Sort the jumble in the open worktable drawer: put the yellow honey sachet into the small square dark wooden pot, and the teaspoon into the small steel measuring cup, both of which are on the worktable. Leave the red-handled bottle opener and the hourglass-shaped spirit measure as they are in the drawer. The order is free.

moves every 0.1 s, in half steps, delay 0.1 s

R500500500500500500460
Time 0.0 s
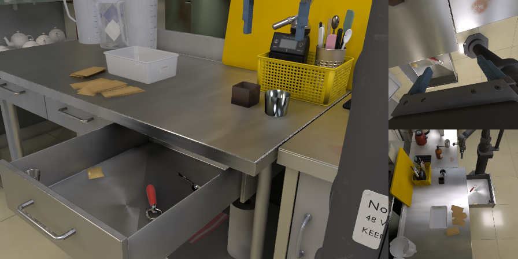C524 R543530445500600500579500438110

R492504502500500500460
R481512507500502500460
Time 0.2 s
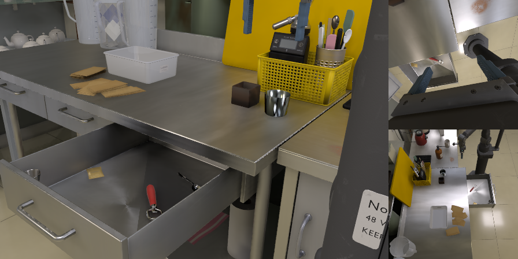C524 R543530445500600500578500438108

R465526511499506503460
R450538516499510503460
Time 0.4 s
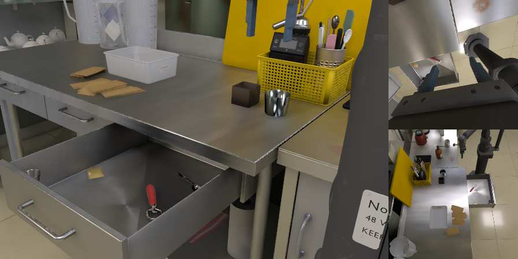C524 R540531446500600500578500437070

R434552520500514504460
R420560520502520504468
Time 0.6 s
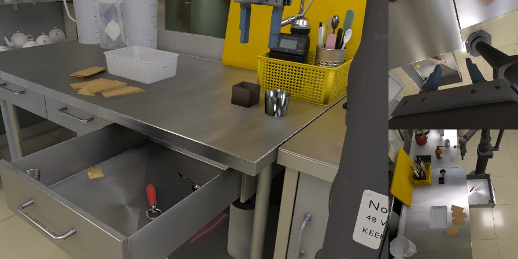C524 R534536447499600500575501434049

R412566520502522504500
R409566519503522505500
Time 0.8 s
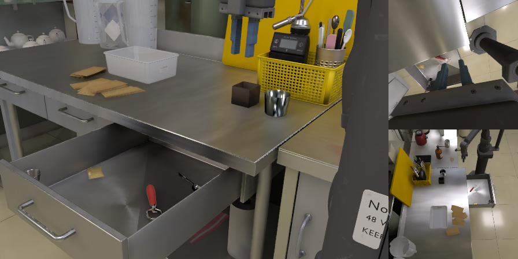C524 R526542449498600501570502428028

R411566518504522507500
R410566516504522507500
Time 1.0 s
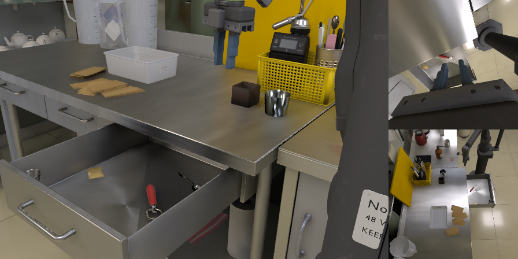C524 R516549451496600502564504423028

R410568516503522505500
R411568515503522505500
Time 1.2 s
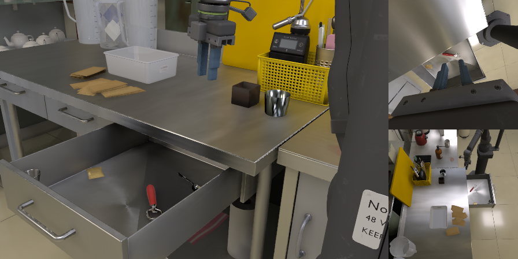C524 R507556453494600503558506418028

R410568516504522507500
R408568517504522507500
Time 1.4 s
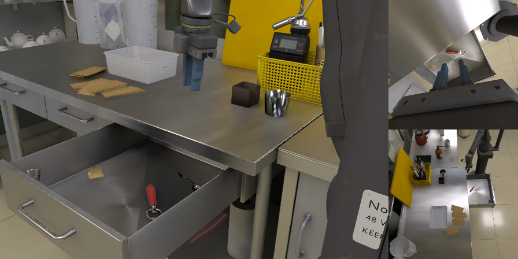C524 R498563455493600504551507414028

R413566519504522507500
R413568519504522507500
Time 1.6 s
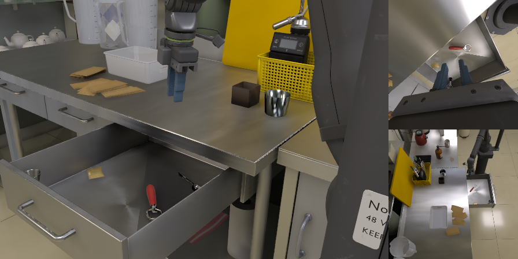C524 R488570457491599506544509410028

R412570520504522507500
R412568522502522508500
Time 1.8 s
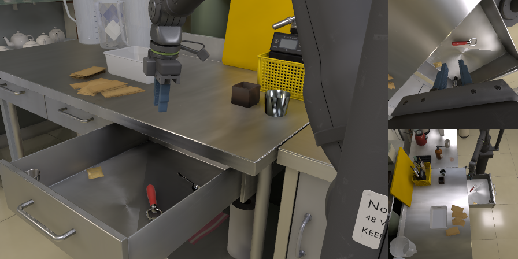C524 R479578459489599508536511407028

R414568525500522509500
R415568527500522509500
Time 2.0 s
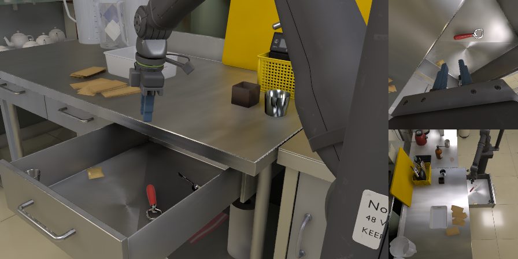C524 R470585461487599509528512405028

R419570530500522509500
R420572536499522512500
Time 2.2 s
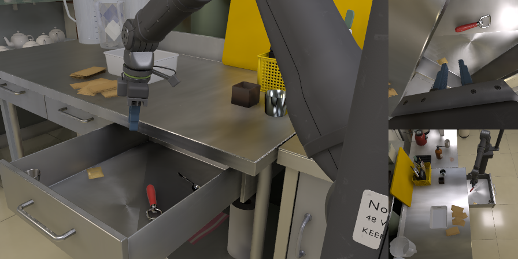C524 R461592464485598510520512403028

R424572540496522513500
R424572545494522514500
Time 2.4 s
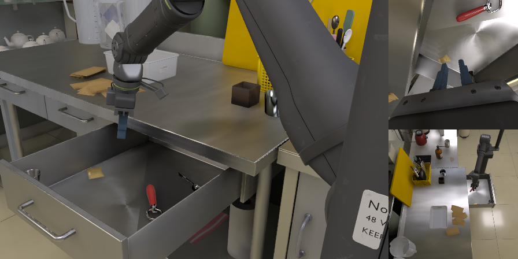C524 R453600467482598510511512401028

R430572549493520513500
R435576553491520513500
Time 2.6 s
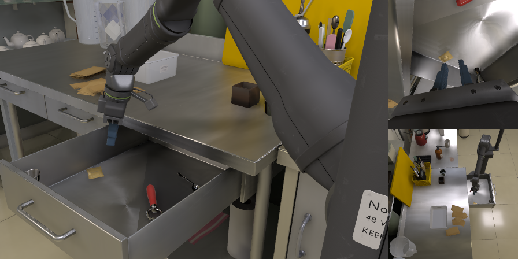C524 R445607472479597509503510401028

R442576554491518513500
R446582554490516512500
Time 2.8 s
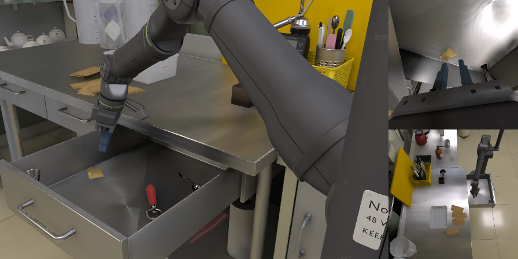C524 R438615477475597507496506400028

R459574543492512511500
R471568532495508507500
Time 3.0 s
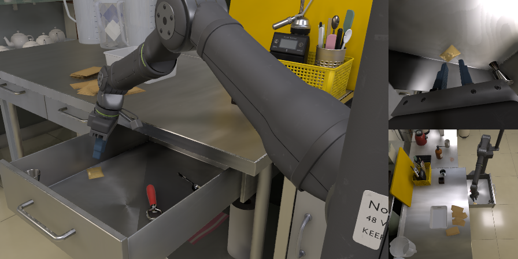C524 R433623482472596505490502401028

R482548518498504505500
R489536510
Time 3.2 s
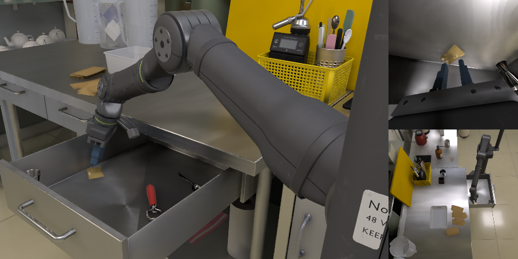C524 R430630485470595504488500401028

R496516504
hold
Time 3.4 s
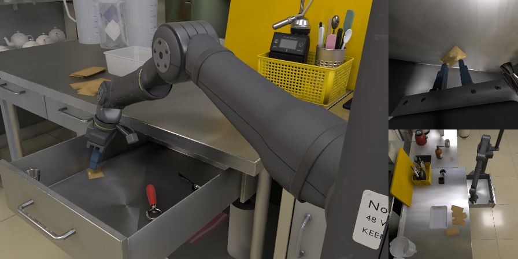C524 R429633486469595504487500401028

R500502500
hold
hold
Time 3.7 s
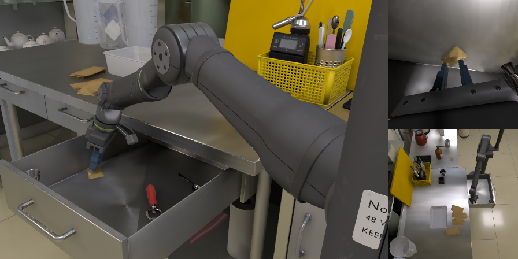C524 R429633486469595504488500401028

R497506499
R495514498
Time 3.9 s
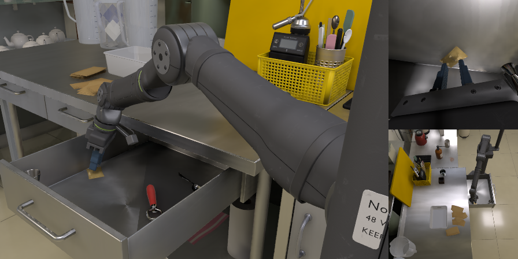C524 R429634486469595504488500401028

R492522497
R493524499
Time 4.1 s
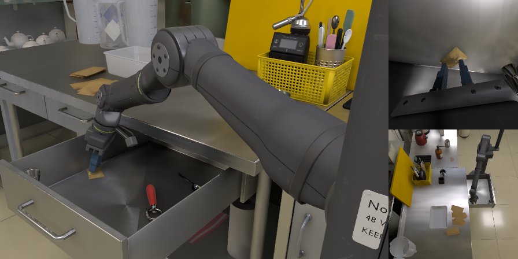C524 R429635486469595504488500401028

R496520500
R498514501
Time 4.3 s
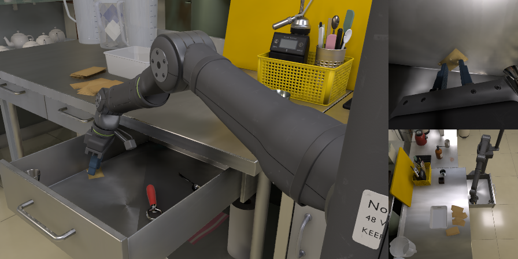C524 R428638486469595504488500401028

R498508501
hold
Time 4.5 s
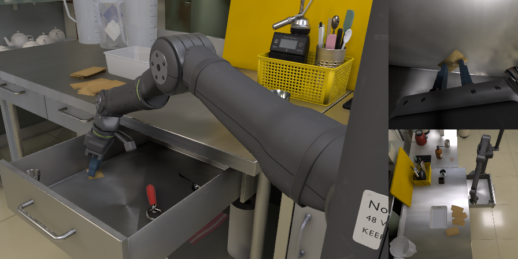C524 R428639486469595504488500401027

hold
R501506497497500499490
R503506496497500499490
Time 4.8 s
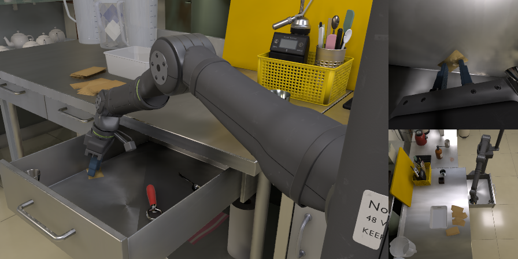C524 R428639486469595504488501401028

R503506496500500500490
R501506497500500500490
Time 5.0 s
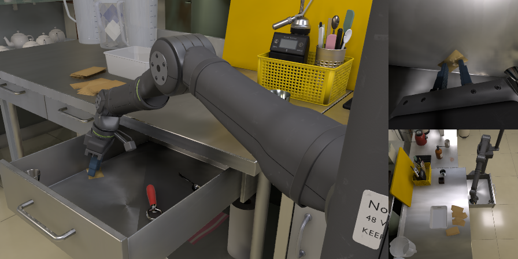C524 R428639486469595504487500401019

R501504497500500500491
R501504497500500500491
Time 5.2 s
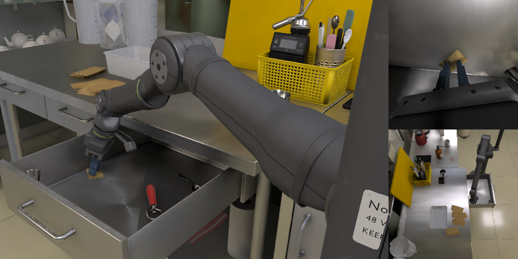C524 R428639486469595504487500401018

R501504497497500499494
hold
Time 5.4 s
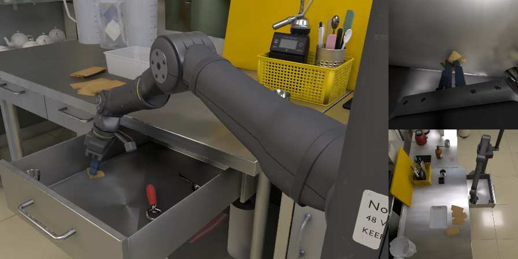C524 R428639485469595505487501401003

R499506498
R499506498500500500500
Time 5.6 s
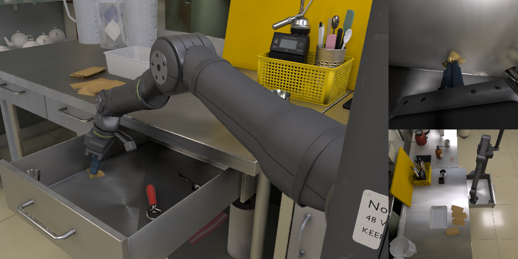C524 R428639485469595504487500401003

hold
hold
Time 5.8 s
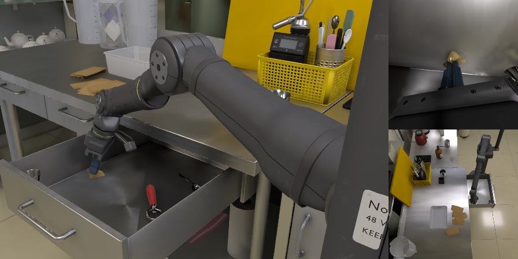C524 R428639486469595504487500401002

R501496497500500500497
R501482497
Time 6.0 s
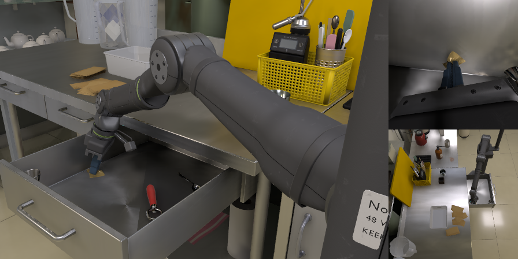C524 R428639485469595504487500401002

R503460492503498496500
R505440484505496493507
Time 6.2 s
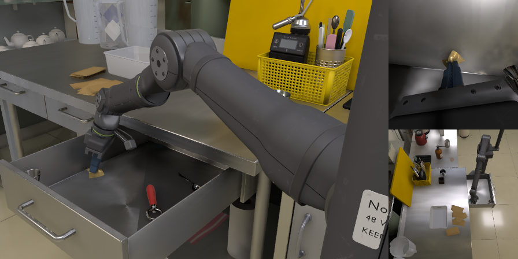C524 R428636485469595504487500401002

R510420470512492487500
R514410461514490484500
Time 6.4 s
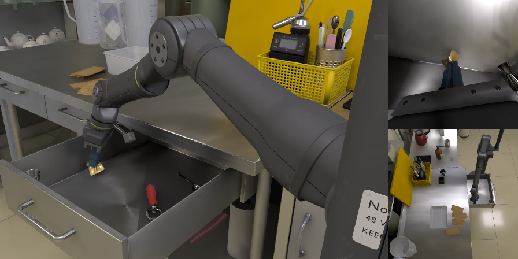C524 R429629483472596506489503401002

R520402459517486480500
R529404461516484478500
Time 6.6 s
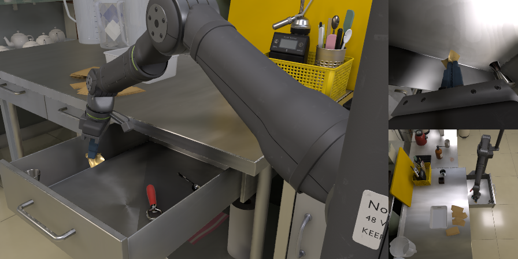C524 R430620479477597511493510401002

R538402465515482477500
R550406475513480478500
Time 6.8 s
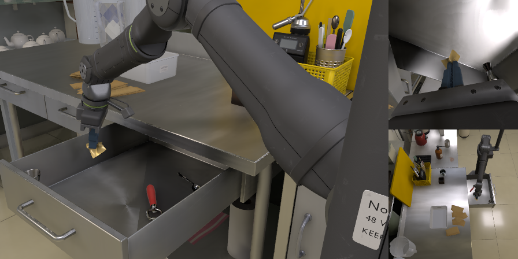C524 R434609475484597516501516401002

R562412489512478478500
R573420503507478479500
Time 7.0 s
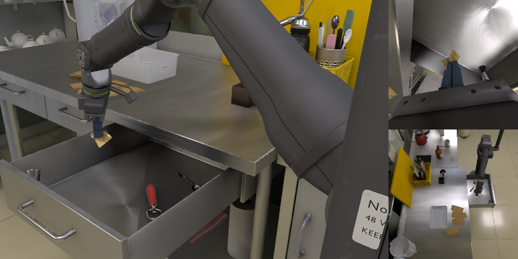C524 R439600472490598520509521403002

R586430519504478480500
R590438533502480486500
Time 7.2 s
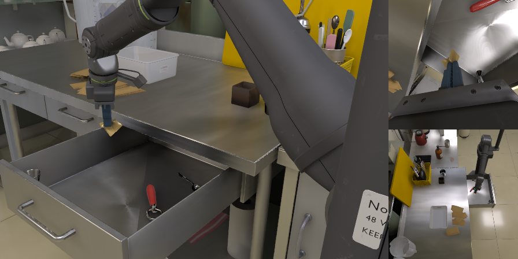C524 R447592473496598522519522404002

R594450544497480490500
R594456549496480491500
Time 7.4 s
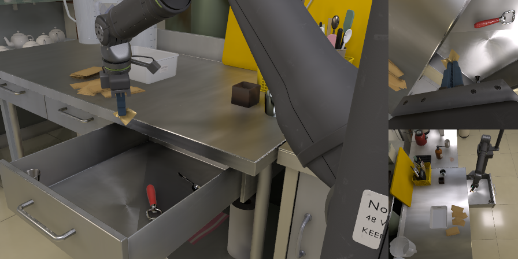C524 R457586477498598522527521406002

R593464552496482491500
R595468555495482494500
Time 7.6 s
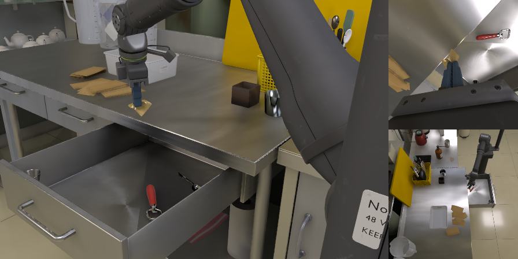C524 R466581482500598520534519408002

R593472556496482496500
R593474556496482496500
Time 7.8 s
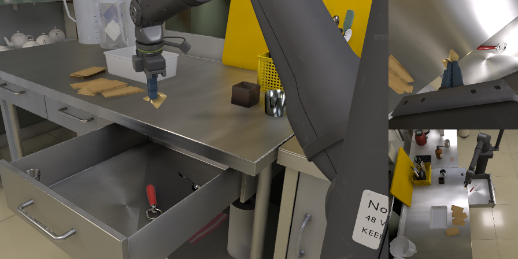C524 R476578488500598518540516410002

R591478557495482494500
R595480560493482495500
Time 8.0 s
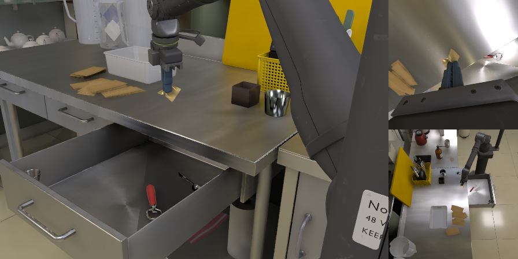C524 R486576494501599516546514412002

R597480559496482496500
R595480555496482496500
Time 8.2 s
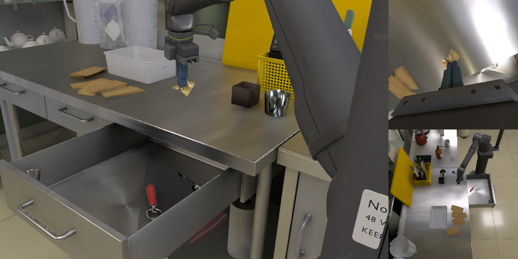C524 R496573500502599514552511415002

R599482558496480496500
R599484558496480493500
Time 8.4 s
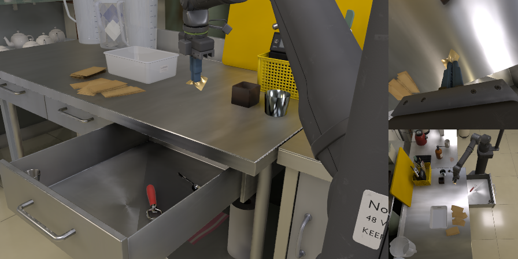C524 R506571506502599512558509419002

R597484554498478492500
R596486552498478492500
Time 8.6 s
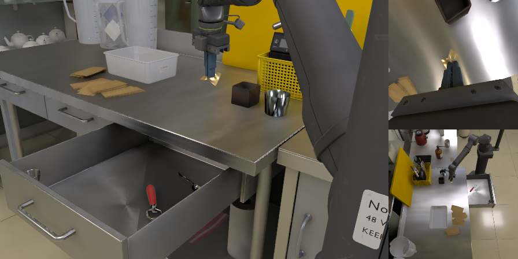C524 R516570512504599511564506423002

R600490552499478494500
R594498549499478494500
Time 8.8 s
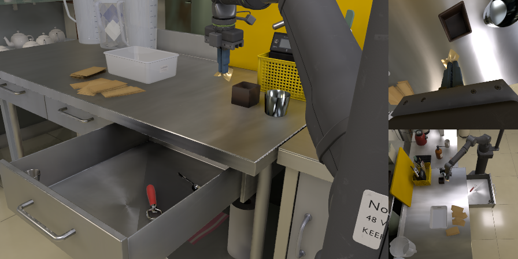C524 R526568517505599511570504429002

R582506542499480494500
R561512532499486494500
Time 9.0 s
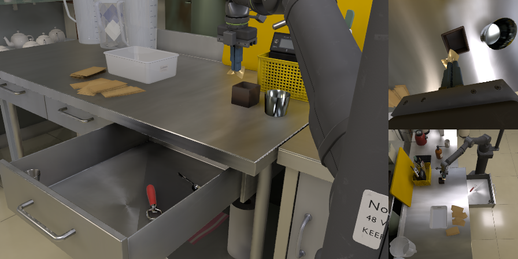C524 R536568522506599511576503435002

R539516519500492496500
R518518509501496497500
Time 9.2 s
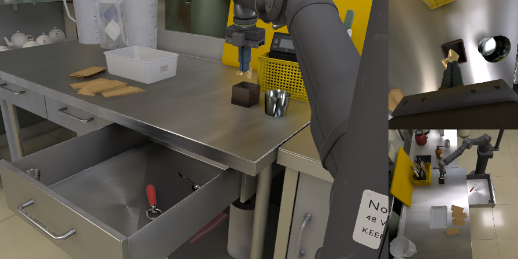C524 R542569525508599511579501438002

R506512504
hold
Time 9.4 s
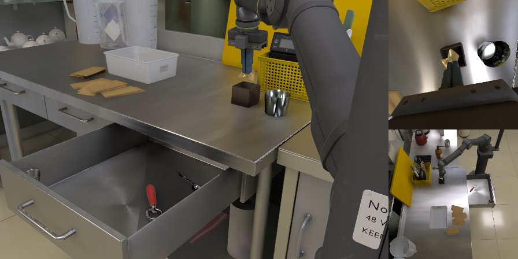C524 R543571526508599511579500439002

hold
hold
hold
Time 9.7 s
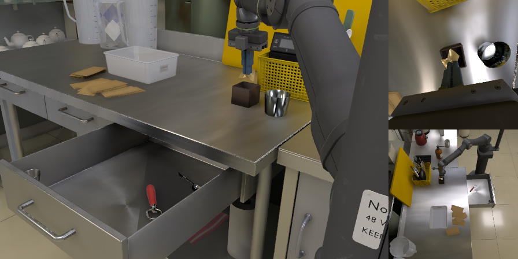C524 R543572526508599511579500439002

R496510497
R496520496
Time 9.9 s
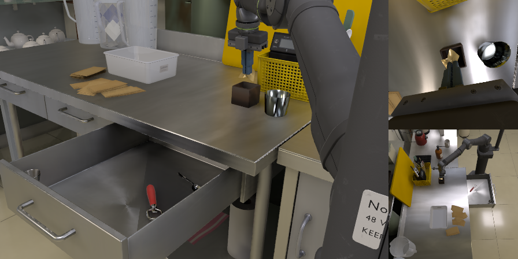C524 R543572526508599511579500439002

R496532496
R496540497
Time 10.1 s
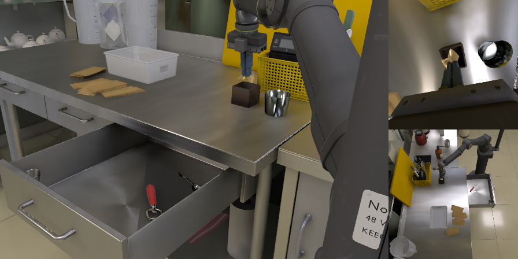C524 R543574526508599511579500439002

R497548499
R499548498
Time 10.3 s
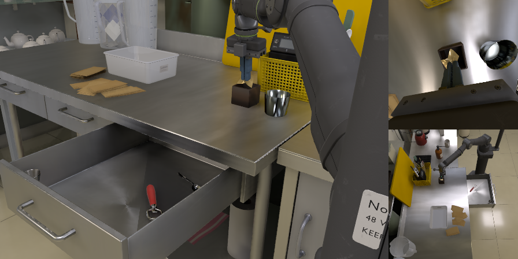C524 R542578525508599511579500439002

R500538500
R500528500
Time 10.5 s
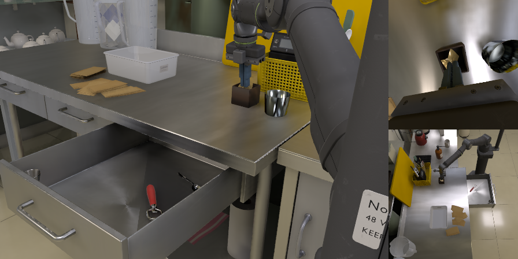C524 R542583525508599511579500439002

R500518500
R500512500
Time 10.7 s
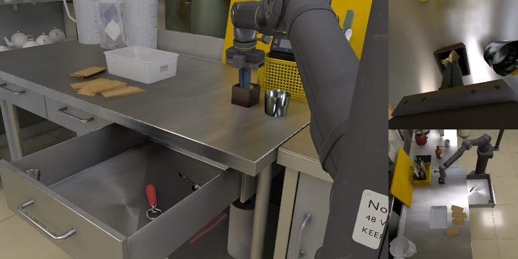C524 R542586525508599511579500439002

hold
hold
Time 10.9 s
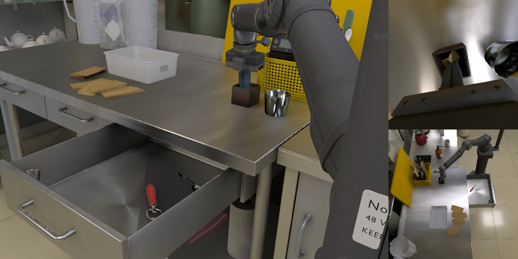C524 R542587525508599511579500439002

hold
hold
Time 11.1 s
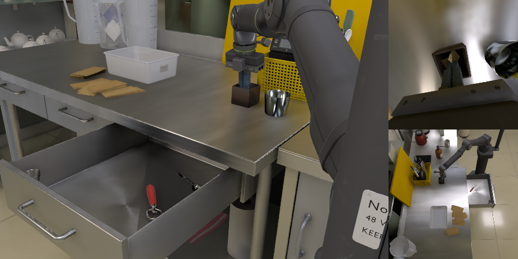C524 R542587525508599511579500439002

hold
hold
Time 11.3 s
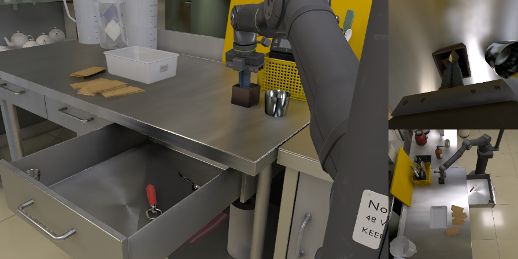C524 R542587525508599511579500439002

hold
R500500500500502500526
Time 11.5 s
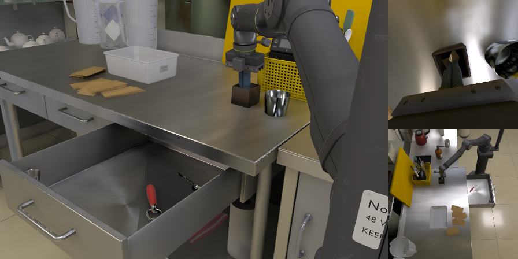C524 R542587525508599511579500439002

hold
hold
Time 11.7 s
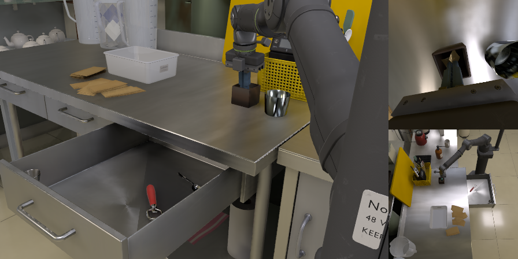C524 R542587525508599511579500439002

hold
hold
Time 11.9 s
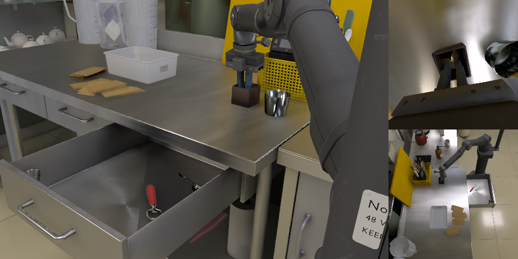C524 R542587525508599511579500439025

hold
R500492500
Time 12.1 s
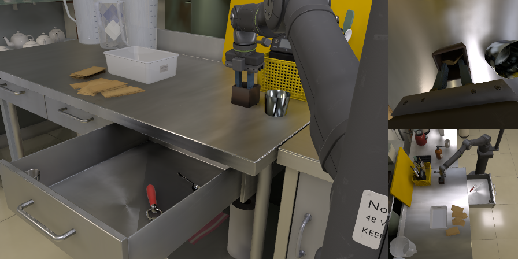C524 R542587525508599511579500439028

R499478498
R496456493499498498500
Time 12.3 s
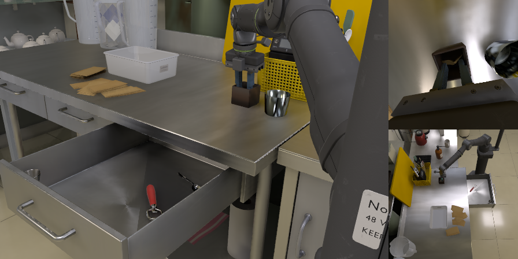C524 R542587525508599511579500438028

R492436488501498497500
R483418475504496496500
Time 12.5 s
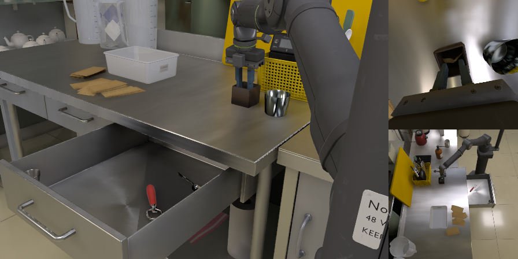C524 R542583525509599511579500439028

R473412460508492494500
R459424440511488490500
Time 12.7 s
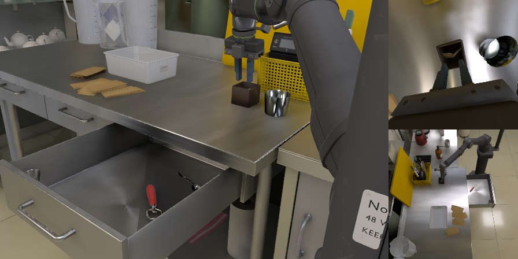C524 R540575523510599513580500440028

R449448425513486487500
R442472415514484484500
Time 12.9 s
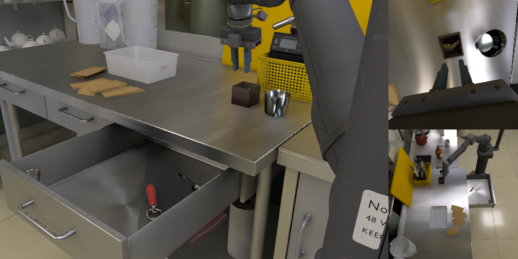C524 R537566517512598517582500443028

R439490410516482483500
R439506410515482486500
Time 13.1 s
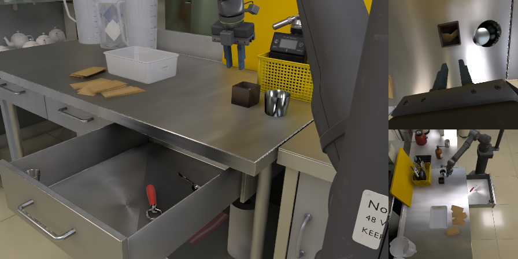C524 R531563508517596523585498448028

R438512408515484486500
R437520411513484487500
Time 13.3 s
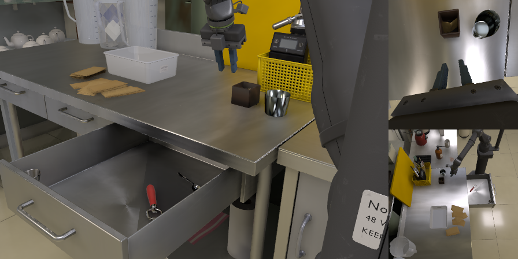C524 R524563499520593530588496453028

R437520411512484489500
R436524409512484489500
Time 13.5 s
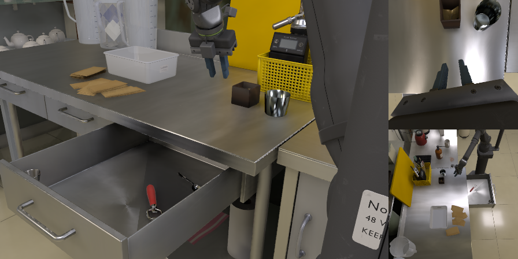C524 R518565490523590536591494458028

R437528411513484491500
R439536414513484491500
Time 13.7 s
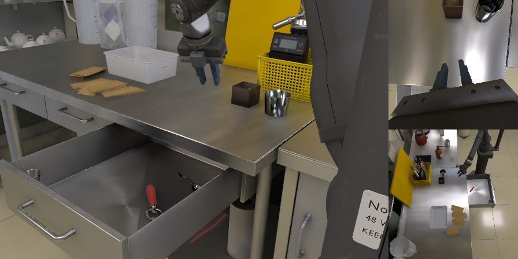C524 R511567480524588542593492463028

R439540414514482493500
R442550420514482493500
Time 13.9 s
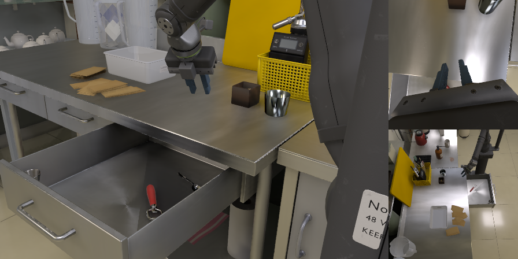C524 R505571471524584548594491468028

R444560425516482496500
R451576438517482498500
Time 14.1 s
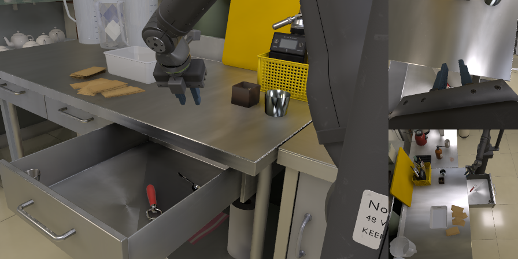C524 R499575463523581554596490474028

R461588450518480500500
R472598467517480503500
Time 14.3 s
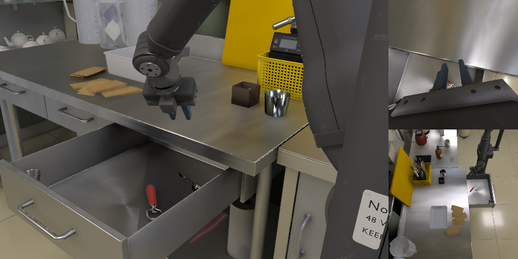C524 R493583456520577560597491480028

R483602484516480505500
R492604502515482508500
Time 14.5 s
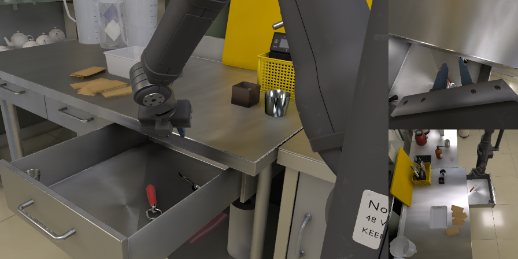C524 R490593452515573566599492486028

R500606513515484508500
R505594524513488507500
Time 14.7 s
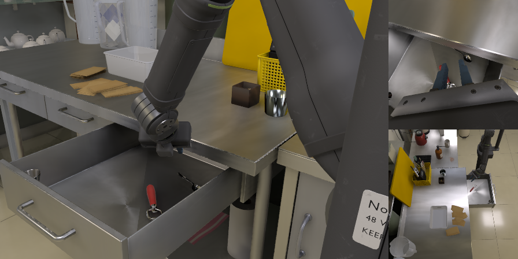C524 R489604452509570571600495492028

R510574529510492506500
R509552527505496506500
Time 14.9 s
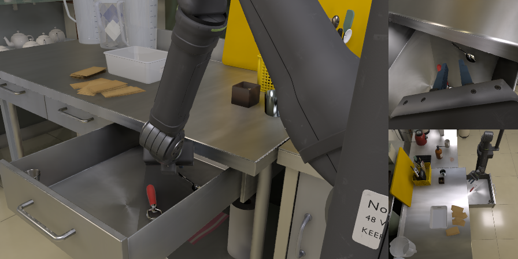C524 R490614454504567575600497497028

R508534521504498503500
R505516513
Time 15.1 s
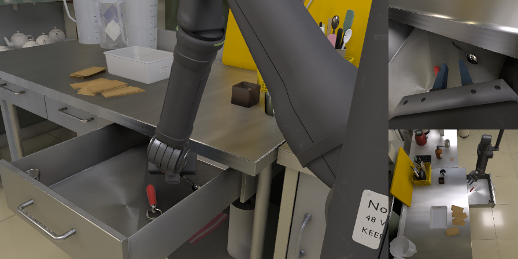C524 R491620457502565576600500498028

R503506505
hold
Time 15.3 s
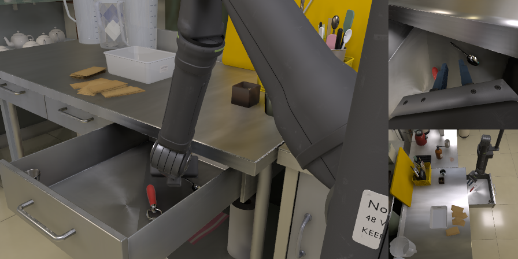C524 R492623458501564577600500499028

hold
hold
R504506507500500500540
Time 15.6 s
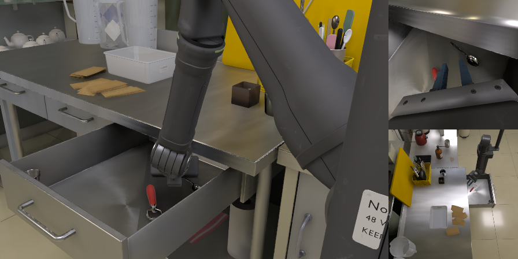C524 R492623458501564577600500499028

R506512513500500500540
R510518520500500500540
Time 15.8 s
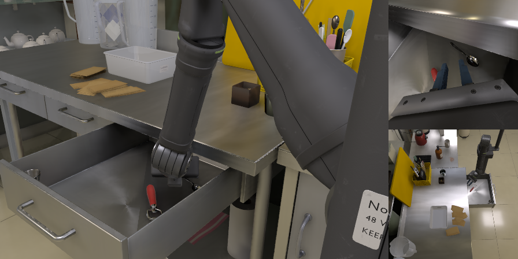C524 R492623459501564577600500499028

R510522524500500500540
R509526527500500500540
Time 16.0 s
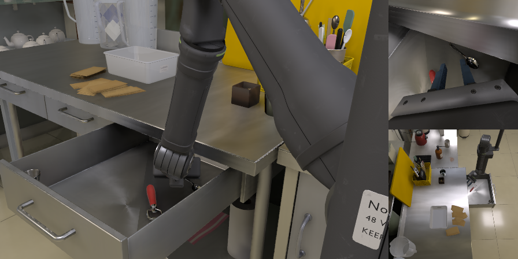C524 R493625461501564577600500499044

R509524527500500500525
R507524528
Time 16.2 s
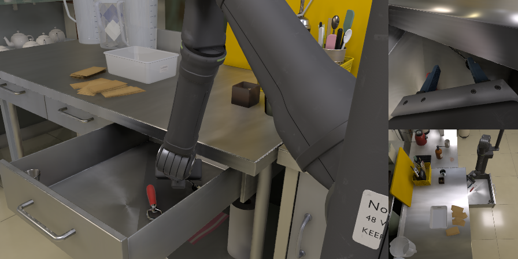C524 R494628464501564577600500499068

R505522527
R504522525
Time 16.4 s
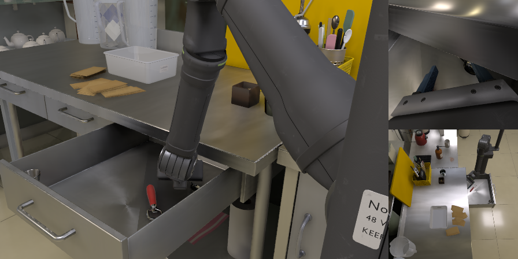C524 R495630467501564577600500499080

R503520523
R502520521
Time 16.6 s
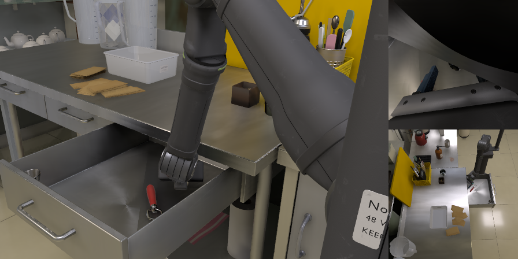C524 R495633470501564577600500499080

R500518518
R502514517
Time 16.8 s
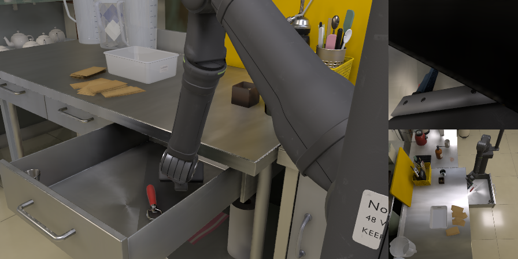C524 R495635472501564577600500499080

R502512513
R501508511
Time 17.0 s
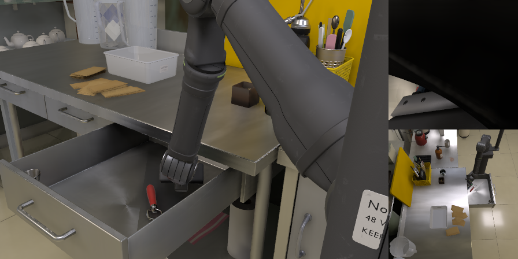C524 R495636473501564577600499499080

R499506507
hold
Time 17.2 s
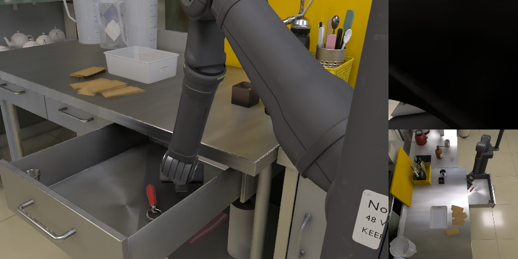C524 R495637474501564577600500499080

hold
hold
R490500512498496501460
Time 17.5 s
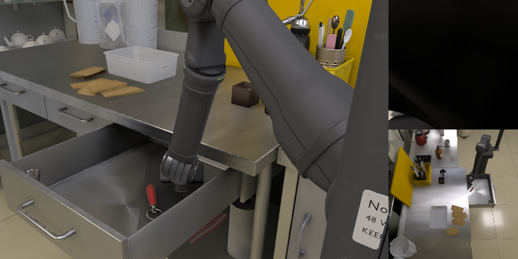C524 R495637475501564577600500499080

R480500523496494502460
R475500530496494500460
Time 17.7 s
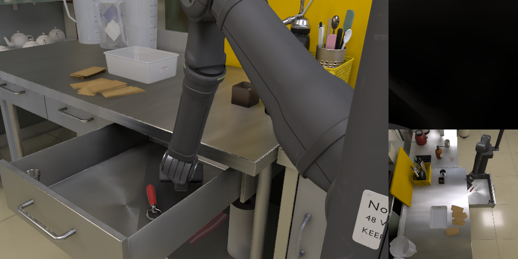C524 R494637476500565576600500500080

R474500529496494500500
R479500524497496499460
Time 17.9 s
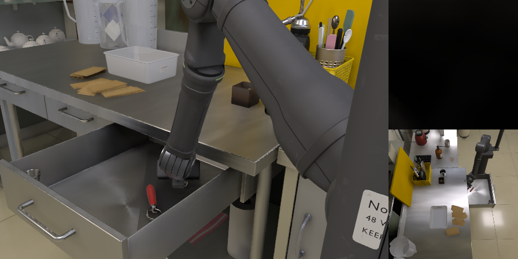C524 R492637479498566575600500502055

R487500518498496501468
hold
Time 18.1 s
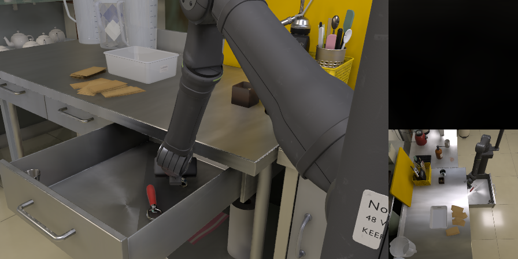C524 R490637481498567574600500504040

hold
hold
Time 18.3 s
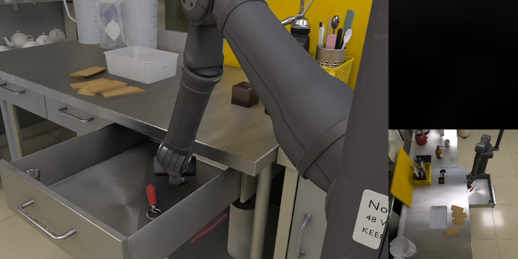C524 R489637482496567574600500505015

R500500500
hold
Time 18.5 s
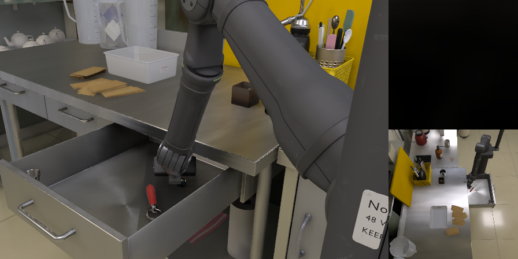C524 R489637482496567574600500505012

hold
hold
hold
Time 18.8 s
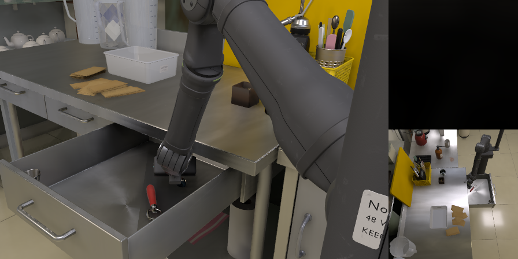C524 R489637482496567574600500505012

R498500492497502499497
R495502482495502498497
R493502468488504499500
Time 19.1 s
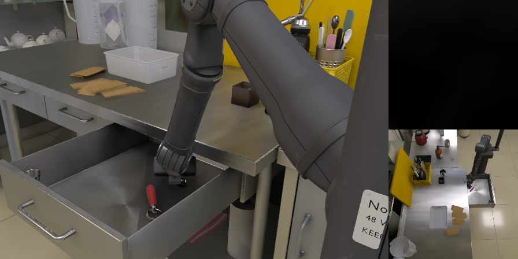C524 R489637482497568574600500504012

R492502453484506499500
R492500430476510501500
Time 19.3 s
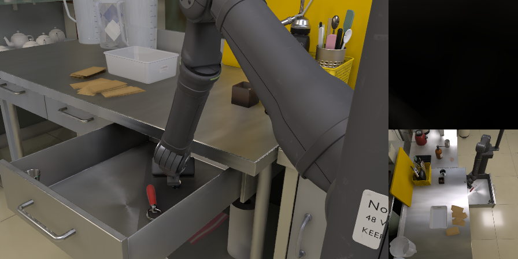C524 R488637479498570571600500503008

R494502413470512502500
R500502406465512502500
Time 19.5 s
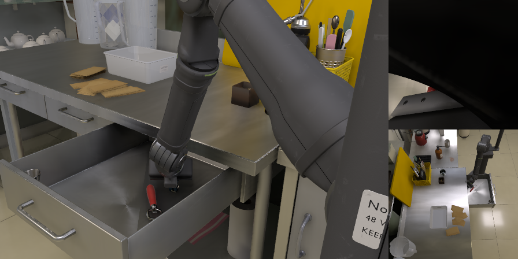C524 R488637472500575566600500500008

R505504408464512500500
R509504419467510501500
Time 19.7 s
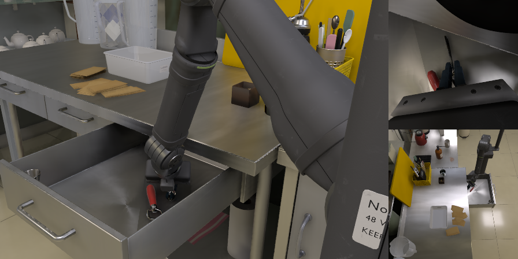C524 R487638462502583556600500495008

R511504429468510503500
R513504442468508503500
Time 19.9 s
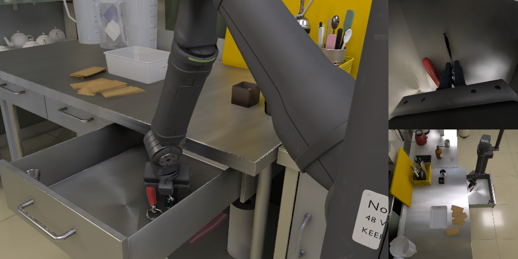C524 R488638454504589546600500491008

R514504448468508503500
R513504455466506504500
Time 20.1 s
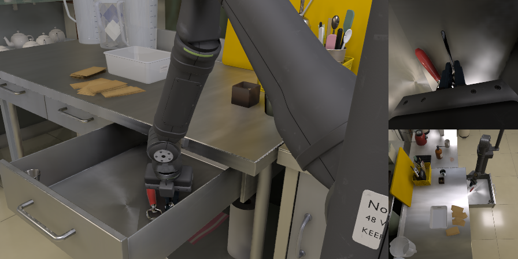C524 R489638447504593536599500488008

R512504461464506505500
R506504472462504505500
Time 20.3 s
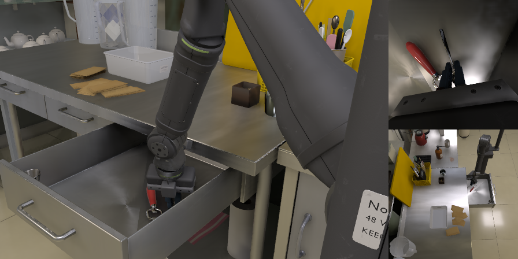C524 R491638443504597525599499486008

R504504482461502506500
R502502499466500508500
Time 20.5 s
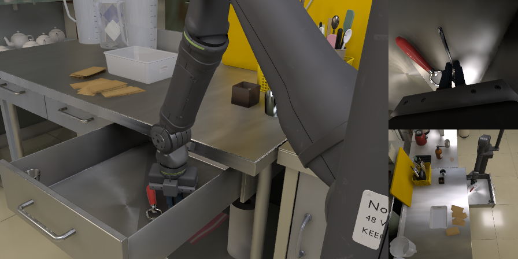C524 R492639440503599512599499484008

R501500511472500507500
R501498515482500505500
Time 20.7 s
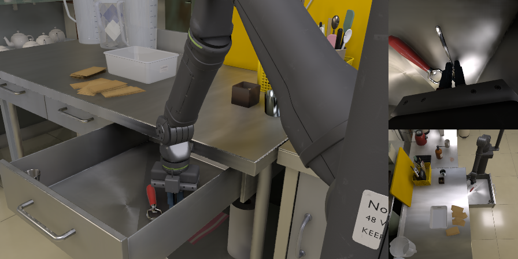C524 R492639439500600499599500484008

R503500514489500501500
R502500508494500501500
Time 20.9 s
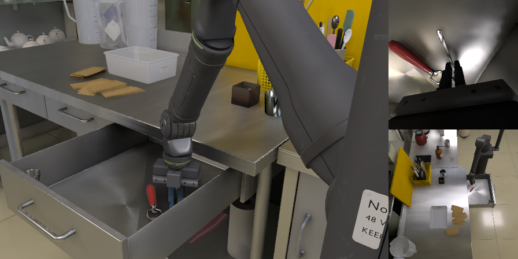C524 R492639441498600492599501484008

hold
hold
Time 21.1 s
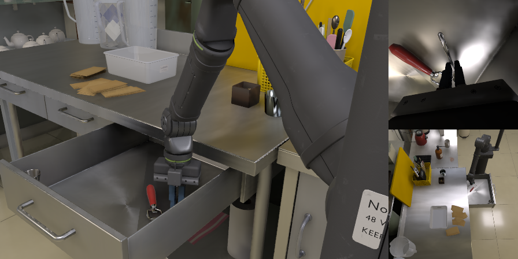C524 R492639442498599490599500484008

hold
R500500500502500499491
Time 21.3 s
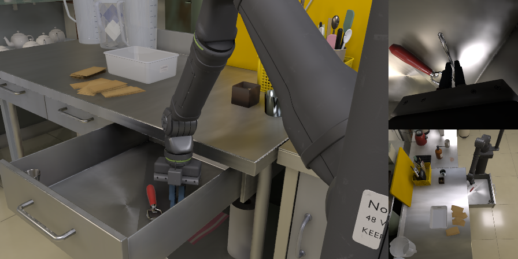C524 R492639442498599489599501484008

hold
R500500500500500500500
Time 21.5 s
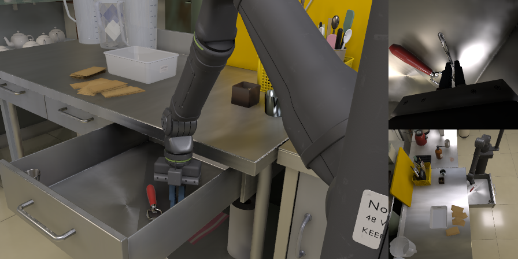C524 R492639442498599490599500484008

hold
hold
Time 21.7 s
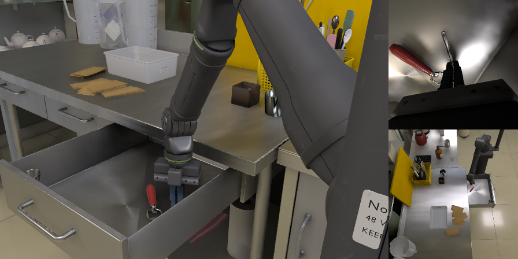C524 R492639442498599490599500484004

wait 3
R498490496
R496476493
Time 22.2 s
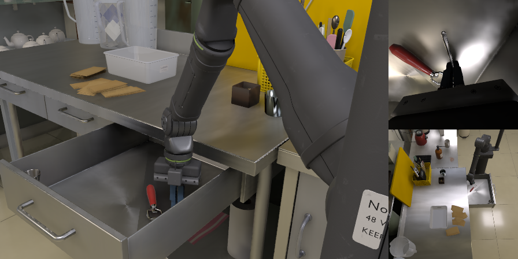C524 R492639442498599490599500484004

R492454488504500498500
R487436482507500496500
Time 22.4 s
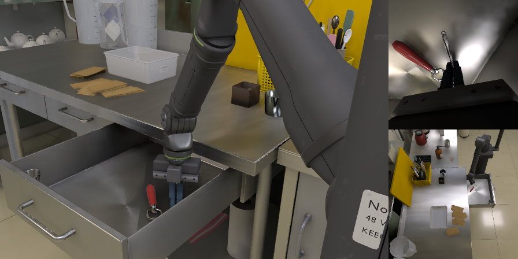C524 R492636441498599490599500484004

R482414478513500494500
R480398479516498492500
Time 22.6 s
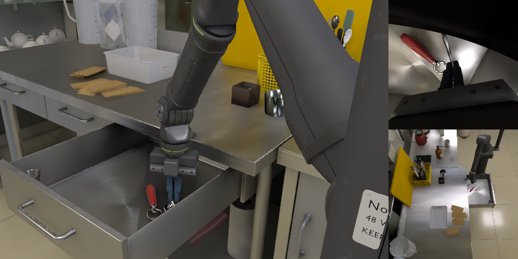C524 R490628439499600493599499484004

R486388485520498490500
R495384494523500488500
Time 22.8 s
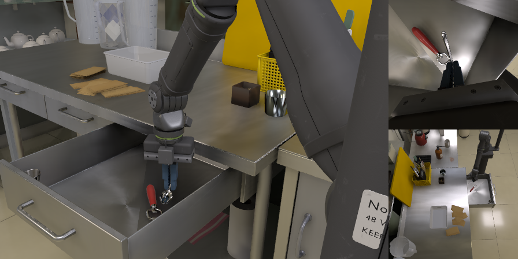C524 R488617437502600500599498485004

R512384510527502487500
R526390525529502486500
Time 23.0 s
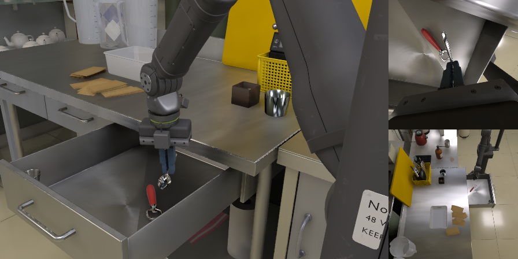C524 R488605437507599509599495484004

R547402544528504488500
R561414559526506489500
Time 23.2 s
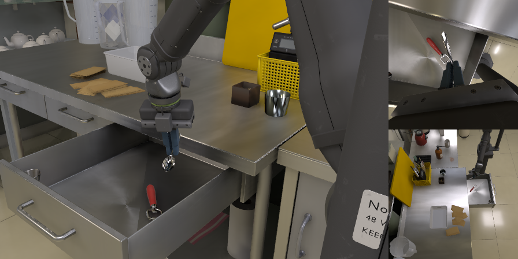C524 R491594440511597519598492483004

R573432569524506490500
R578440575522506491500
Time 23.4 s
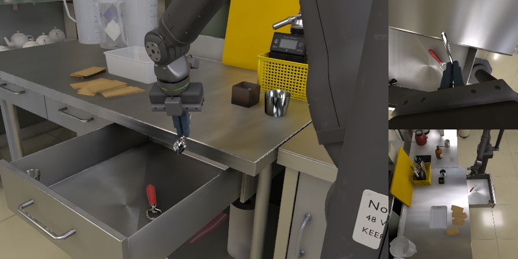C524 R498585446515595527597490480004

R584448578523506493500
R584454578521506494500
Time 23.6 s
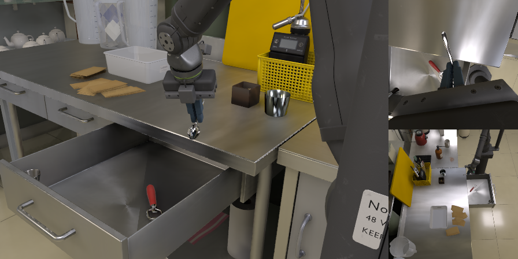C524 R507580454518592534597490477004

R585460580522506495500
R586464582522506495500
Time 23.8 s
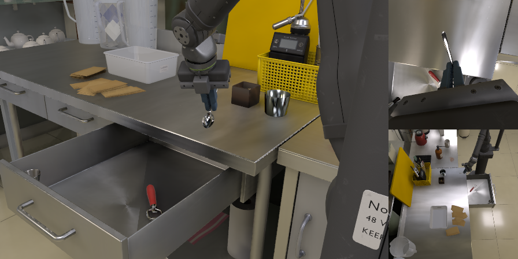C524 R515575462521589541596490474004

R586466582522506495500
R584466583522506495500
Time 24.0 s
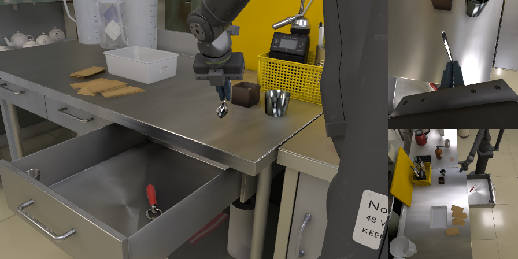C524 R524571470523585547595490471004

R587468584522506495500
R585470580522506495500
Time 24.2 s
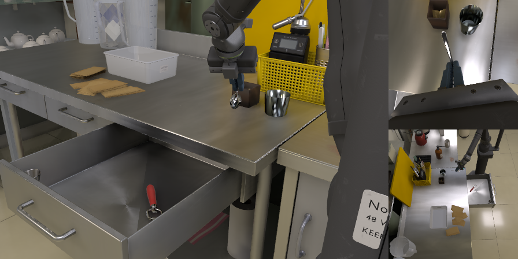C524 R533568479525581553594492468004

R587472584525504496500
R584472583525504496500
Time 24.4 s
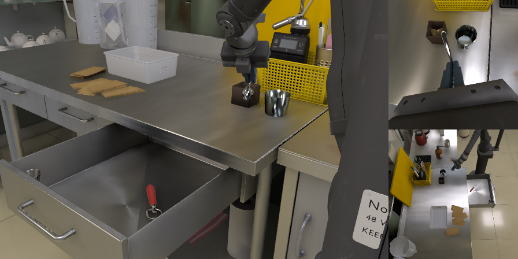C524 R542565488527576559594493466004

R585476585526506498500
R582482582526506498500
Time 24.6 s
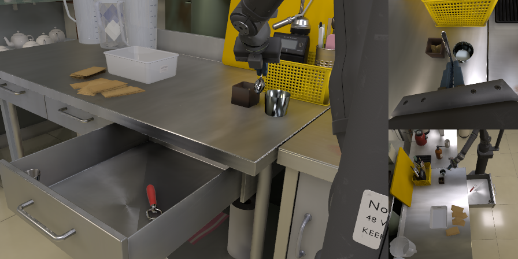C524 R551562496529570565593495464004

R569492570521504498500
R555502555517502498500
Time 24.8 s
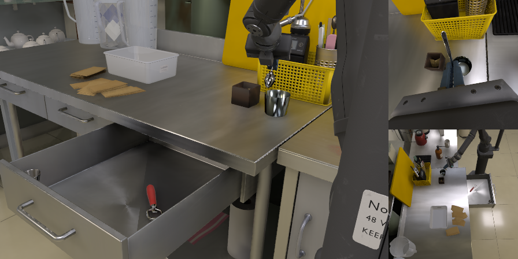C524 R560560505531564570592498461004

R535510534511502499500
R518514518506500499500
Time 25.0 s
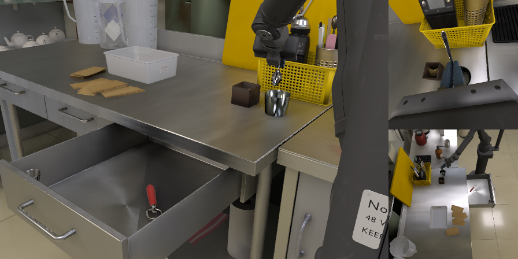C524 R565560510532561573592499461004

R506512508
hold
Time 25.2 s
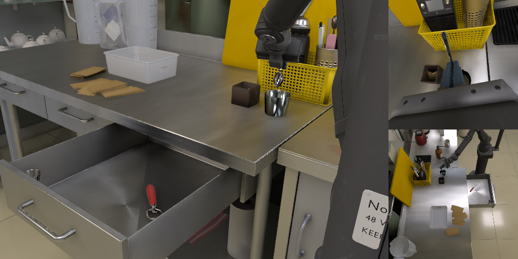C524 R566562511532559574592500461004

hold
R500512500
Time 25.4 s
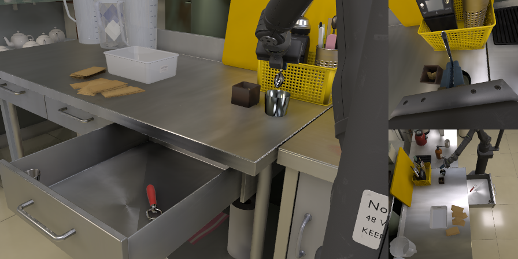C524 R566562511532559574592500461004

R499526498
R498542496
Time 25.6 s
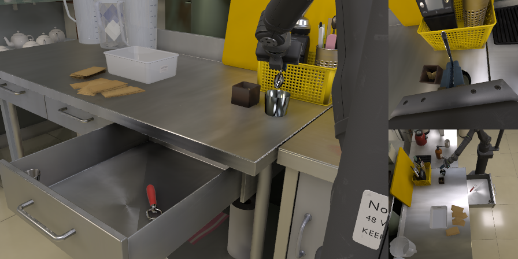C524 R566564511532559574592500461004

R495552494
R496556491
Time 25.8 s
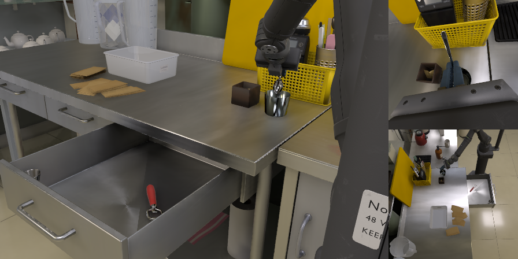C524 R566568511532559574592500461004

R495554489
R496544491
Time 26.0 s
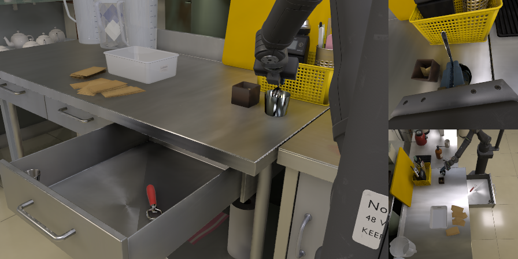C524 R565574510532559574592500461004

R496536493
R499524494
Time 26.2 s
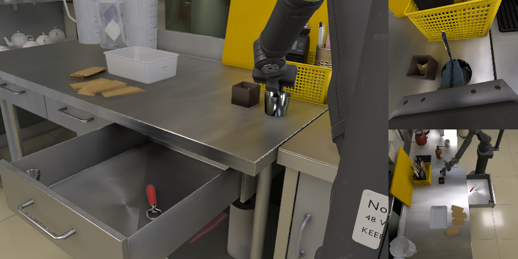C524 R565579509532559574592500461004

R500516496
R499506498
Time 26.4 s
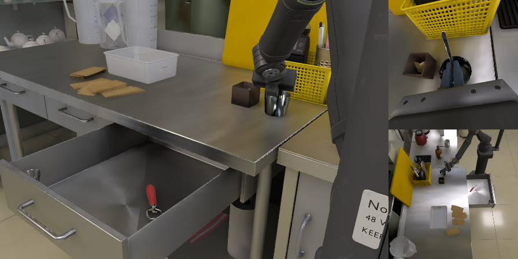C524 R565581508532559574592500461004

hold
hold
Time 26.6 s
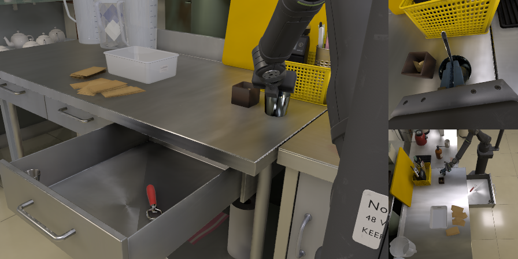C524 R565581508532559574592500461004

R500500500500500500513
hold
hold
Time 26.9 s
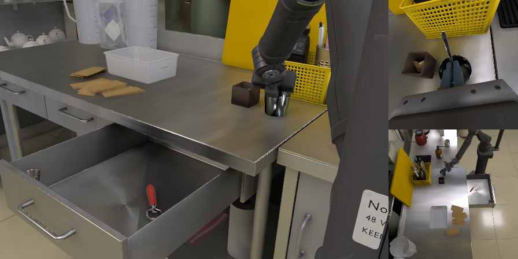C524 R565581508532559574592500461004

hold
hold
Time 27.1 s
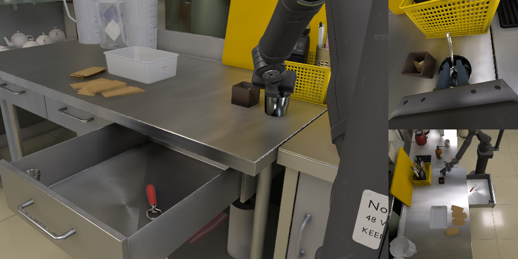C524 R565581508532559574592500461017

hold
R499494498
R498484492
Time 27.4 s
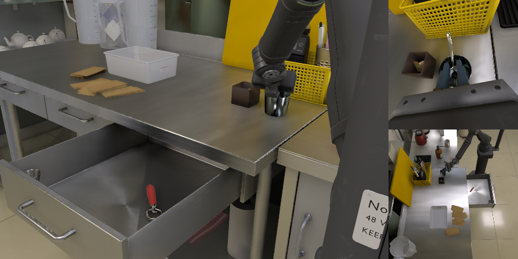C524 R565581508532559574592500461017

R494468483
R491454473
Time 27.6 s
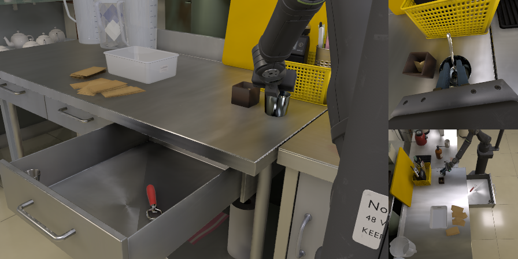C524 R564580508532559574592500461017

R489440461
R488432450
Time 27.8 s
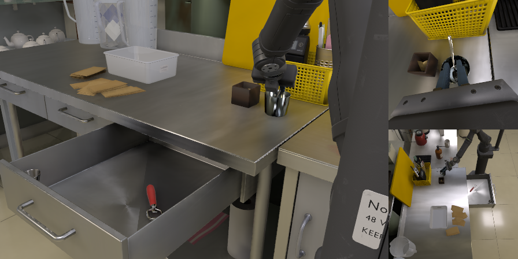C524 R564575505532559574592500461017

R487426439
R488426437
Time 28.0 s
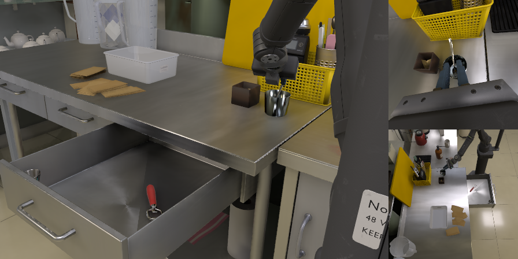C524 R562568500532559574592500461017

R490430440
R491440446
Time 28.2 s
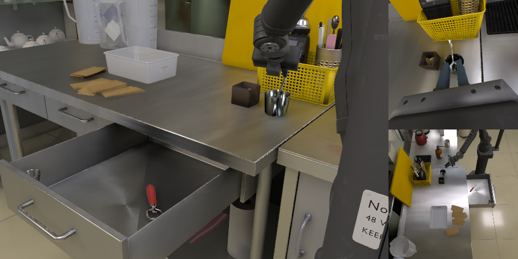C524 R561561493532559574592500461017

R494456456
R495468469
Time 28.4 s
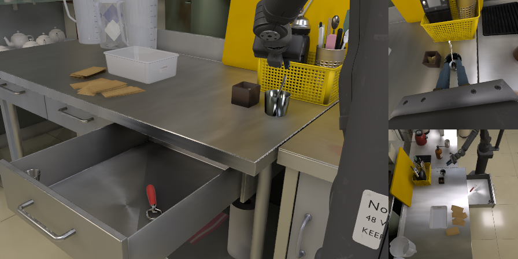C524 R560554487532559574592500461017

R498482483
R499492494
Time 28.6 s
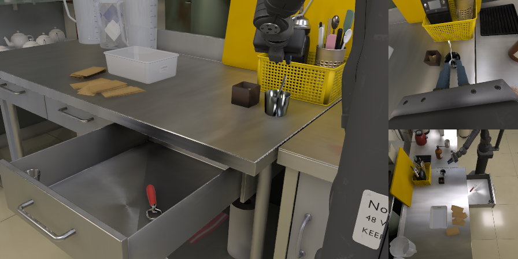C524 R560551484532559574592500461017

hold
hold
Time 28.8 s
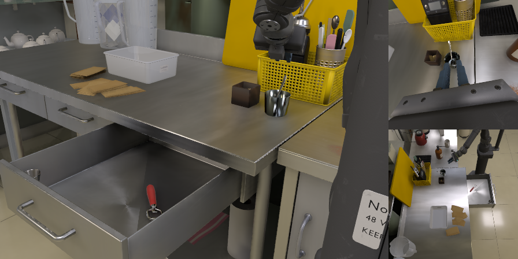C524 R560550483532559574592500461017

hold
hold
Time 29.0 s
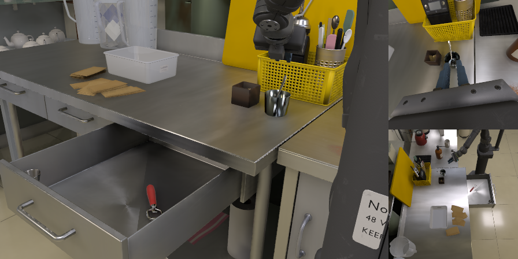C524 R559550483532559574592500461017

hold
hold
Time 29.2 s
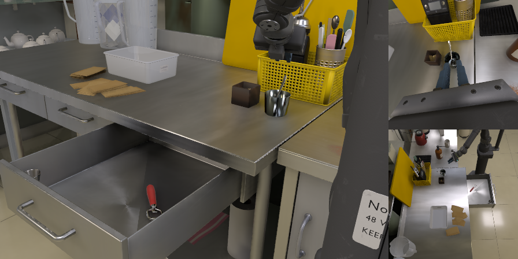C524 R559550483532559574592500461017

hold
hold
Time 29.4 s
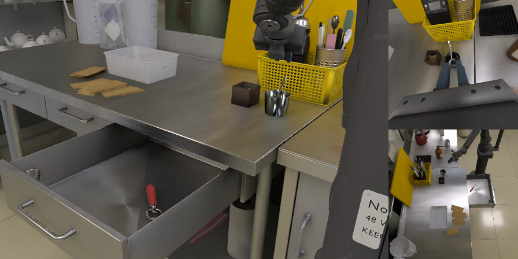C524 R559550483532559574592500461017

done
